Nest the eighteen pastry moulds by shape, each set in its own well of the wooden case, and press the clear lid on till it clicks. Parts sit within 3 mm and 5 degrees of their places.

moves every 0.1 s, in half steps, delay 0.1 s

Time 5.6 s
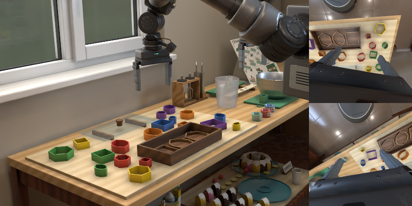C515 R590580674500600500416500445110e644473675 L493584613500600500416500445110e503486557

hold
B505500505
B517500519
L498500501 B533501537
R491504505 L493506504 B547502553
L488508503 B556503563
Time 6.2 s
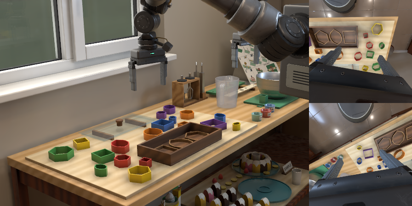C515 R575580677499600500422500438110e628473684 L484584608499600500422500438110e498486553

B559503565
B556503562
B547502552
B533502537
B517501519
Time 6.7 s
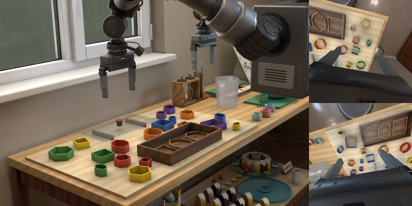C515 R540581682501600500435500424110e595473696 L464585596500600500434500424110e490487546

L508494500
R510496500
hold
hold
hold
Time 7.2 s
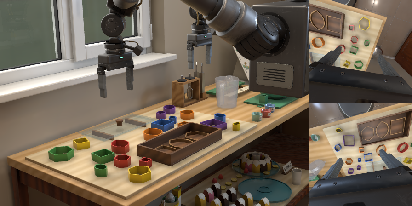C515 R539580681500600500436500423110e589473698 L463584594500600500436500423110e489486544

L496504501
hold
hold
hold
hold
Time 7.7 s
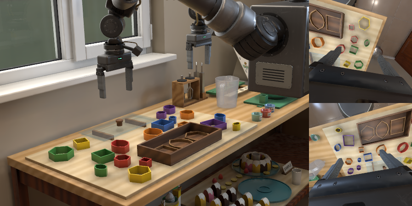C515 R538580682500600500436500423110e589473698 L463584595500600500436500423110e488486544

hold
B500500500 E494501
E473505
E442510
E413515
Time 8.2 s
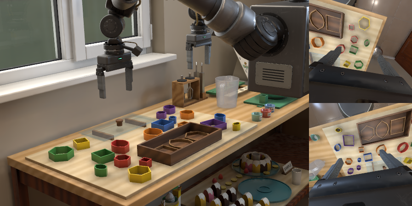C515 R538580681500600500436500423110e589473698 L463584595500600500436500423110e489486544

E399518
E407517
E436512
hold
hold
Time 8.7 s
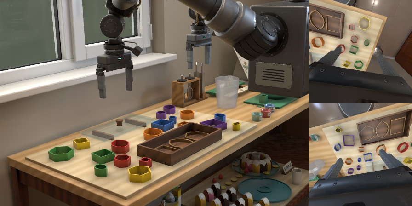C515 R538580682500600500436500423110e589473698 L463584595500600500436500423110e489486544

hold
hold
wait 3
L500498497
L496498493
L494496484501498502500
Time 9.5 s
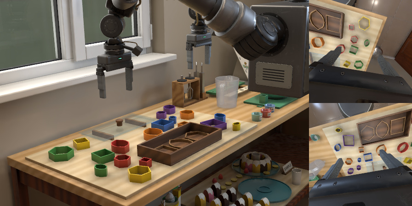C515 R538580682500600500436500423110e589473698 L463584594500600500436500423110e489486544

L489494472500496503500
L486492462501494504500
L482490452501494504500e515496460
L481490442502494506500e520496450
L482492434502492506500e522498443
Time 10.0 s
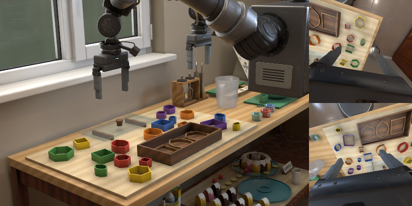C515 R538581682500600500436500423110e589473698 L460583586497600501439499421110e490487538

L485496425504490505500e523506435
L487500421503490503500e525510431
L491504417504492502500e526518427
L497512418504492502500e528524423
L504520419506494500500e528534420
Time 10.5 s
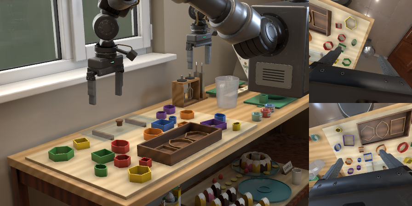C515 R538580682500600500436500423110e589473698 L457582568494600504444500417110e496488523

L512530423507494499500e528542420
L519540430509496498500
L525552441509500495500
L531562454510504494500
L537568470512506492500e517580440
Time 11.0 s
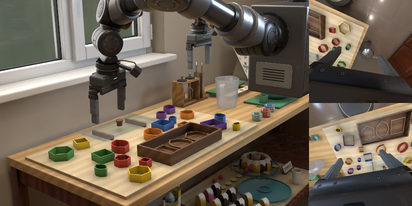C515 R538580681500600500436500423110e589473698 L461591552496599511447507416110e503499504

L540572489513510491500e509590450
L545578506512516489500e501598459
L547580523513520491500e495598476
L550578542513524491500e488598486
L550572557513530491500e479596500
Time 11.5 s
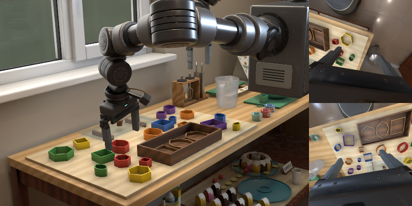C515 R538580681500600500436500423110e589473698 L471609552505597522439520424110e506520493

L550566570513534491500e468594515
L550560579513538494500
L548552585511542498500e461578537
L545542585510546499500e456566549
L542532588508548503500e450554562
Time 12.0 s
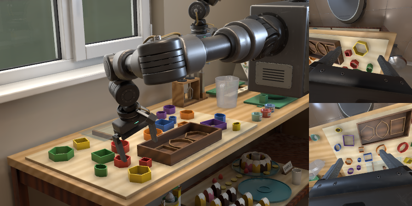C515 R538580682500600500436500423110e589473698 L482624569517594528420530448110e499541497

L537522585507550505500e450540567
L533516577504550507500e450526573
L526508570504550510500e451514577
L521504564501550513500e454504578
L515498556499548514500e456492578
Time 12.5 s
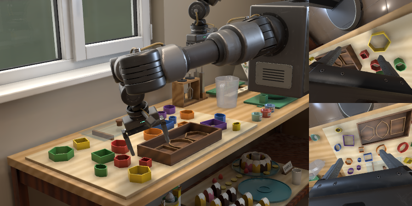C515 R538580682500600500436500423110e589473698 L489628588523594524405527485110e487550512

L510494547496548517500e459482578
L500490540495544518500e465472570
L495488531495542518500e470468569
L491486524493538517500e474464565
L487482519492534518500e479462558
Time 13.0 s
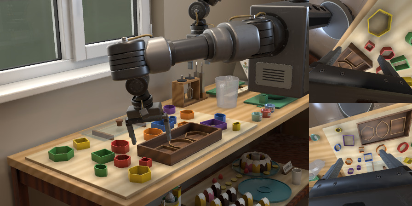C515 R538580682500600500436500423110e589473698 L490626599516598512404513524110e477544532

L485482513492530518500e484460551
L482482510493528517500e490460543
L482482507493524514500e492462536
L486486505493520514500e493466535
L486488502494516511500e497478530
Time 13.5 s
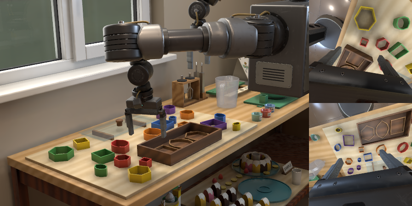C515 R538581682500600500436500423110e589473698 L486623601506600504409504542110e474536541

L489486502495514510500e497474524
L490492501495508507500
L496494501498506504500
L497498500498502501500
hold
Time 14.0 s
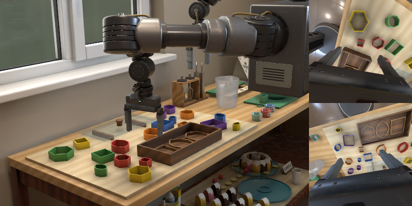C515 R538580682500600500436500423110e589473698 L484621601500600500413500550110e473531546

hold
hold
R497506505500504500460
R494516511500510500460
R486536523500522500460
R478554535500530500460
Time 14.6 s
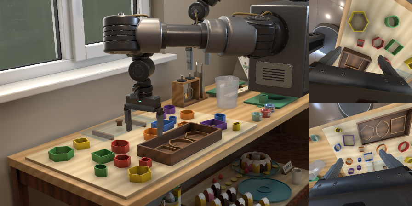C515 R537582682500600500434500425102e588474699 L484621601500600500413500550110e473531546

R471570546500538500460
R468576552500542500468e467578547
R468576552501544502500e469586553
R468576552501544502500e474592555
R470574550501544502500e473588542
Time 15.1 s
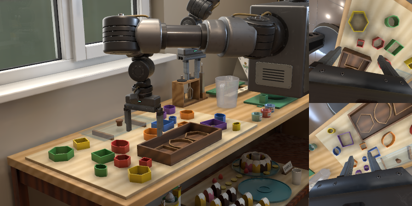C515 R531597692500600500415500447041e580489708 L484621601500600500413500550110e473532546

R470576550500544500500e476590537
R468576552500544500500e478592533
R468576552500544500500e480590526
R467576550501544502500e482594521
R470576550501544502500e482592513
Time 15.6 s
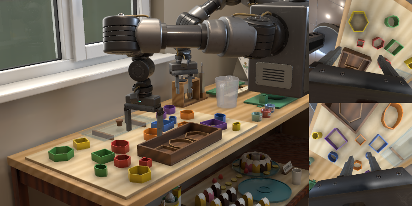C515 R523615704501600499402501481041e574510716 L484621601500600500413500550110e473531546

R470576550501544502500e484596509
R468572549501544502500e484596500
R470566545501540502500
R475554541501534502500
R481538530501526502500
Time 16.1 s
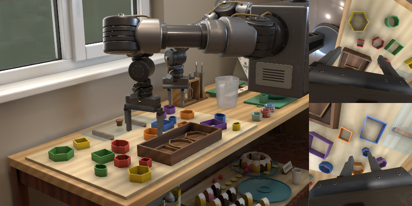C515 R515632715500600500401500517041e570532717 L484621601500600500413500550110e473532546

R487526519500518500500
R492518509
R495512504500504500500
hold
hold
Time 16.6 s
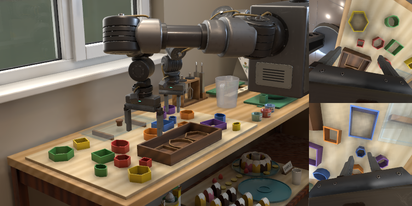C515 R512639720500600500405501530041e568540714 L484621601500600500413500550110e473532546

hold
R501500502501498502500 L501520502500500500460e498500507
R500500500501496502500 L501542502500500500460
R500500500500494500500 L500558500500500500460
R500500500500494500500 L500562500500502500460
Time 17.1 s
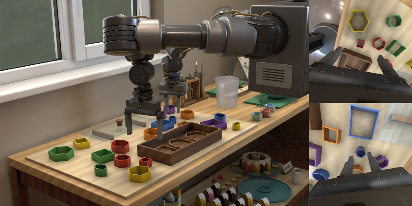C515 R512639720500600500404500529041e568540714 L484625601500600500413500550100e473532547

R500500500500494500500 L502560499501502502460
R500502500500494500500 L503558500501502502462
R501508502 L503548500
R501520502 L500540500
R500532500 L500540500
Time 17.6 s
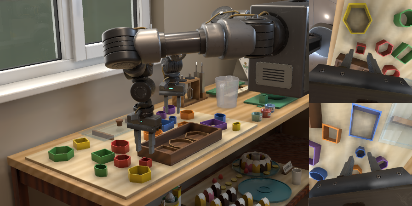C515 R512641720500600500403500525041e568541713 L484640601500600500414500551041e472542549

R499540498 L500546500
R499534498 L502542499e501522510
R500526500501500502500 L500530500e499510508
R501514502e503518500 L498516501e497504503
Re503516503
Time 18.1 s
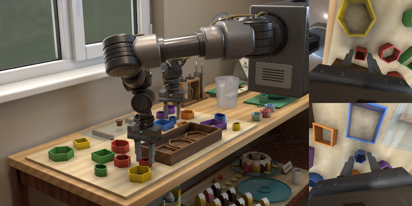C515 R512648720500600500403500525041e567547711 L484648601500600500414500551041e472546551

hold
hold
hold
R502500499500500500488 L502500499500500500488
hold
hold
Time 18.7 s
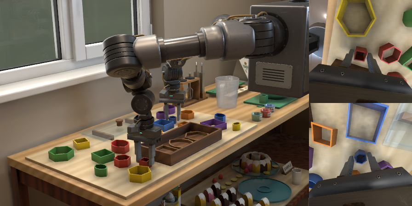C515 R512648720500600501403499525034e567549712 L484648601500600500414499551041e472546551

hold
R500498500 L500498500
R500486500 L500486500
R500470500 L501470502
R500444500 L501444502
R502424499 L501426502
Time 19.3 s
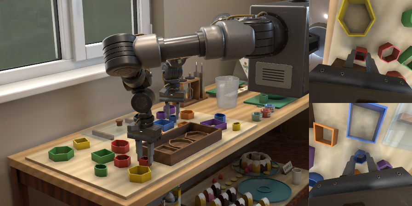C515 R512646720499600501403499525032e568547713 L484646601500600500414500551031e472545550

R505428490 L504428505
R510446475 L509448511
R519474452499498498500 L516472521499504498500
R525490431499496498500 L522490531499506498500
R533500407 L528498542500508500500
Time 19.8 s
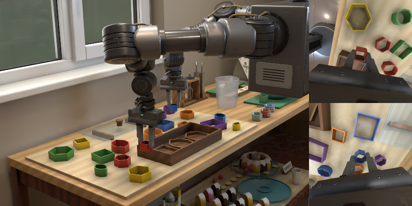C515 R514632716499600501403499525032e570535717 L485632603500600500414499551031e472538550

R540500394500496500500 L535500546500510500500e494498561
R545498384500494500500 L538500549500510500500e497496566
R546500383500494500500 L539500551500510500500e498498568
R546500380 L538502552500510500500e500502567
R545502384499496498500 L536500551502510499500e503504564
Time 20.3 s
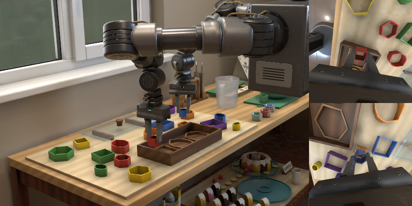C515 R524632692499600501402499520032e570533717 L493632614500600500418500557031e471537564

R540502394499496498500 L532502546502510499500e504502560
R535506406500496500500 L530506540500508500500
R528512428500496500500 L523512530500506500500
R518516450 L516514521500504500500
R509516476 L508516512
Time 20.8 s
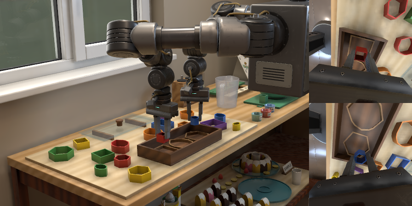C515 R533634667499600501402499517032e565535709 L500634625500600500423500563031e472539578

R502514490 L502514506
R500508500
hold
hold
R500506500 L499506498
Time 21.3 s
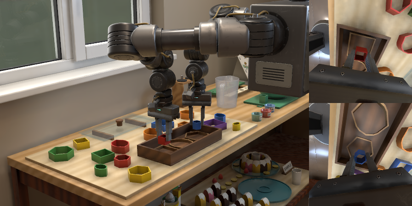C515 R534636665500600501401500517032e565537708 L501636626500600500423500564031e472540579

R500514500 L499514498500502500500
R500524500 L499524498
R500528500 L499528498
R501534502 L500532500
R501534502 L500534500
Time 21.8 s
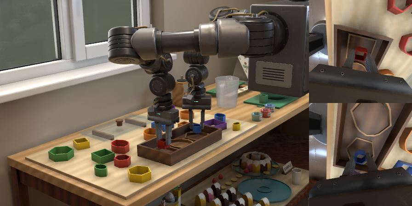C515 R534640665500600501401500517032e564540708 L501640625500600500424500565031e472543579

R502532499 L501532502
R500524500 L500526500
R500516500 L500514500
R500508500500500500508 L500506500500500500509
hold
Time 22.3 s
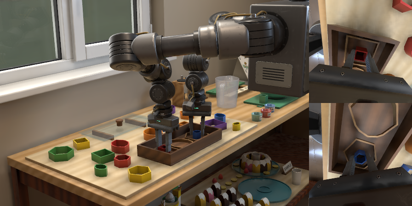C515 R534647665500600501401500517032e564545707 L501646626500600500424500565031e473548580

hold
R500500500
R500496500 L500498500
R500486500 L502488499
R500472500 L502474499
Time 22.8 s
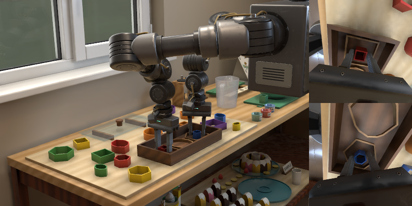C515 R534646665500600501401500517040e564545707 L501646626500600500424500565040e473548580

R500456500 L502454499
R503446500500500500505 L501444502500500500510
R505454503 L502454506500504500500
R510472505498500501500 L506474513500508500500
R516488510496498501500 L510490526500518500500e506488532
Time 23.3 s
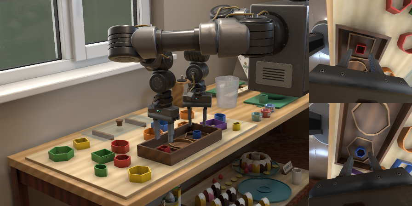C515 R535637665500600501401499517045e565538708 L501637626500600500425500566050e472542579

R522496513494496500500 L513496539500526500500e510490545
R531498518494494500500 L518500551500534500500
R537498521494492500500 L522500558500538500500
R540500521493492501500 L521500561500540500500
R540500521493492501500 L523500562500542500500
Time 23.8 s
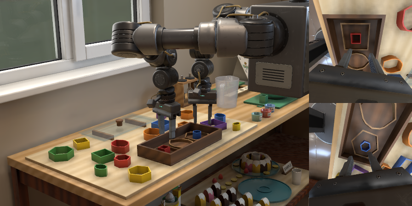C515 R541636669499600497401500513045e569537716 L504636637500600500443500582050e474540589

R540500521493494501500 L523500562500544500500
R541500523493494501500 L523500563500544500500
R541500523493492501500 L521498561500542500500
R541500523493492501500 L523498563501542502500
R540498521494492500500 L523500563501542502500
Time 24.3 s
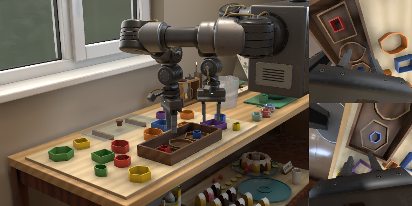C515 R550636675499600491400499507045e577537726 L509636651501600500474500597050e480540604

R540500521494494500500 L523500563500542500500e534490560
R540500521494492500500 L521500561500542500500
R541500523492492499500 L523498562500542500500
R541498523492492499500 L523498563500542500500
R541500523492494499500e543496531 L523500563500542500500
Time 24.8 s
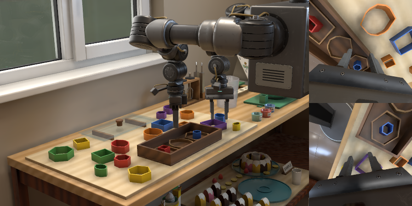C515 R559635680499599485400500501045e586538735 L514636666500600500509500600050e487539618

R540500521494492500500e539496530 L523500563502544499500
R540498521494492500500e542496530 L523500563503542500500
R540498521494492500500 L521498564503542500500
R541500523493494498500 L523500562501542502500
R541500523492494499500 L523498563500542500500
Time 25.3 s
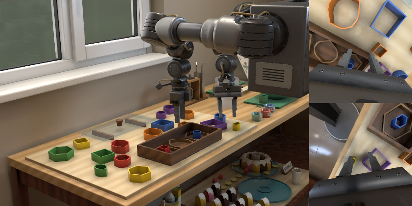C515 R570635686501598479400500494045e599538745 L519636682500600500545500589050e500537632

R540500521493492501500 L523500563500542500500
R537502518494492500500 L520502557500540500500
R532504515496494498500 L516504549501534502500
R525510513496496498500 L512510538501526502500
R518514508 L508514525500518500500
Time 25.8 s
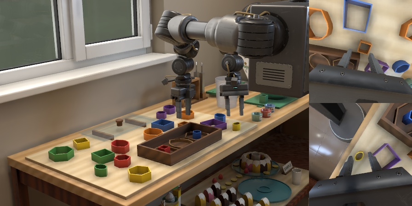C515 R577636690503597475401500490045e607539749 L523636694500600500568500573050e510537641

R510514505 L505516512
R501512502 L501512504
L500508500
hold
R500500500
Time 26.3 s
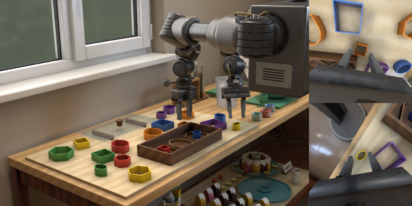C515 R578639691503597474401500489045e610541750 L524639697500600500572500569050e514540644

hold
hold
L500508500
L500518500503500500500
L500532500
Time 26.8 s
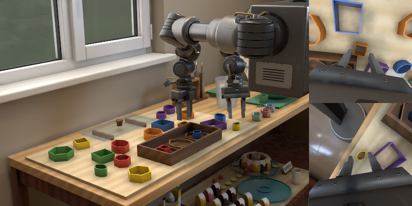C515 R579639691503597474401500489045e610541750 L524640697500600500572500569050e514540644

L499540498e501538502
L499536498e504536502
L502526499e503528500
L500512500
hold
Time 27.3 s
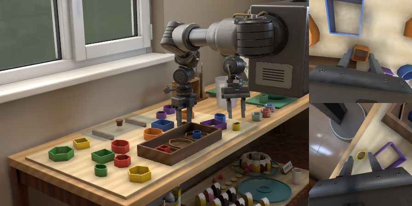C515 R579639691503597474401500489045e610541750 L524648697500600501572499569050e515547644

hold
L500500500
L500500500500500500488
hold
hold
hold
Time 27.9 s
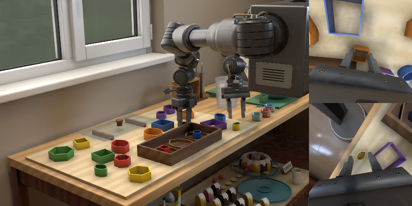C515 R579639691503597474401500489045e610541750 L524648697500600501572499569041e515548644

L500494500
L500482500
L500458500
L502430499
L498422494
L494436484
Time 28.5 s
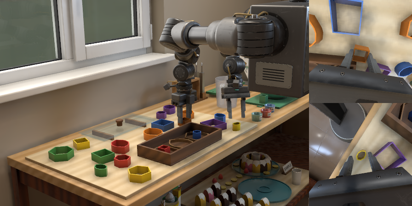C515 R579639691503597474401500489045e610541750 L524639697500600501572499569041e512540642

L490462467497498500500
L482482446
L472494426500496500500
L465500405500496500500
L462502395500494500500
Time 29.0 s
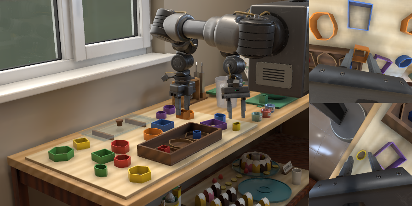C515 R579639691503597474401500489045e610541750 L521632688500600500571500570041e504535636

L463500391
L463500391499496498500e429488416
L462500393499496498500
L462500393499494498500
L463500394
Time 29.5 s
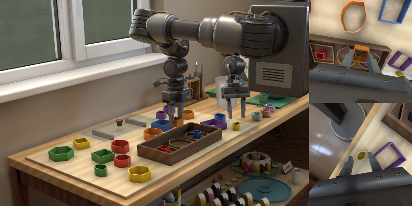C515 R579639691503597474401500489045e610541750 L513632663500600501569499573041e487533616

L462500393500496500500
L462500393500496500500
L464502398500494500500e465494408
L467504407
L474510425497496500500
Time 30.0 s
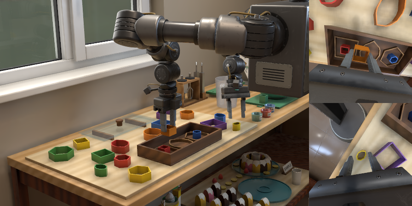C515 R578639691503597474401500489045e610541750 L504632636500600501566499576041e474532589

L481514445
L488516468
L495516486
L499512496500500500500
hold
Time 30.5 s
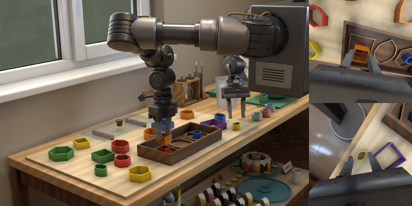C515 R578639691503597474401500489045e610541750 L501635626500600500565500576041e473535582

hold
hold
R499506498 L500506500
R499512498 L500512500
R500520500 L502522499
R500526500 L500528500
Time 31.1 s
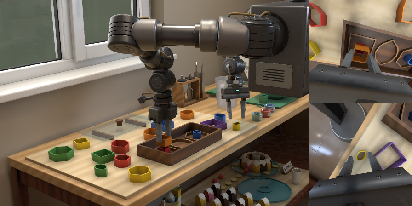C515 R578640691503597474401500489045e609542750 L501637626500600500564500576041e473535582

R500530500 L503534500
R500530500 L503536500
R502524499 L503532500
R500518500 L501526502
R500510500 L501514502
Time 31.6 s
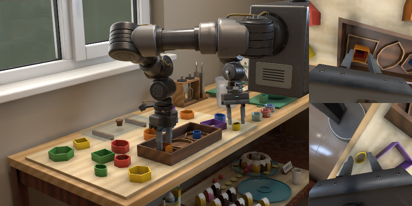C515 R578646691503597474401500489045e609547750 L501644626500600500564500576041e473541583

hold
hold
hold
R500500500500500500488 L500500500500500500509
hold
hold
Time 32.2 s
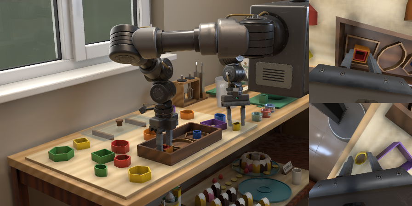C515 R578647691503597474401500489045e609548750 L501646626500600500565500576041e473543583

hold
hold
hold
R500492500 L500494500
R500480500 L500482500
R500458500 L500464500
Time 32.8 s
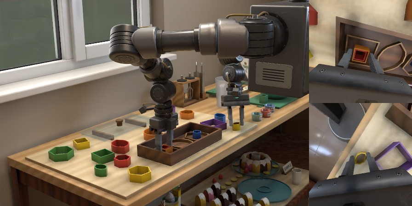C515 R578647691503597474401500489035e609548750 L501646626500600500565500576050e473543583

R502432499e501442504 L502448499
R497424497500502500500 L497448500500500500510
R492436494500506500500 L489464502501502502500
R481462485499512498500 L473482508503504503500e499476493
R466484476499520498500 L455494515504506505500
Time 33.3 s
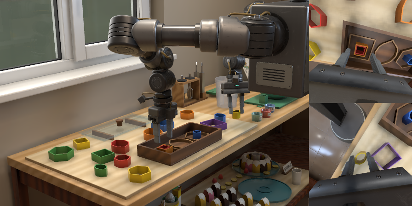C515 R578633690502597474400500491035e609537750 L500636626500600501565500576060e472536582

R451496465500530500500 L437498523507508508500
R442500458500538500500 L426500528508510509500
R435500453500542500500 L419498528509512508500
R434500452500542500500 L416498531511512509500
R433500450500544500500 L413498531511512509500
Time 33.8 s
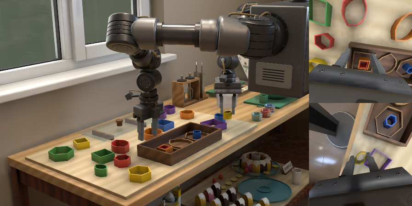C515 R566632681496597474402501518035e600537746 L484636632494600507571499571060e472534578

R434500452498544501500e439504458 L413500531511512509500
R432500453498544501500e443502459 L413498531511512509500
R432498453501544502500e439504452 L414498532511512509500e500500500
R434498452501542502500e442508452 L416498531511510509500
R434500452501542502500 L414498532511510509500
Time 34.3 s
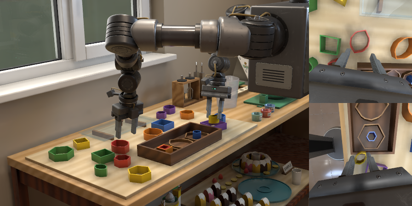C515 R550631669487597478414500551035e587539736 L463635638488598515577499563060e472535575

R434502454500544500500 L416500531511512509500
R435500453500544500500 L416498531511512509500
R435498453500544500500 L416498531512512508500
R435498453500542503500 L414498532512512508500
R435498453498542501500 L416498531512512508500
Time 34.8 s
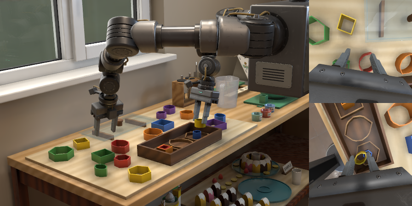C515 R535632658480597484438500578035e574541722 L443635646484595525583499556060e472536577

R435500456500542500500 L416496531512512508500
R438502456500542500500 L420498530512510508500
R445504461501538502500 L429502528511510506500
R457508469501530502500 L440506523510508505500
R469512477501522502500 L458510518507506505500
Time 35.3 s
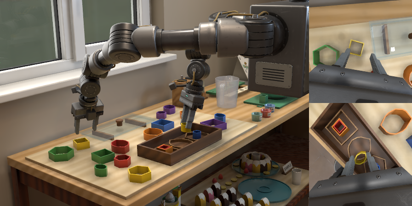C515 R519632647476597492468500595035e563544703 L423636652482591536588499547060e473543585

R481516487500514500500 L475512511
R492516494 L491512505
R499512498 L498508501
hold
L500502500
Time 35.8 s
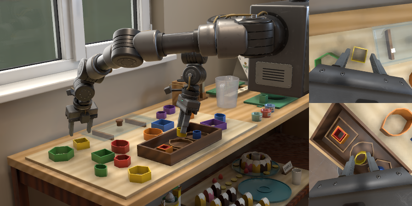C515 R517635645475597493474500597035e561546699 L420638654481591537589500546060e474546588

hold
hold
R498506501 L502506499500502500500
R497514503 L503512497
R498522501 L503520497500502500500
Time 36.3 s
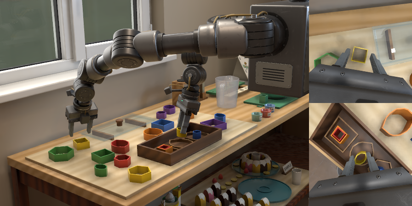C515 R517636645475597493474500597035e561547700 L420639654481591538589500546060e474547588

R500526500 L503526500
R500532500 L503530500
R501536502 L502530499
R501532502 L499524498
R500526500 L500518500
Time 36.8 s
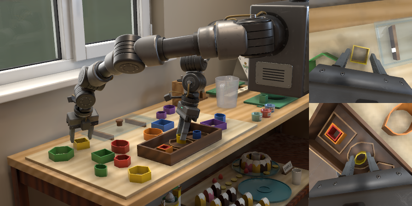C515 R517643645475597493474500597035e562551699 L420645653481591538589500545060e475551589

R500514500 L500510500
L501504502
hold
R500500500
R500500500500502500508 L500500500500500500488
hold
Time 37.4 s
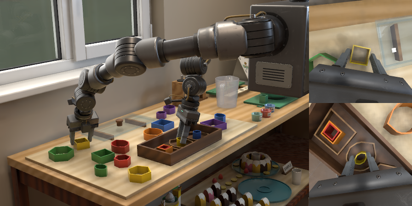C515 R517646645475597493474500597035e562554698 L420647653481591538589500545060e476554590

hold
hold
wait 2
R501494502 L500492500
R501482502 L500480500
R501464502 L500456500
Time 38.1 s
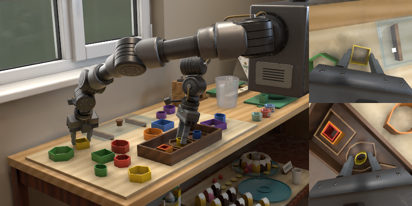C515 R517646645475597493475500597043e562554698 L420647653481591538589500545050e476554590

R500448500 L502432499
R500446506500500500507 L506422498500502500500
R498462515 L516434494500506500500
R495482536500502500500 L535460488500514500500
R489494563500504500500e516484537 L558482481500524500500e487460448
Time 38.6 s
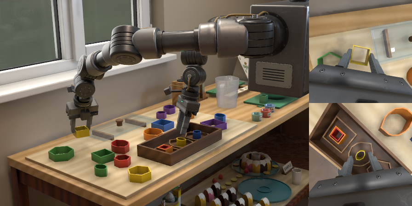C515 R517636646475597493475500597051e562547701 L421633653481590538590500544050e473543585

R487500591500506500500 L581496474499534498500
R483500611500506500500 L597500468499540498500e490478434
R482500622500506500500 L604500465500544497500e491496426
R480498626500506500500 L607500462502544499500e494496426
R480500623500506500500 L607500462502544499500e497490439
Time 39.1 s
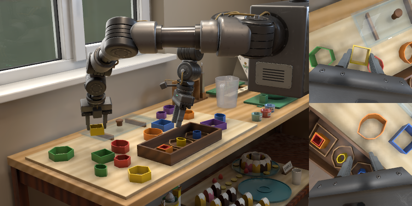C515 R513635667475597494479500598050e568544713 L440631647492591541598500519050e471536570

R480500623501508502500 L607502462500544500500
R482500625501508502500 L607500465499546498500
R483500626500508500500 L609502463499546498500e500506457
R482500625500506500500 L606500463499546498500
R479500625500506500500 L606502460499544498500
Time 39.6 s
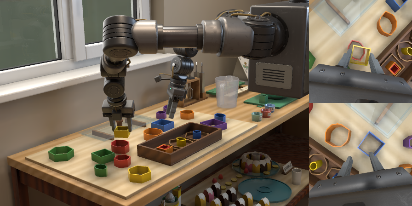C515 R507635697475597496484500599050e575543724 L465631639507591542599500483050e471535558

R480500623501506502500 L603500460499544498500
R480500626501508502500 L606500460502544499500
R482500619500508500500 L602500462502542499500
R483504608500506500500 L593504467499538498500
R484508585500504500500 L574510472499532498500
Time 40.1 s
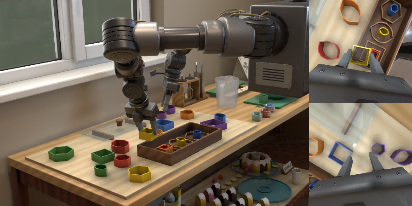C515 R502635726474597497490500599050e577544726 L490631631521590537587500450050e472535552

R489512563501504502500 L554516480499524498500
R493514538 L532516488500514500500e499524498
R497514518 L514514495500506500500e499522498
R501510504 L504510499e502512499
R500504500 Le500506500
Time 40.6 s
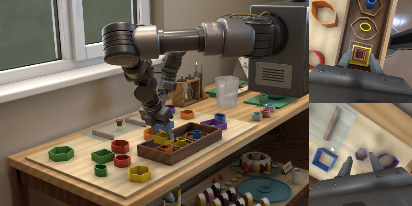C515 R499638739474597498492500600050e573550720 L502634627527591532576500435050e472539552

hold
hold
hold
hold
hold
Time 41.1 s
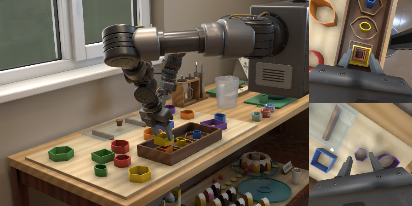C515 R499639739474596498492500600050e573550720 L501635627527591532576500436050e472540552

R500506500502498499500 L502506499
R499512498502494499500 L504514499
R499520498 L504524499
R499526498 L502530499
R500530500 L498536501
R500530500 L498536501
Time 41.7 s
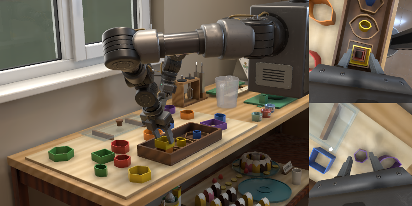C515 R499642739474597498490499599050e572552718 L502639626528591532576500436050e472542553

R500524500 L500532500
R499518498 L499524498
R500508500500500500500 L499514498
L500506500
R501502502
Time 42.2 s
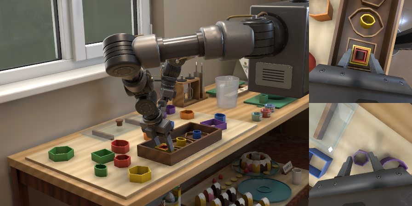C515 R499647739475597498490499599050e571557714 L502645627528591532577500436050e472547554

hold
R500502500500500500488 L500502500500500500509
hold
hold
hold
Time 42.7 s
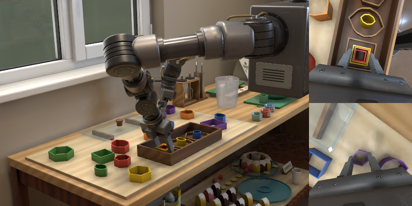C515 R499647739475597498490499599041e570558714 L502646627528591532577500436057e472547554

R500492500 L500492500
R500480500 L500480500
R501456502 L500462500e499474496
R503432500 L503448500e499464493
R503422495500502500500 L497448500500500500510e498464494
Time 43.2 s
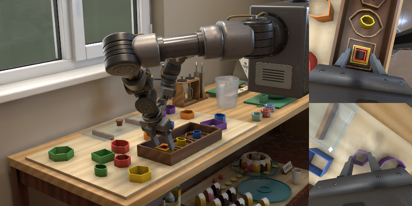C515 R499644739475597498490500599041e571554716 L501643626528591532577500436059e472545553

R508438485499504498500 L490464498498502501500
R515464466499510498500 L475482495495502504500
R524482445500516500500 L458492497492504507500
R534496420500524500500 L439500494489506509500
R544498401500530500500 L428502494488506511500
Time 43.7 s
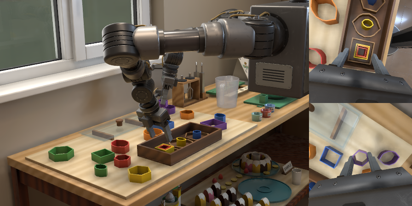C515 R501632734475597499496499600041e577543726 L497635626526592530576500435069e472538553

R549498391500534500500 L420502490486506512500
R550500384500534500500 L414502490486506515500
R549500383497534500500 L413502491486508515500
R549502386497534500500e481504482 L416502491486508515500
R552500386499536498500e472506471 L413500491486508515500
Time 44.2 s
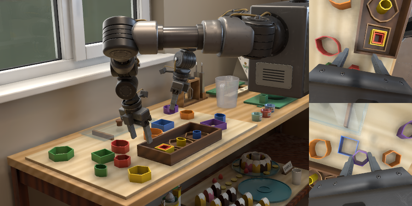C515 R513631709475597506522499598041e581543731 L479635623518597519572500431069e471534559

R550500384500536500500e459494456 L414500490486506515500e499500530
R550498384499536498500e447476440 L414500490488506516500e502500536
R550502384499536498500e436452423 L416504489488506516500
R549502391499534498500e436454415 L418502492489508515500
R545504402500532500500e441462411 L425504493489506512500
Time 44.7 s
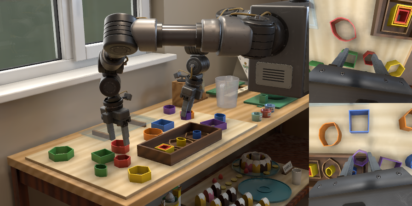C515 R525631683477597513548500588041e572540719 L459636621508599507568500427069e471533567

R538508422500526500500e456478422 L439508494491504511500
R527514442499520498500e468496443 L456512496492504509500
R518518466499512498500e482512468 L473516497
R507514483e490510482 L487510501
R505514496e495512494 L497512500
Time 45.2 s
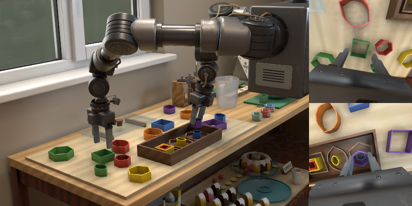C515 R533634666480597517564500577041e563536704 L446638619501600500565500424069e471534574

hold
hold
hold
R500506500 L503506500
R498512501 L503512500
R498522501 L503520500
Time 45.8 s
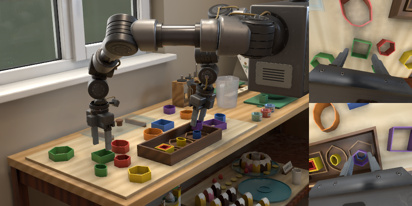C515 R534636665481597517565500576041e562537703 L445640619500600500565500424069e471535575

R498528501 L500526500
R500534500 L500530500
R500534500 L502530499
R500532500 L501524502501500502500
R500524500 L501518502
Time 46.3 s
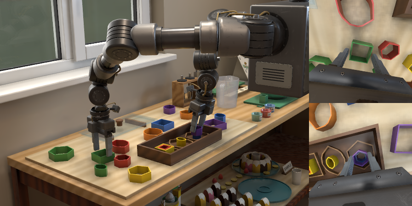C515 R533643665481597517565500576041e562544702 L446646619501600500565500424069e472540576

R500516500
L500504500
hold
hold
hold
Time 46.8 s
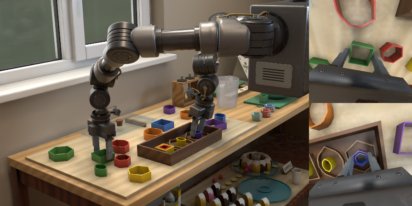C515 R533646665481597517565500576041e562545702 L446648619500600501565500424069e472541577

R501500502500500500509 L500498500500500500488
hold
hold
hold
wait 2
R500492500 L502492499
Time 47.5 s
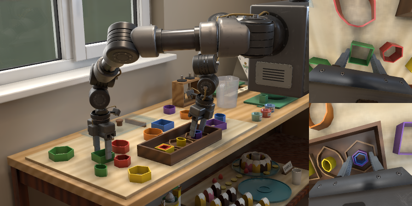C515 R533646666481597517565500576050e562545702 L445648619500600501565500424060e472541577

R500480500 L502480499
R500462500 L500458500
R502448499 L500432500
R498448501500500500529 L507424502
R492464512503500503500 L517434501500498500500
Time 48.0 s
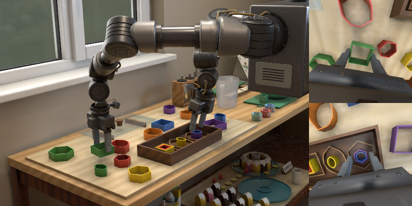C515 R533639666481597517565500576050e562541703 L445639619500600501565501424060e471536575

R480482526504500505500 L538460504499496498500
R465494542507500508500 L559480507499494498500
R451498556509500511500e506486510 L582496508499494498500
R440498571512500514500e508492515 L601500510500492500500
R434496579514498517500e506496516 L614500509500490500500
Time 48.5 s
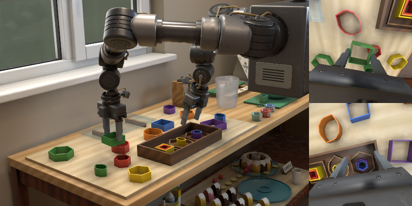C515 R526635674475595521565500576079e563537705 L458632621500600500568500426060e471530570

R432496583514500517500e506500516 L618498511500490500500
R433500582514500517500 L620502512499490498500
R430498585514500517500 L620502512499490498500
R434500579514498517500 L611502512500490500500
R440502571513498515500 L603504508500492500500
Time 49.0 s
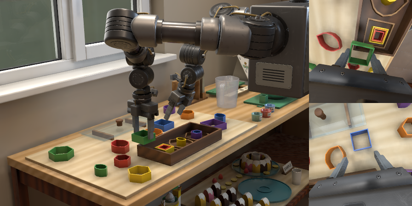C515 R509635693463588531564500576079e565536709 L485632624500600500574500432060e472530573

R452506555511500512500 L583508507500494500500
R465510539508500509500e504526510 L561514506499496498500
R479514524e506530510 L537516503499496498500
R491516511503500503500e505526509 L515516502
R497510503 L506512500
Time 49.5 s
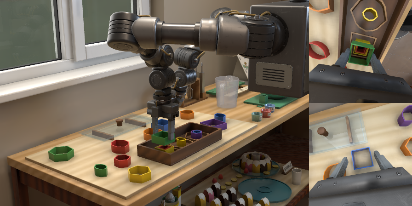C515 R500637704457582537564499577079e566542711 L501635626500600500577500436060e473534582

R502506499
hold
hold
R500500500
L500500500
R499504498 L499506498
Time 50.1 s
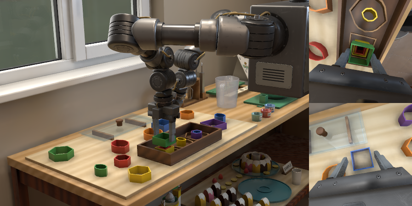C515 R500638703456582537564499577079e566543711 L501636626500600500577500436060e473535583

R499510498498498501500 L499514498
R500520500 L499524498e500512503
R500526503 L500528500
R500530500 L501534502
R499530498 L503536500500502500500
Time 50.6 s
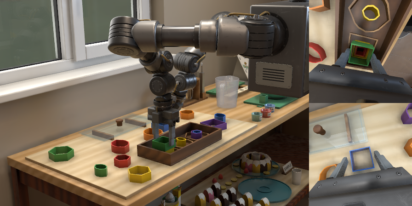C515 R499643703456582536564500577079e567547711 L501641626500600500577500436060e473538584

R502524499 L502532499
R502518499 L500524500
R502510499 L500514500
R500504500
hold
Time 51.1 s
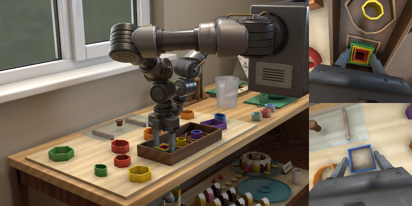C515 R499646703456582536564500577079e567550710 L501646626500600500576500435060e473542584

hold
R500500500500500500488 L500502500500500500509
hold
hold
L500500500
R500498500 L500496500
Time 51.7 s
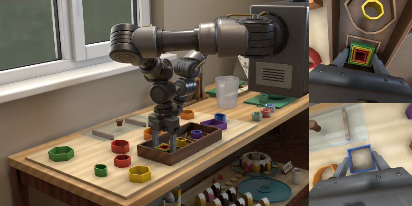C515 R499646703456582536564500577070e567550710 L501647626500600500576500435069e473542584

R500486500 L500486500
R500470500 L500472500
R501444502 L500454500
R502426499 L502446499500500500479
R500428494500496500500 L496454498500496500500
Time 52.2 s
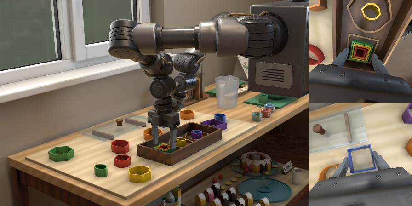C515 R499640703456582536564500577070e567546711 L501641626500600500576500435069e473539583

R500448484500492500500 L491472492500492500500
R498474470500484500500 L480490486500486500500
R496490456500476500500 L469498479500480500500
R496498440500466500500e495484497 L458500473500474500500
R495500430500460500500e496486495 L451500468500468500500
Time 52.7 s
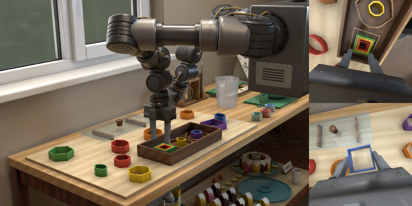C515 R499631697452582531554500584070e567538713 L497636623500600500582500443048e472535578

R495500425500456500500 L449500465500466500500
R497500423500456500500 L447500464500466500500
R497500423500456500500 L446500465500466500500e497494447
R498500422500456500500 L447500467500466500500e498492452
R498500422500456500500 L447500467500466500500
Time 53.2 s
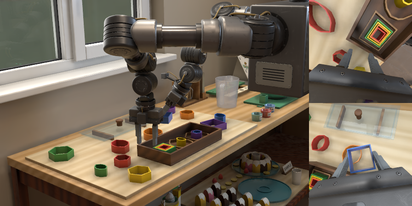C515 R498631679444582512522500598070e567536712 L484636614500600500595500468048e471534566

R500498423500456500500 L449498465500466500500
R500500423500456500500 L447500464500466500500
R498500425498456501500 L447500467500466500500
R500500423497458500500e496518498 L447500467500466500500
R501500425499458498500e496520495 L447500467500466500500
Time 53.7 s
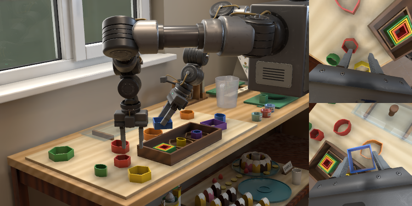C515 R499631661443582492486500599070e565535709 L472636606500600500600500495048e471534555

R501498425500458500500 L449498465500466503500
R500498423500456500500 L447498467500466503500
R502500424500456500500e489510481 L447500464500466500500
R502500424500456500500e492524485 L447500467500466500500
R502500424498456501500 L446500465500466500500
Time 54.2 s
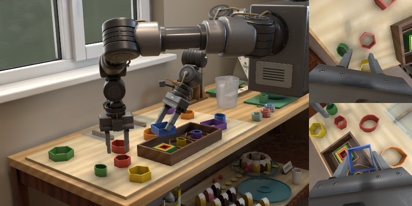C515 R499631643450582473453500588070e563538706 L460636598500600500597500523048e472535548

R502500426498458501500 L448500468500466500500
R503502434500460500500e487514469 L451502468500468500500
R504506441500466500500e492528478 L458504473500472500500
R503510455499474498500 L469510479500480503500e500504494
R502516472499482498500 L481514487498486501500
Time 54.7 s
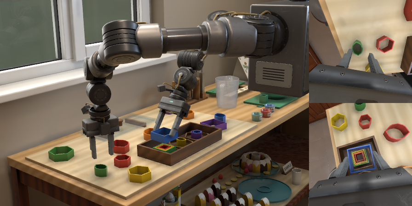C515 R500632627461582459427500569070e561543700 L448637590500600500588499547048e473536544

R501514486 L490512495
R500514494 L496510498500498500500
R502508499 L500506500
L500502500
hold
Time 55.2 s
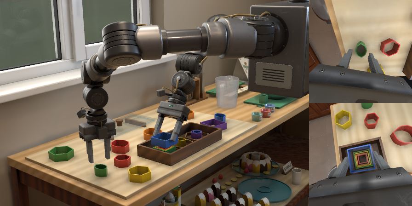C515 R500635624464582456423500564070e560547697 L446639589500600500586500551048e473537544

hold
R498506501 L503504500500498500500
R497512503e503522500 L504512502
R497522503e507534505 L504520502
R498526501e507538502 L501526502
R501534502 L502530499
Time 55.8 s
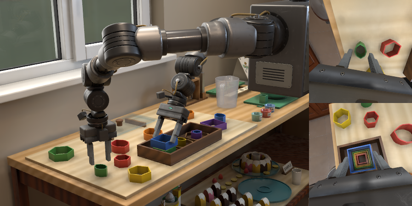C515 R500638625464582456423501564070e561550698 L447642589500600500586500552048e473538544

R502532499 L500528500
R503534500 L502526499
R502524499 L500518500
R500516500 L501510502
R500506500
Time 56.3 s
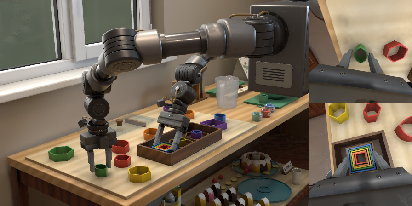C515 R500645625464582456423501564070e562557696 L447648589500600500586500551048e473542546

hold
hold
R501500502500500500509 L500500500500500500488
hold
hold
R500500500
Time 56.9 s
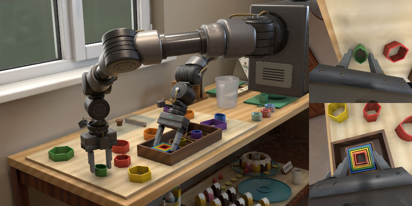C515 R500645625463582456423500564071e562557696 L447648589500600500586500551046e473542546

hold
hold
R500492500 L500492500
R500480500 L500480500
R500464500 L500456500
R500448500 L502432499
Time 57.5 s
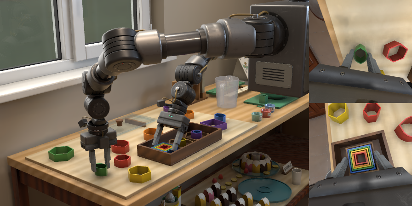C515 R500644625464582456423500564079e562556697 L447647589500600500586500551038e473541546

R504448505500500500485 L505422503
R512462514502504499500 L512436508
R522482531503510497500 L524460519499498498500
R535494552503518497500 L536482529
R547500573505526496500 L552494542
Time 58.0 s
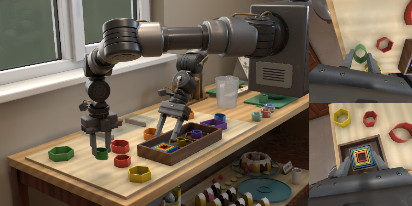C515 R502635627463583458425500566064e562549701 L449633590500600500586500552038e473534542

R560502591505532493500 L567500550
R568500600506536492500e539478569 L577500558500498500500e494498539
R571500603506538492500 L578500559
R571500603506538489500 L575500559500498500500
R569502604506536489500 L574500557
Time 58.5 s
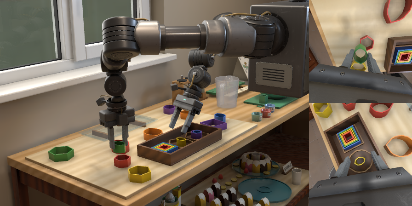C515 R515634648457586472445500583064e570546717 L464632602500600500585500553038e472534550

R571502605505536488500 L577500558500498500500
R572502604504538489500 L578500559
R574502603504538489500e552478553 L578498559502498499500e501500568
R574502603504538489500e553478552 L577500558500498497500
R572502601504536489500e555476548 L575498559
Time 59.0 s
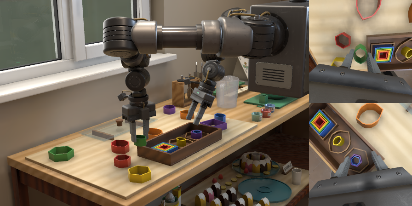C515 R531635673459590488472500596064e582542731 L481632616500600500584500554038e471535564

R574502603502538490500e562478550 L577500558500498500500
R572500601501538489500e565482550 L577500561500498500500
R575502602501538489500e568484547 L577500558500496500500
R574500600499536487500e573484545 L578500559
R574500603499536490500e578480544 L577500558
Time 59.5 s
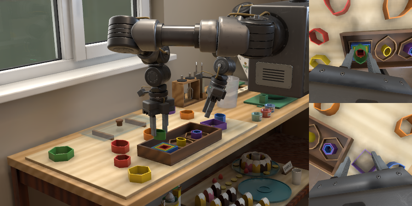C515 R548635697465594501503500600064e597537743 L499632631500600500583500556038e473535583

R570502595498536489500e578486538 L573502556
R565506587499532490500e572492530 L565504550500498500500
R552508569499526493500 L552508542
R538514549499518496500 L538514528
R522512528499512496500 L523514517
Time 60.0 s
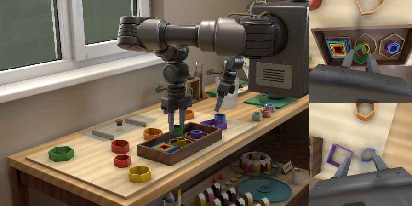C515 R564636720474596508531500595064e616535753 L516633644500600500582500557038e480538604

R509514513 L511516506
R503510503 L501512502
hold
hold
R500500500
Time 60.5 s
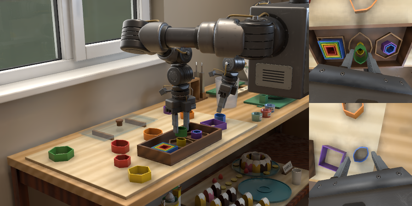C515 R566639722476597509534500594064e617537754 L517636646500600500582500557038e480540605

hold
L502502499
R496504501 L500506497
R493512501 L500514497
R494520500 L502522499
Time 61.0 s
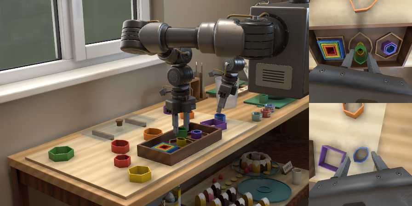C515 R565639723476597509534500594064e617537753 L517637645500600500582500557038e480541605

R497526500 L502530499
R500530500 L502534499
R501530502 L500536500
R502524499 L500532500
R500518500 L500526500
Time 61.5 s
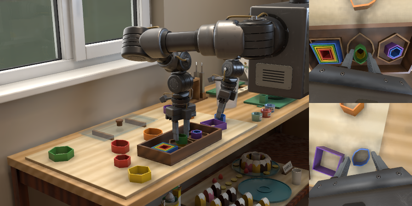C515 R565645723476597509534500594064e616542753 L518644645500600500582500557038e481546606

L500516500
hold
R500500500
R500500500500500500488 L500500500500498500508
hold
hold
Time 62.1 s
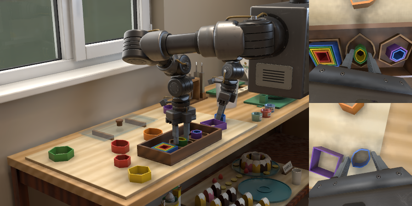C515 R565647723476597509534500594064e616544753 L518647645500600500582500557038e481549606

hold
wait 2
R502494499 L502494499
R500482500 L502482499
R500458500 L500464500
R500430500e505442503 L500446500e496452501
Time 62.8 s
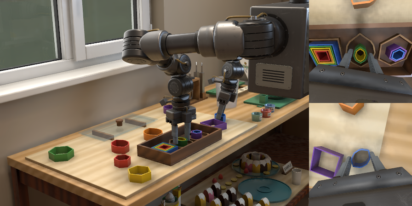C515 R565646723476597509534500594055e616543753 L518646645500600500582500558046e481548606

R498422494e499434498 L497448497500500500514
R492436485500498500500 L491462492
R480464467500492500500 L478484484
R464482449500488500500 L463494476500498500500
R451496429500484500500 L447500467500496500500
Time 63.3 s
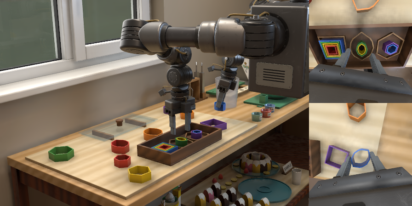C515 R564632720475597509533500595055e615531753 L516636644500600500582500558060e480540604

R442500412500480500500 L436500457500496500500
R437500401500478500500e401502448 L428500451500496500500
R435500398500476500500e399498439 L427500450500496500500
R435500398500476500500 L427500450500496500500
R435500398500476500500 L428500451500496500500
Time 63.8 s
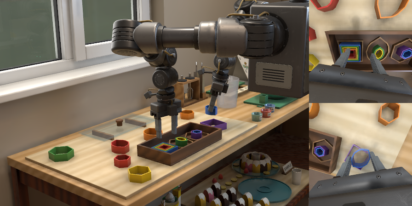C515 R549632698474597504515500599055e590532738 L500636633500600500580500561060e473539584

R435500398500478500500 L428500451500494500500
R435500398500476500500 L427500450
R435498398498476501500e427506423 L427500450498496501500
R435498398498476501500e431504417 L427500450498496501500
R434498401498478501500e438502416 L430498453501494502500
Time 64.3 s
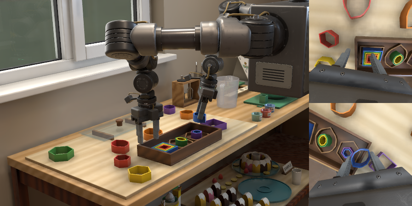C515 R536632676474597500498500600055e575533724 L485636622500600500578500563060e471538570

R436500399500478500500 L430500453501494502500
R438500405500478500500 L431500454
R445502413500480500500 L436502457500496500500e501490462
R455508430498484501500 L449506465e501496470
R469514450498488501500 L463510476e500502482
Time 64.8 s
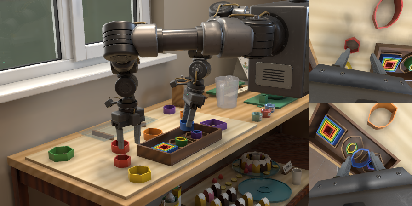C515 R521632652475597495480500598055e563535704 L469636611500600500575500566060e471537558

R481516472 L480514486498498501500
R491514487501496502500 L490514495
R497512497 L498510501
L501506502
hold
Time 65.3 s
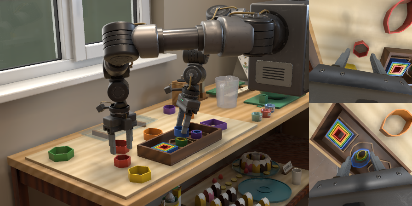C515 R517635645475597494474500597055e560538696 L463639607500600500574500567060e471538556

hold
hold
R500506500500502500500 L502504499500502500500
R500514500500504500500 L502510499
R500522500 L502520499
R498526501 L500526500502500499500
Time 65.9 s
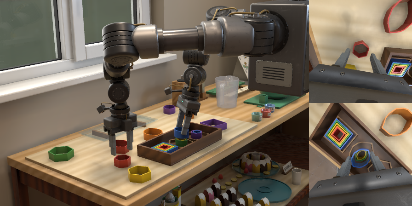C515 R517637645475597494475500597055e559539696 L464640607500600500575500567060e471539556

R500532500 L500530500
R500536500498498501500e503540500 L500528500
R502532499e507542508 L501524502
R501526502e507536508 L503518500
R500514500500500500500e503522500 L500510500
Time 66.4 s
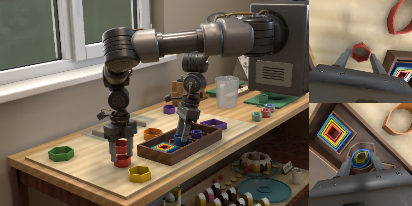C515 R517644645474596494475500597055e560546696 L464647607500600501575499567060e471543557

R500506500
L500500500
hold
hold
R500500500500500500508 L500500500500500500488
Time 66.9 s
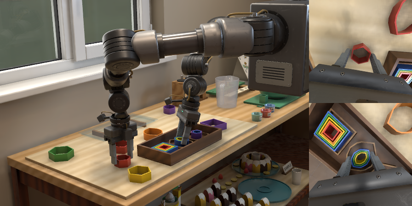C515 R517646645475596494475500597055e560549696 L464648607500600501575499567060e471543557

hold
R500500500
hold
R501498502 L500496500
R501488502 L500486500
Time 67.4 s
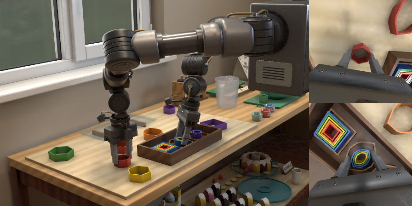C515 R517646645475597494475500597063e560549696 L464648607500600501575499567050e471543557

R500474500 L501470502
R500454500 L501444502
R501444502500500500507 L503424500
R502454511 L509426508500504500500
R505474524500496497500 L522446516499508498500
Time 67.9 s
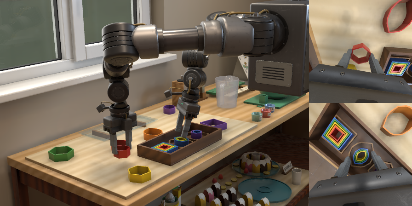C515 R517637645474596494475500597065e560544698 L464637607500600501575499566050e471538555

R508490549500494494500 L539474530497514500500
R511498573502492493500 L555490545497520500500
R516502597502490493500 L575498562500526500500e499494562
R519502613502486490500 L589500571500532500500e502496581
R521500622502486490500 L596500573500534500500e506496593
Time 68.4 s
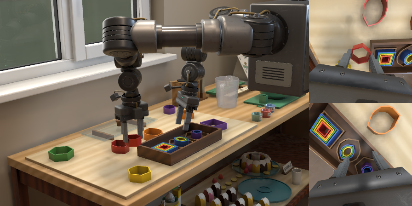C515 R519635661479598493469500595070e564540707 L475632617500600500584500555050e471534562

R521498625502486490500 L595498576500534500500
R521500622503486492500 L596500573500534500500
R520502623505486490500 L594500574500534500500
R521502622505486490500 L596500573499534498500
R521500625505486490500 L595500576500536497500
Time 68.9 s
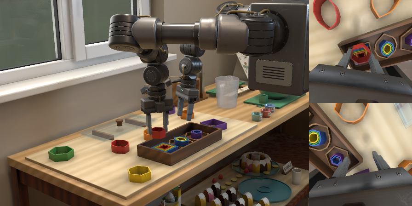C515 R523636689488599494458500591070e574536723 L497632635500600500596500529050e473535584

R520500623505486490500 L595500576502536499500
R520500623505486490500 L596500573502534499500e545500607
R520500623505486490500 L596500573500534500500
R520500620506486492500 L593500573500534500500
R519504610505488493500e517512514 L588504567500532500500
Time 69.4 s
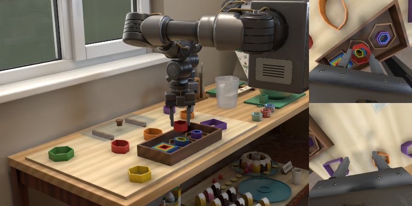C515 R527636719496600497448501585070e581532730 L519632653501600500600499501050e483535610

R516506597505488493500e511516512 L577504561502528499500
R511510573503492495500e505528509 L555510545500520500500
R507510550505494496500e501524502 L538512531500514500500
R504516523 L519518513
R502514509 L507514505
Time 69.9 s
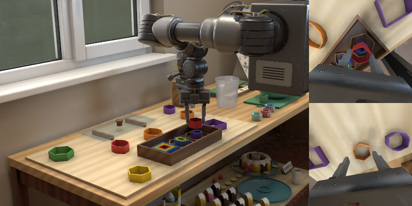C515 R530638738500600500442500581070e583536733 L534634665501600499598499483050e494538626

L500508500
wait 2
R500500500
hold
R500504500 L500504500
R497508500500498500500 L502510499501502502500
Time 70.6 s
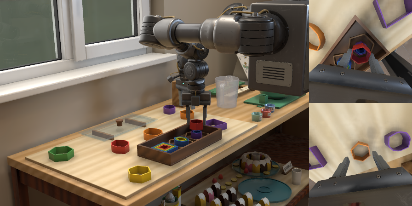C515 R530639738500600500441500581070e583538732 L534636665501600499598499482050e495539627

R497516500 L500520497
R497524500 L502526499
R500528500 L500532500
R500530500 L501536502
R500528500 L500536500
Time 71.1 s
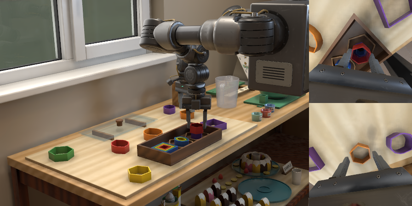C515 R529643738500600500441500581070e582541731 L534640665500600500598500482050e496543628

R500522500 L502530499
R500514500 L500520500
L500510500
hold
hold
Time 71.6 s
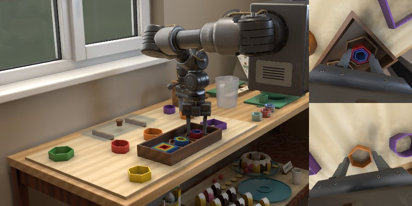C515 R529648738500600500441500581070e581545730 L534646665500600500598500482050e497547628

R500500500500500500488 L499502498500500500508
hold
hold
hold
R500492500 L500492500
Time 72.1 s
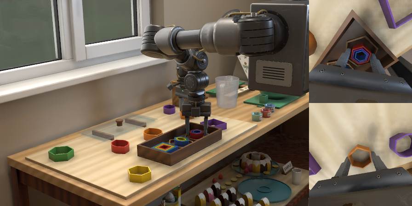C515 R529648738500600500441500581060e581545730 L534647665500600500598500482058e496548628

R500480500 L502480499
R500458500 L501462502
R502432499 L501448502
R500424494 L496448495500500500521
R501436489500502500500 L491464484499502498500
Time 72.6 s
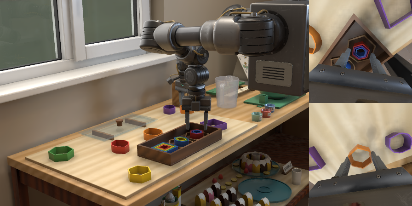C515 R529637738500600500441500581060e583537733 L534638665500600500598500481059e495542627

R502462472 L481482469499506498500e477478477
R500482457499504498500 L468494451500512500500
R503496439499506498500 L452498430500516500500
R504498425500510500500 L442500412500520500500
R504500414500510500500 L434500403500520500500
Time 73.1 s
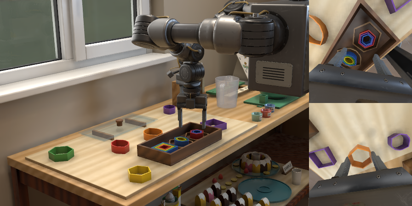C515 R530632730500600500443500582060e584533733 L528636655500600500596500474079e489538620

R503500412500510500500 L434500401500522500500
R503500412500510500500 L433500399500522500500
R503500412500510500500 L435500401500522500500e452488390
R504500414499510498500 L433500399500522500500e458488385
R506500413499508498500 L433500399500522500500e464486377
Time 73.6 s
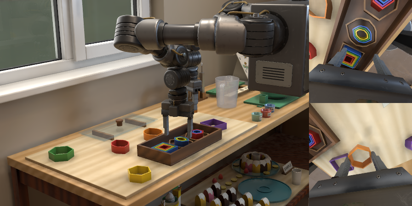C515 R531632709500600500451500587060e581534731 L512636631500600500590500457079e476537596

R504500414500510500500 L433500399500522500500e472494373
R505500411498510501500 L432500400500522500500
R504500414500510500500 L433500399500522500500
R503498412500508500500 L434500401500522500500
R503498412500508500500 L434500401500522500500
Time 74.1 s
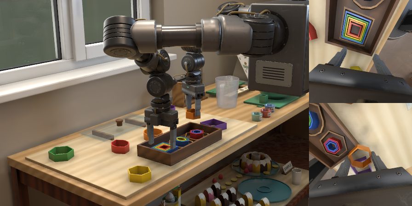C515 R533632689500600500458500591060e575536724 L497636607500600501581500441079e471535565

R505500411500510500500 L433500402500522500500e517512361
R506502418500510500500 L436502405498522501500
R504504425499508498500 L444504414498520501500
R503508439499506498500 L454506429498516501500
R503514458500506500500 L468510451500512500500
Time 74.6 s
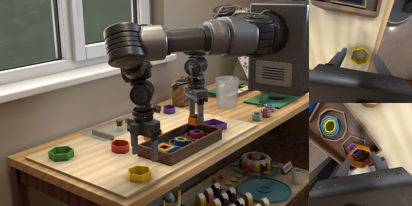C515 R534633669500600500464500593060e568538714 L483637585500600501570500428079e476536534

R503516476 L481514472
R502516490 L489514488
R499512498 L497510497
hold
R500502500
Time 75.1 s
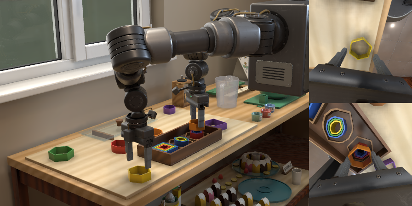C515 R534636665500600500466500594060e566541710 L479639579500600501567500426079e478538527

hold
hold
R500506503 L500504503500502500500
R500514503 L500512503
R500522503 L498520501
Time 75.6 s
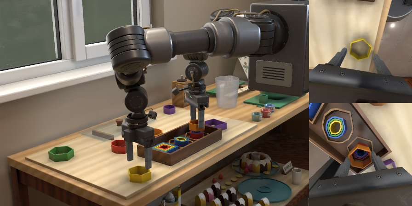C515 R534637665500600500466500594060e566542710 L479640580500600501567500425079e478538527

R500528500 L500526500
R500532500 L500530500
R500534500 L500530500
R500532500 L500524500498500501500
R500524500 L500516500
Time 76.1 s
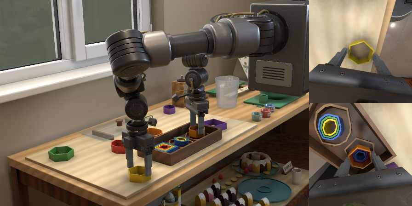C515 R534644665500600500466500594060e566546709 L479646580500600500566500425079e478541529

R500514500 L501508502
L500504500
R502502499
hold
hold
R500500500500500500509 L500500500500500500488
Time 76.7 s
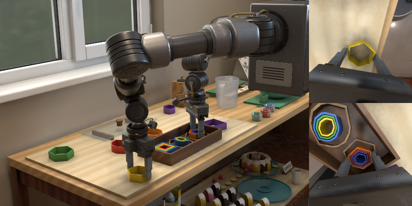C515 R534647665500600500466500594060e566549708 L479648580500600500566500425079e477542530

hold
hold
hold
R501498502 L500496500
R501486502 L500486500
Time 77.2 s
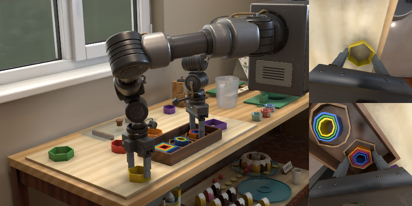C515 R534647665500600500466500594069e566549708 L479648580500600500566500425069e477542530

R500472500 L500470500
R500454500 L503444500e502466487
R500446503500500500504 L504424502
R496454511498502501500 L508428509500498500500
R496474522498506504500 L514448519499494498500
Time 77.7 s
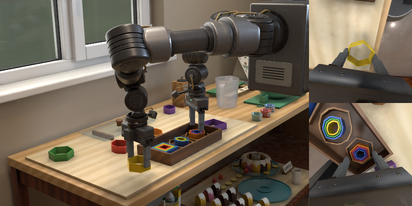C515 R534638665500600500466500594070e566544709 L479637580500600500566500425069e478537528

R490490546498514507500 L526474541499490498500
R484496567497520508500 L538490562499486498500
R480498592498526510500 L553498582500484500500
R474500605498530513500 L562500592500480500500e475500617
R474500613499532514500e552496563 L567500598500478500500e478498633
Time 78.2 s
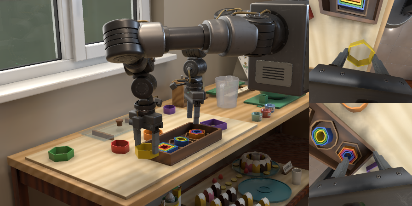C515 R530636682493600499482500598073e574541722 L489632595500600500575500433069e473534544

R472498614498532515500e550496557 L568500600500478500500
R474496616500532516500 L568498600500478500500
R474498613500532516500 L567500598500478500500
R474500613500532516500 L566500599500476500500
R474498616503534516500 L567500601500476500500
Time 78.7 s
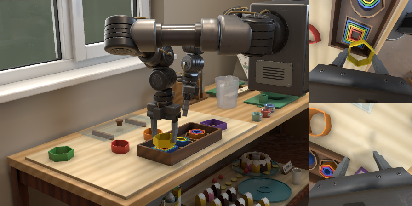C515 R523635706482598501506500600073e583541732 L502632616500600499584500446069e471535570

R475498617503534516500 L568500600502476499500e532500628
R474498616505534514500 L568498600502478499500e537502622
R474500616505532514500 L567498598501478502500e543502616
R474498616508532515500 L567498601501478502500e550508613
R475500615508532515500 L567502598500478500500e555512606
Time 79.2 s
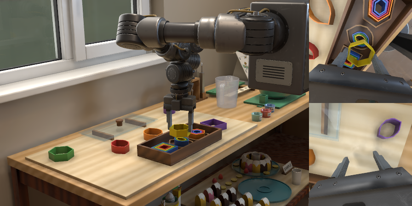C515 R516635733472595509532500595073e590543738 L518632640500600500593500463069e478535600

R475496615508532515500e505510503 L566498599500478500500e559508598
R479502606506530513500 L560502591500480500500
R481504594506526510500 L553506579503482500500
R485510568507520508500 L540510558502486499500
R487512546505514506500 L526514539502490499500
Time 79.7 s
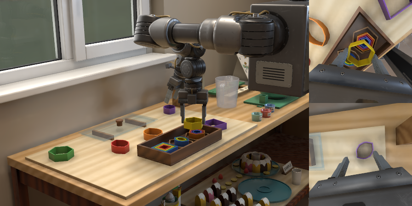C515 R511636758466592521554501584073e591546739 L532633662500600500598500479069e491538622

R493514522 L511516519
R497512508 L505514506
L501510502501500502500
hold
L500500500
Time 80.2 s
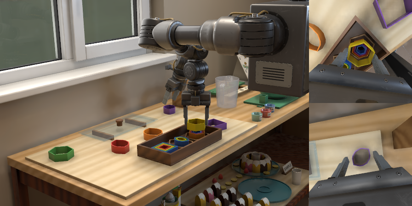C515 R509638762465591524558500582073e589550737 L534636666500600500598500482069e495541627

hold
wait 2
R499506498 L503506497
R499512498502502499500 L503514495500502500500
R497520497 L503524495
R497526500 L500530497
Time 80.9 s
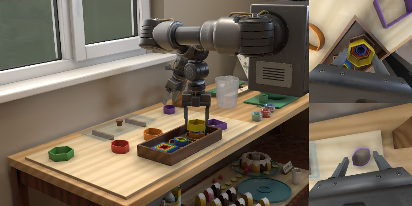C515 R509639762465591525558500582073e589550736 L534637665500600500598500482069e495542627

R499530498 L500534500
R500530500 L498536501
R500522500 L500532500
R502518499 L500524500
R500510497 L500514500
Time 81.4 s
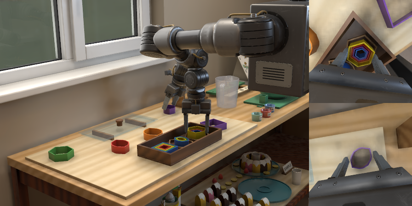C515 R509645762466591525558499581073e587555734 L534645665500600500598500481069e495548627

hold
L500502500
R500500500500500500488 L500500500500498500509
hold
hold
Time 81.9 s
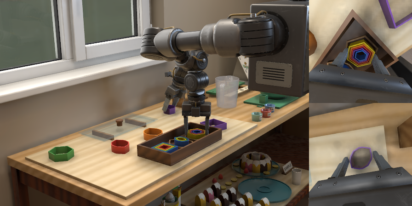C515 R509647762466591525558499581068e587556733 L534647665500600500598500482069e496549627

hold
R500496500 L500498500
R500486500 L500488500
R500470500 L500472500
R500444500 L502454499
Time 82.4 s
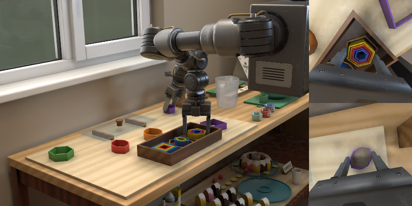C515 R509646762466591525558499581063e587555734 L534645665500600500598500482078e496549627

R502426499 L502446499
R502426490500498500500 L493454498e494460500
R502448475499494498500 L483472496500498500500
R502474451499490498500 L468488491500496500500
R499490426500484500500 L451496487500492500500
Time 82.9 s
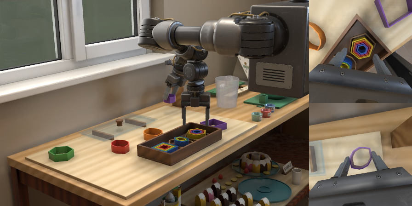C515 R509632759465591524556499583063e590546738 L532636664500600500599500483078e494541626

R503500400500478500500e508486506 L436502481500492500500
R504500385500476500500 L425500478500490500500
R505498378500474500500 L421500476500488500500
R506502376499474498500 L421502476500488500500
R504500374497472500500 L418500479500488500500
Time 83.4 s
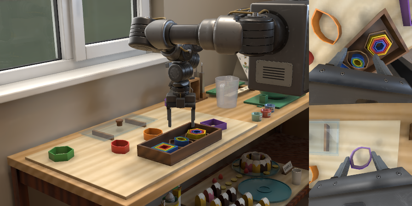C515 R511631732461591517539499592063e591543739 L515636659500600500600500492078e485539614

R504500374497472500500 L418498479500488500500
R506500373500472500500 L419498477500488500500
R504500374500472500500 L421500476500488500500
R504500374500474500500 L421500476500490500500
R506500376499474498500 L421500476500490500500
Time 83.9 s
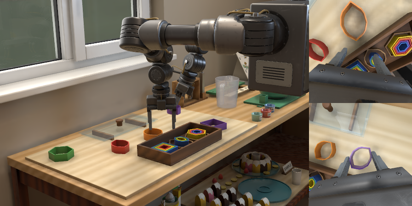C515 R513631703458591508518500598063e585544734 L496636653501600500600499501078e479538602

R507500374500472500500e456496459 L419500477500490500500
R507500377500472500500e455498454 L419500477500488500500
R507500377500474500500 L421498479500488500500
R506500376499474498500 L421498479500488503500
R506500373499472498500 L419498477500488503500
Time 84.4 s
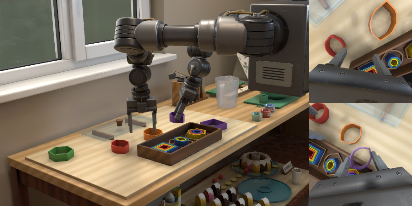C515 R515631674458591499496499600063e574544722 L477636648501600500599499510078e476538594

R506500376500472500500 L419500477500488500500
R506502386500476500500 L426502479500490500500
R507506401498480501500 L437506483500492500500
R505510427498484501500 L454510487501494502500
R505514451500488500500 L467512492500494500500
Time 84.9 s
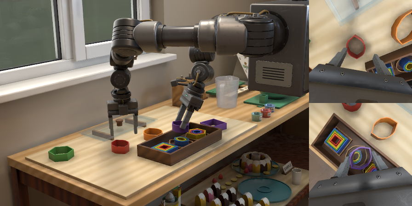C515 R517632648459591491477500597063e566547709 L461637643501600500598499518078e475539590

R502516475 L483514496
R501514489 L494512500
R500508500 L500508500
hold
hold
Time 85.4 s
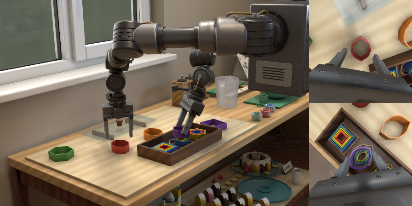C515 R517635645459591490475499597063e564549706 L459639642501600500598499519078e475540591

hold
R500500500
R500504500 L503502500
R500510500 L504508499501502502500
R500518500 L504516499
R500524500 L502524499
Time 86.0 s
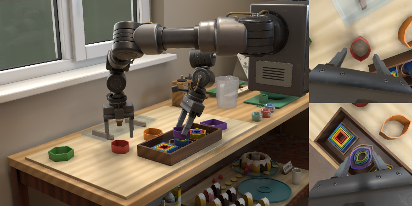C515 R517636645459591490475499597063e565550706 L459640642500600500598500519078e475541591

R500532500 L500528500
R498536501 L501532502
R500534503 L501528502
R501528502 L500522500
R502518499 L500512500
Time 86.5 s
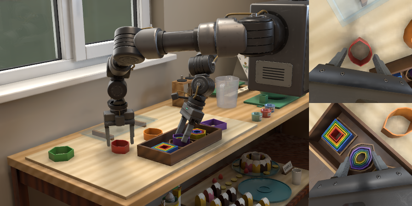C515 R517644645459591490475500597063e565555705 L459647642500600500598500519078e475545592

R500510500 L502506499
R500504500 L500502500
hold
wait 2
R500500500500500500509 L500498500498500501486
hold
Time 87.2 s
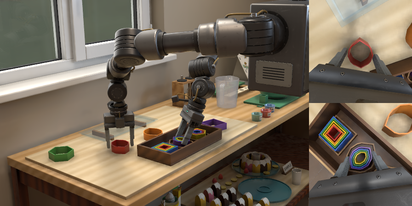C515 R517645645459591490475499597064e566557705 L459648642500600501598500519078e476546592

hold
hold
hold
hold
R500494500 L501494502
R500482500 L501482502
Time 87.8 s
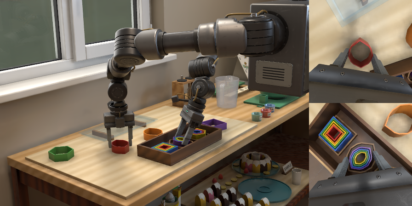C515 R517646645459591490475499597073e566557705 L459648642500600500598500519066e476546592

R500464500 L500458500
R502446499e494458505 L502430499
R504446505500498500516e497454508 L506422498500498500500
R511462512498496501500 L516434500500496500500
R521484527498494501500 L533462501500494500500
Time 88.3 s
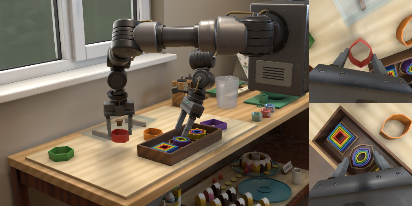C515 R517636646459591490474499597074e565550706 L460636642499600500598501519066e475539590

R534494545498492504500 L551482503500490500500e499484493
R545498564498488507500 L572496504499486498500
R558500579497484508500 L590500503499482498500
R566500585497480508500 L602500504500480500500
R569500588497480508500 L605500504500478500500
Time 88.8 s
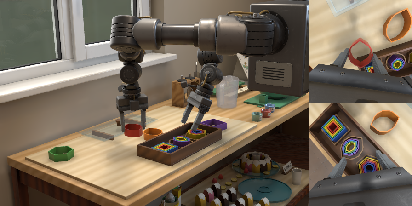C515 R526635659456589484465500594089e574549722 L475632643500600500596500529066e474536588

R568498587497480508500 L605500504500478500500
R568500590495480507500e624500591 L603500503499478498500
R568500587495480507500 L603500503499478498500
R568500587495482507500 L602500504500478500500e518494548
R567502583495482507500 L598502502500480500500e520488554
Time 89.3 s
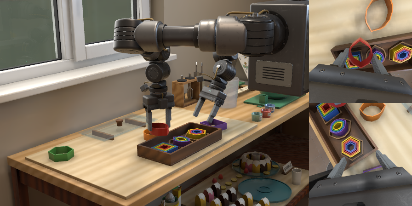C515 R543635682454585473449500586089e607550748 L501632645499600500588501547066e476538596

R561504576495484507500 L589504502500482500500e522490555
R548508561497486505500 L574508502500486497500
R534512545498490504500 L552514502500490497500
R520514525 L530516501502494499500
R508514512498498501500 L511516498500496500500
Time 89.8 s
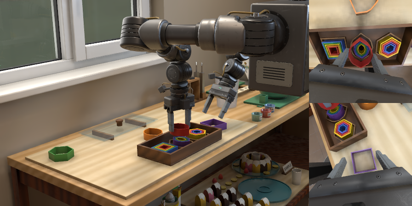C515 R553636695454582466441500581089e626551755 L517634646500600500583500556066e480538604

R500510503 L504512499
hold
hold
hold
R502500499 L500506497
L500514497500502500500
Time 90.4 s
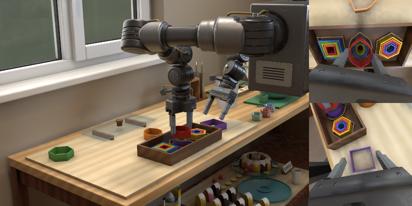C515 R553638696454582466441500581089e629552756 L518636646500600500582500557066e481540606

L500524497
L500528500
L500534500
L500534500
L500532500
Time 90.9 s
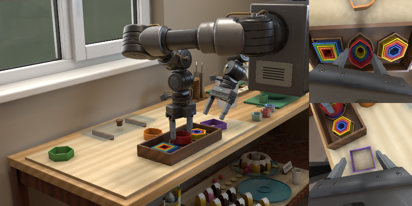C515 R554638696454582466441500581089e629552756 L518642645500600500583500556066e481545606

L500524500
L500514500
L500506500500498500509
L500502500
hold
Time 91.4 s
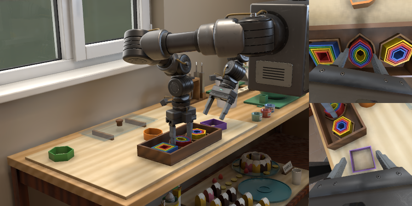C515 R554638696454582466441500581089e629552756 L518646645500600500582500557066e482549606

hold
L499498498
L499488498
L500472500
L500454500
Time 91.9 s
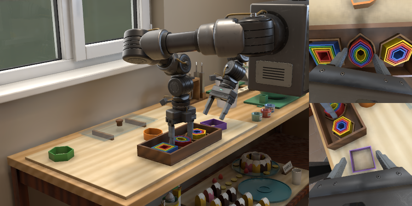C515 R554638696454582466441500581089e629552756 L517645645500600500582500557075e481548606

L500446500500502500511
L494454508
L483474520
L456490547e505484512
Re499502498 L433498572e509484519
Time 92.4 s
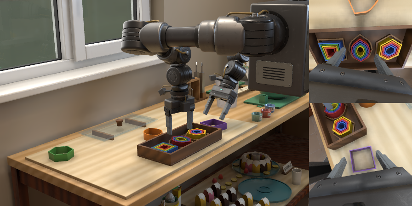C515 R554638696454582466441500581089e629552756 L516636647500600500582500557086e481541606

L416498589
L414500591
L420502585503502500500
L431504573
L448510553
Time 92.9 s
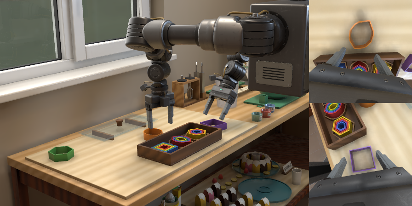C515 R554638696454582466441500581089e629552756 L497636667500600500583500556086e484539613

L463514537
L482516519
L491512508
L500508500
hold
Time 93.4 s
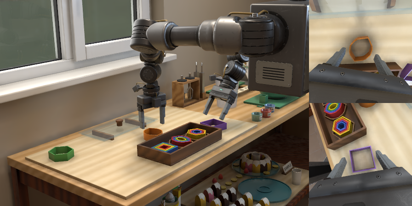C515 R554638696454582466441500581089e629552756 L490639673500600500583500556086e488542618

hold
hold
L500508500
L502520499497500500500
L502534499
L503540500
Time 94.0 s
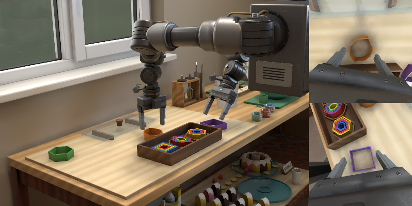C515 R554638696454582466441500581089e629552756 L490641673500600500583500556086e488543619

L500534500
L500524500
L500512500
L500506500
hold
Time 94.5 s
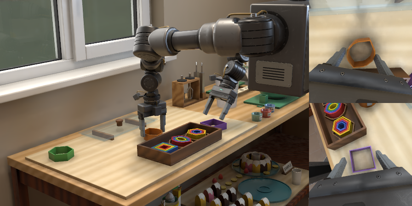C515 R554638696454582466441500581089e629552756 L490648673500600499583500556086e490548620

hold
L500500500502500499488
hold
hold
hold
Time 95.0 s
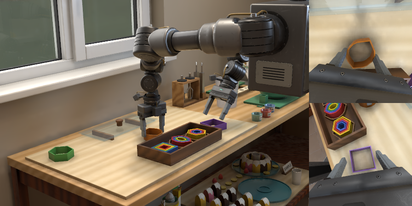C515 R554638696454582466441500581089e629552756 L490648673501600500583500556076e490548620

L500498500
L500486500
L500470500
L502444499
L502424499
L506428492498496501500
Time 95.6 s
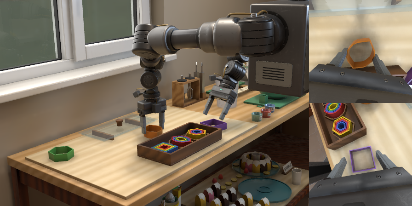C515 R554638696454582466441500581089e629552756 L491643673501600500583499556075e489545619

L515448484498492501500
L529474469500484500500e482478476
L541490456500476500500
L555498441499468498500
L566502429499462498500
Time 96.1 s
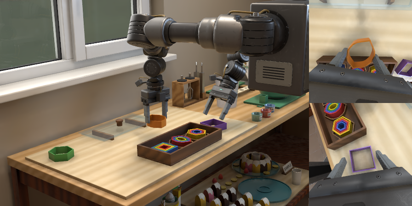C515 R554638696454582466441500581089e629552755 L495632668500600500578500563075e485537614

Re500502500 L570500425500460500500e477510462
Re500502500 L570500425500458500500e485492473
L566502432500462500500e491488484
L557506440499466498500
L543512455499476498500
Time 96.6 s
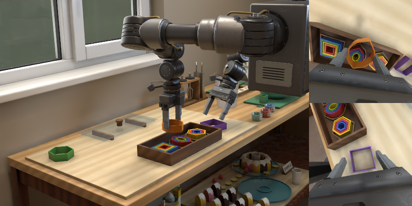C515 R554638696454582466441500581089e629552756 L511632652500600500554500584075e481537607

L528516468499482498500
L515518484
L506514495
L503508500
hold
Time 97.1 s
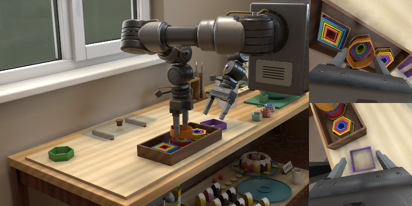C515 R554638696454582466441500581089e629552755 L518636645500600500542500591075e480541605

L500502500
hold
hold
R500506500 L499506498
R500512500502500499500 L499512498500498500500
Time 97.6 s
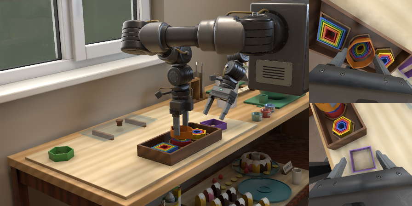C515 R554638696454582466441500581089e629552755 L518636646500600500543500590075e481541605

R500520500 L499522498
R500526500 L499528498
R500530500 L499534498
R500530500 L500536500
R500524500 L501532502
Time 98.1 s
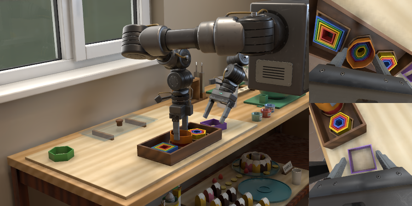C515 R554643696454582466441500581089e628555755 L517641645501600500542500591075e481545605

R500518500 L500526500
R500508500 L500514500
R500504500 L499506498
L500502500
hold
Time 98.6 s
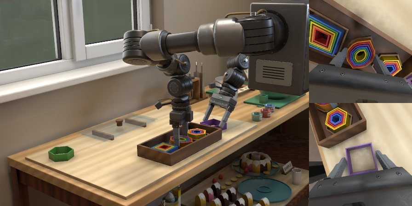C515 R553646696454582466441500581089e628558754 L517646645501600500542500591075e481549605

hold
R500500500500500500488 L500502500500502500510
hold
hold
hold
R500498500 L502496499
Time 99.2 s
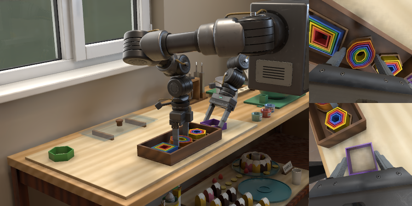C515 R553647696454582466441500581079e628558754 L517647645500600500543500590085e481549605

R500486500 L502486499
R500470500 L500472500
R500444500 L500456500
R499424498 L499446498500500500503
R495428491500498500500 L490454498501500502500
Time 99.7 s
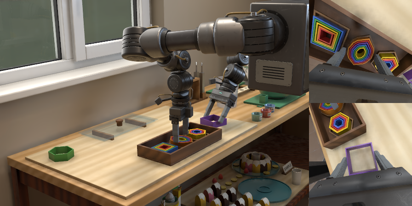C515 R554640696454582466441500581079e628555755 L518641645500600500543500590085e481546605

R487448482 L475472495501502502500
R477476467500496500500 L449490494501504504500
R463490455500496500500 L426496491504508507500
R452498441500494500500e425504481 L404500488505510509500
R445500431500494500500e410502473 L389500485506512510500e475486434
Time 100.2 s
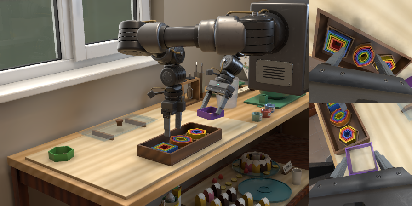C515 R548631688455582465439500579079e619549753 L505636644496600502547500588088e477540597

R443500425500492500500 L381498485506514510500
R443496425500492500500 L378496485508514512500
R443498425500492500500 L379498483508514512500
R443500425500494500500 L381498485508512512500
R441500427500494500500 L381498485508514512500
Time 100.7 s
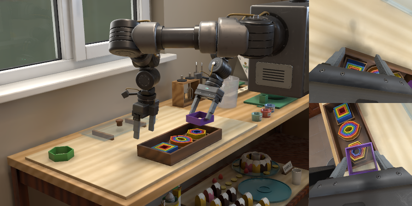C515 R536631672457582463434500575079e602550746 L479636640489599508555500583088e473538584

R441500427500494500500 L381498485509514511500
R443498425500492500500e423502439 L381500485511514512500e492496451
R443498425500492500500e426500437 L381498485511512512500
R443498425500492500500e432500437 L382498486511512512500
R444500427498494501500e437504433 L382496486509514511500
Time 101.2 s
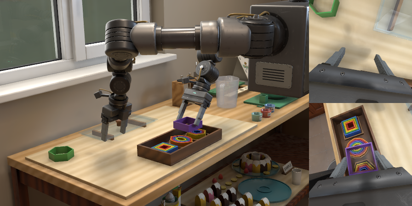C515 R522631654460583460430500571079e584551732 L451636635481597516564500577088e471538572

R443500425498494501500 L382498486509514511500
R444500427500492500500 L382498486509514511500
R443500425501492502500 L381500485509514511500
R444500427501492502500 L383498488511514509500
R446502433 L392500488511512509500
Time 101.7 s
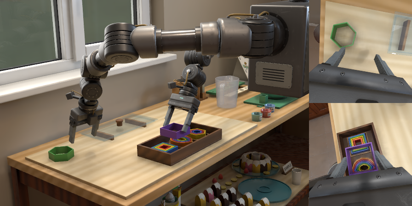C515 R509631636462582458426500567079e570552715 L423635631476594525572500569088e471540568

R454504442500494500500 L407502491509510508500
R466510458 L430508492507508508500
R478514472 L455512497
R488516486 L477514498503502503500
R498512494 L493512501
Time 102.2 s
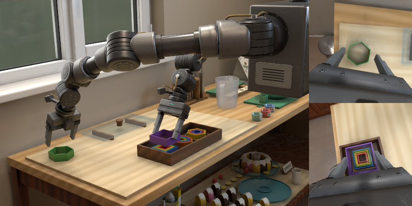C515 R500633625464582457424500564079e563554701 L405637629474591532577500564088e472546574

R502508499
hold
hold
hold
R500506503 L503504500
R498512504 L504512499498498501500
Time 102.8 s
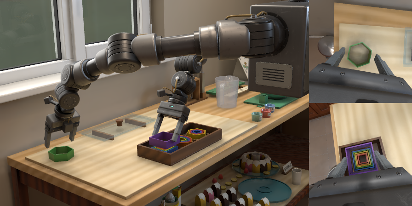C515 R500635624463582457424500564079e563555700 L405638629473591533577499564088e472548575

R498522504 L504522499
R498526501 L503526500
R502534499 L500530500
R500536497500498500500 L498528501
R500532500 L500526500
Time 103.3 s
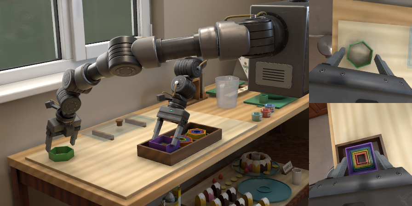C515 R500640625463582457424500564079e563559699 L405643629473591532576500565088e473551576

R500524500 L501518502
R501514502
L501504502
R500502500
R500500500
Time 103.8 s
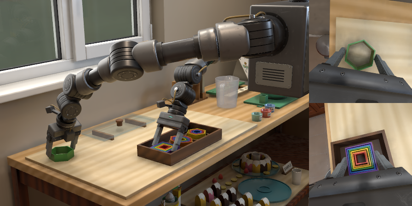C515 R500645625464582456423500564079e563562697 L405647629473591532576500565088e473555578

hold
R500500500500500500509 L500498500500500500488
hold
hold
hold
R501498502 L500498500
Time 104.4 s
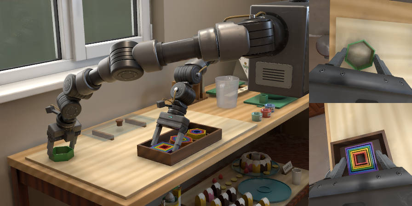C515 R500645625464582456423500564088e563562697 L405647629473591532576500564079e473555578

R501488502 L500488500
R501472502 L500472500
R502454499 L500444500
R501444502 L504424499
R505454506 L513424502500502500500
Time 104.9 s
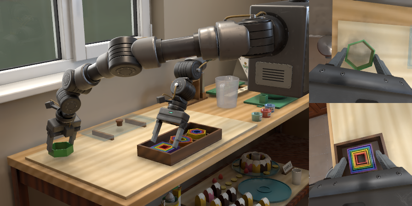C515 R500638625464582456423500564088e563558699 L405638629472591532576500564078e472548574

R510472518502502499500 L529444506500506500500
R522490537505502496500 L554472514500512500500
R529496557508504493500 L578490522500516500500
R539500575509504489500 L603500530499520498500
R547502587511504488500 L617500533499522498500e501478470
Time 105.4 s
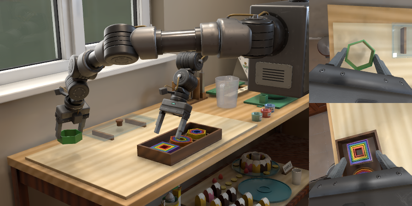C515 R505635635466585461425500566088e565552707 L419631633475591534582501557078e471540565

R550502594514504488500 L624498533502524499500
R552502593514504488500 L628500534502524499500
R549498593512504489500e531466550 L624500533500524500500
R550498591511504488500e532466549 L625500534499524498500
R550496594512504487500 L625500534499524498500
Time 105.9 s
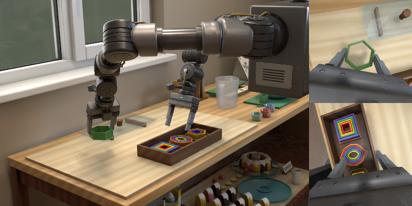C515 R515635654472591470427500568088e571547717 L445631640481590538591501542078e471537561

R552498593512504487500 L625502534500524497500
R550496594512506487500 L625500534502526499500e499498530
R552498593512506487500 L624500533500526500500e502496538
R550496594512506487500 L627500533500524500500e502498548
R550496594511504488500 L627500533500524500500e503502556
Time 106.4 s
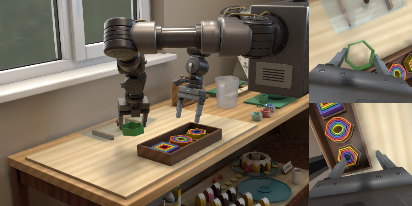C515 R527634679481596481430500571088e580539730 L477631650490591541598501521078e471536569

R552496596511504488500 L627500533500524500500e507502563
R552496596512504487500 L625500534500524500500e509506572
R552496593512504487500 L624500533499524498500e512508577
R550496591512504487500 L624500533500524497500e516506582
R552494593511506488500 L625498534502526499500
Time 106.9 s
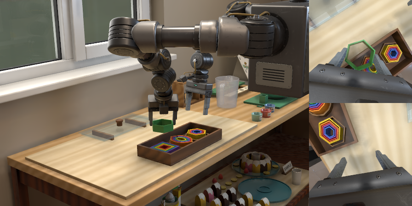C515 R538633699489599490432500573088e588534736 L503631657498591542600500504078e473537582

R552496593511506488500 L624502530500524500500
R547496587509504486500 L613502529500522500500
R540496574508504488500 L602506525499518498500
R529496554508504491500 L575512519499514498500
R520498535 L550516512500510500500
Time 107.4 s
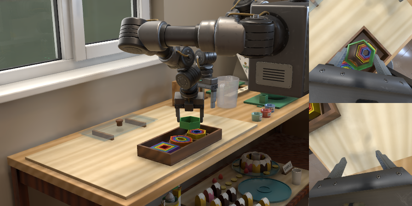C515 R548632719498600498435501576088e596530742 L530632665506591542599500486078e479539602

R511498519 L524516506
R504498507502500499500 L508514501
hold
R499500498
hold
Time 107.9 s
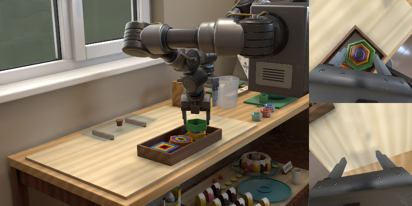C515 R550632723500600500436500576088e597529743 L534635666507591542599500483078e482543608

hold
hold
L503506500
L502514499e500506503
L502522499
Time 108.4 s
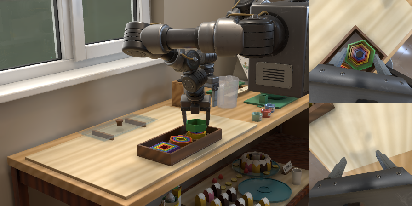C515 R550632723500600500436500576088e597529743 L534635666507591542599500483078e482543608

L500528500
L503534500
L502536499
L502530499
L500524500
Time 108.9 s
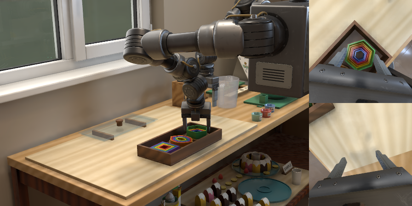C515 R550632723500600500436500576088e597530743 L535643666507591541599500483078e482548608

L500514500
L500508500500502500510
hold
L500502500500500500500
hold
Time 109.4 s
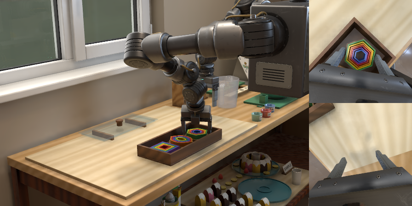C515 R550632723500600500436500576088e597530743 L535645666507591541598500482088e482552607

L500496500
L502486499
L500472500
L500456500
L498446501500500500460
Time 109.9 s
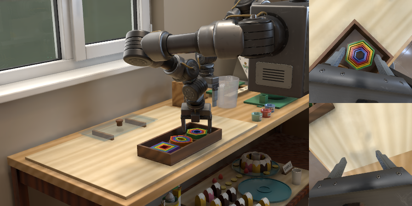C515 R550632723500600500436500576088e597530743 L535642666507591542599500483088e482550608

L490454504500496500460
L475474511500490500460
L443490526500478500460e493478492
L415498540500468500471
L392498549500460500500
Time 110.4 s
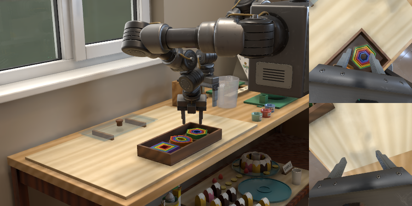C515 R550632723500600500436500576088e597530743 L528635669503591542600500492048e481542607

L387500550500458500500
L383498552500456500500
L385500550500456500500
L383500552501456502500
L385500550501456502500e511498522
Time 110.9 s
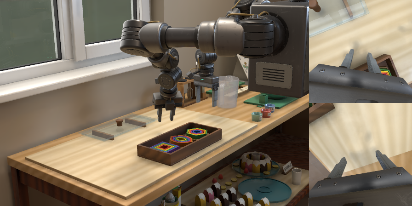C515 R550632723500600500436500576088e597529743 L498635682488591540595500530039e481541606

L385498550501456502500e514500528
Re499494498 L383496552501454502500
L385498550500456500500
L386498549500456500500
L395502544500460500500
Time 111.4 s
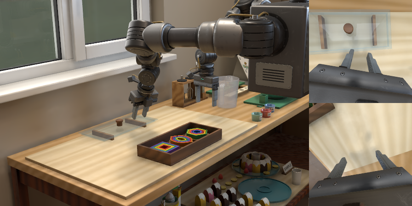C515 R550631723500600500435500576088e597529743 L473635692476591534581499559039e484542612

L408500541501464502500
L433502529500474503500
L456502520500482503500
L479502510
L491502502
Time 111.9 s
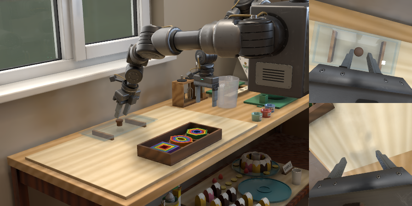C515 R550632723500600500436500576088e597529743 L456635699468591528565500576039e493548625

hold
hold
L500500500
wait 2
L496510501500498500500
L493520501
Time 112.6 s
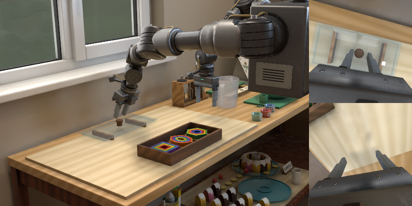C515 R550632723500600500436500576088e597529743 L455636699468591528565500576039e494548626

L493534501
L496540501
L500536500
L500526500
L500512500
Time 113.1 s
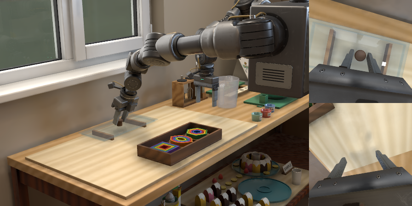C515 R550632723500600500436500576088e597529743 L454643699468591527564500577039e497554628

hold
hold
L500500500500500500481
hold
hold
hold
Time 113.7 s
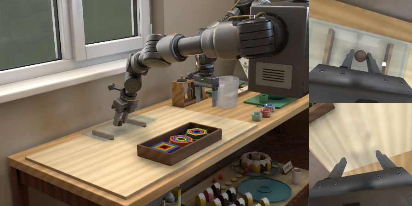C515 R550632723500600500436500576088e597529743 L454644699468591527564500577031e498556628

hold
L502488499
L502472499
L500442500
L502422499
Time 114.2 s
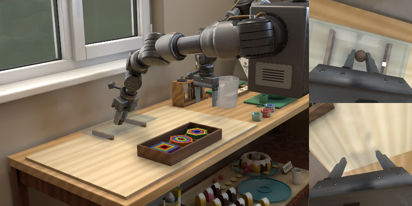C515 R550632723500600500436500576088e597529743 L454642699468591527564500577031e497554628

L509428492
L520456483
L539484466
L556494451
L575498434
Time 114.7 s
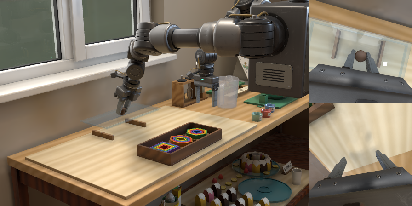C515 R550632723500600500436500576088e597529743 L459631695467590527564500577031e491544622

L586498422e459480440
L594500416
L595498417
L596502416499500498500
L595500417
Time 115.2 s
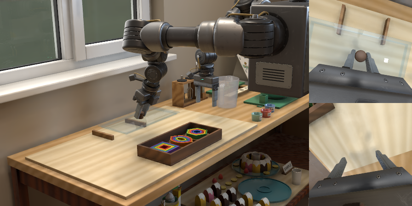C515 R550632723500600500436500576088e597529743 L479630678467590528564500577031e482541608

L595502414
L596500416e502492506
L596500416e514470531
L595500420e529458554
L586502425e540456564
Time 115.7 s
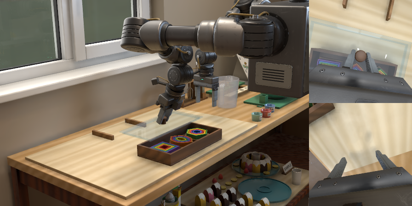C515 R550632723500600500436500576088e597529743 L502630659468590528564499577031e481539607

L577504433e548464570
L557506447e548468564
L538508464e539484551
L520508480
L508506493
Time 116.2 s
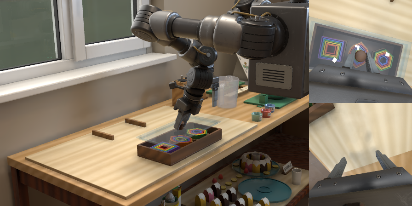C515 R550632723500600500436500576088e597529743 L517632647468591528564499577031e490531621

hold
hold
hold
L503502495493500498500
L503506492488500495500
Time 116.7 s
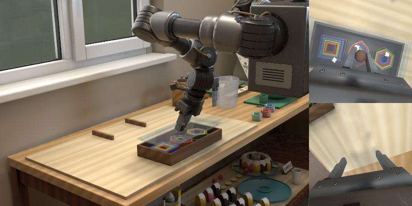C515 R550632723500600500436500576088e597529743 L517633646468591527564500577031e491532622

L502512493489500496500
L500514497
L503512500
L505506503
L505502503502500499500
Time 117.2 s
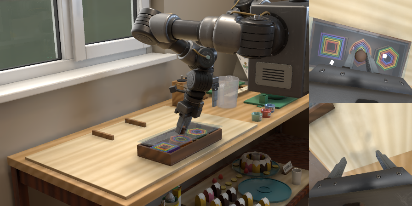C515 R550632723500600500436500576088e597529743 L517636645470593522564503577031e491534622

L503502503503500497500
L500504503
L497506503503500497500
hold
L498500504
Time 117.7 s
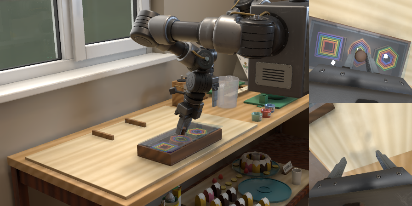C515 R550632723500600500436500576088e597529743 L517637646471593524564500577031e489535620

L498498504
L498500504501500502500
L498504501505500506500
L500506500509500508500
L502504499507500508500
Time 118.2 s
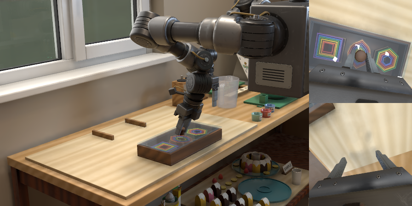C515 R550632723500600500436500576088e597529743 L517638646470592525564500577031e489536620

hold
hold
hold
L500506500
L500512500
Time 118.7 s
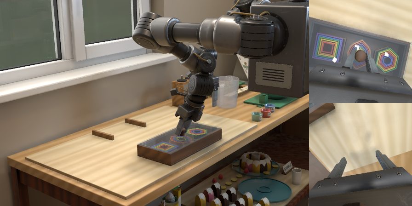C515 R550632723500600500436500576088e597529743 L517638647467590527564500577031e491537623

L500518500
L500522500
L502526499
L502528499
hold
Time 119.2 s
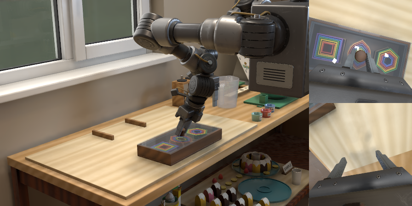C515 R550631723500600500435500576088e597529743 L517638647466590528564500577031e491538623

L502526499
L502516499
L502508499
L502502499
L502496499
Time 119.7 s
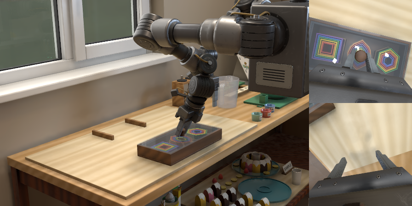C515 R550632723500600500436500576088e597529743 L517639647467590528564500576031e491539623

L500490500
L500486500
hold
L503488500
hold
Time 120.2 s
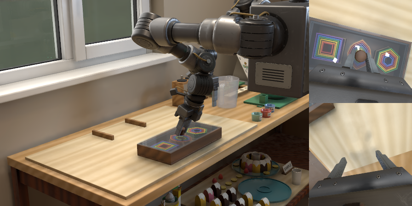C515 R550632723500600500436500576088e597529743 L517638647468591527564500577031e491537622

hold
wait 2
L500498497
L502502499
L502504499
L502504499500500500515
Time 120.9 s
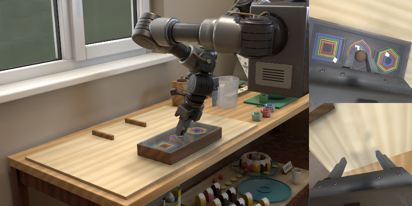C515 R550632723500600500436500576088e597529743 L517638647468591527564500577031e491538622

L502502499
hold
hold
L500500500
L500486500
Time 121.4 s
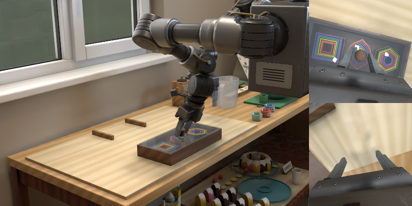C515 R550632723500600500436500576088e597529743 L517639647468591527564500577046e491539622

L500468500e504464505
L500446500e507442505
L499432498500500500534e503430497
L486418493e493416477
L470412487
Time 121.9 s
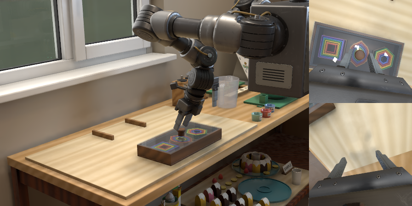C515 R550632723500600500436500576088e597529743 L517630647468591527564500576046e492530623

L446418475
L431426467
L422442462
L423454464
L434468470
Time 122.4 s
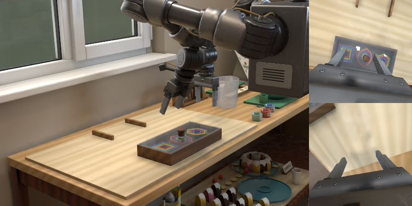C515 R550632723500600500436500576088e597529743 L505612641468591527564500576080e483513603

L450480480
L472490490
hold
hold
L500500500
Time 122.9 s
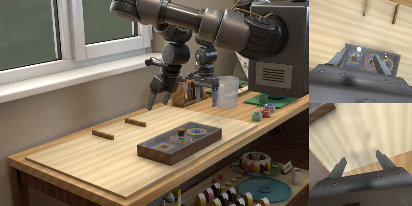C515 R550632723500600500436500576088e597529743 L495607636468591527564500577080e477511585

hold
hold
hold
hold
hold
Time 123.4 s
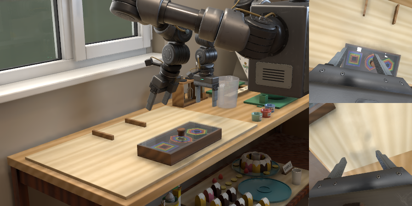C515 R550632723500600500436500576088e597529743 L495607636467591527564500577080e477511585

hold
hold
hold
hold
hold
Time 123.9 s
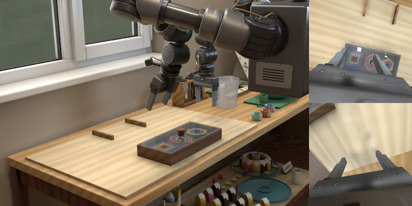C515 R550632723500600500436500576088e597529743 L495607636467591527564500577080e477511585

hold
hold
hold
hold
hold
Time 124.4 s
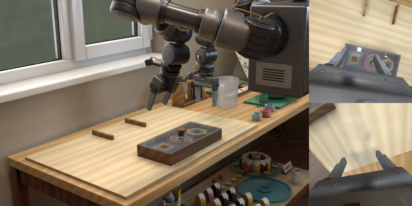C515 R550632723500600500436500576088e597529743 L495607636467591527564500577080e477511585

done
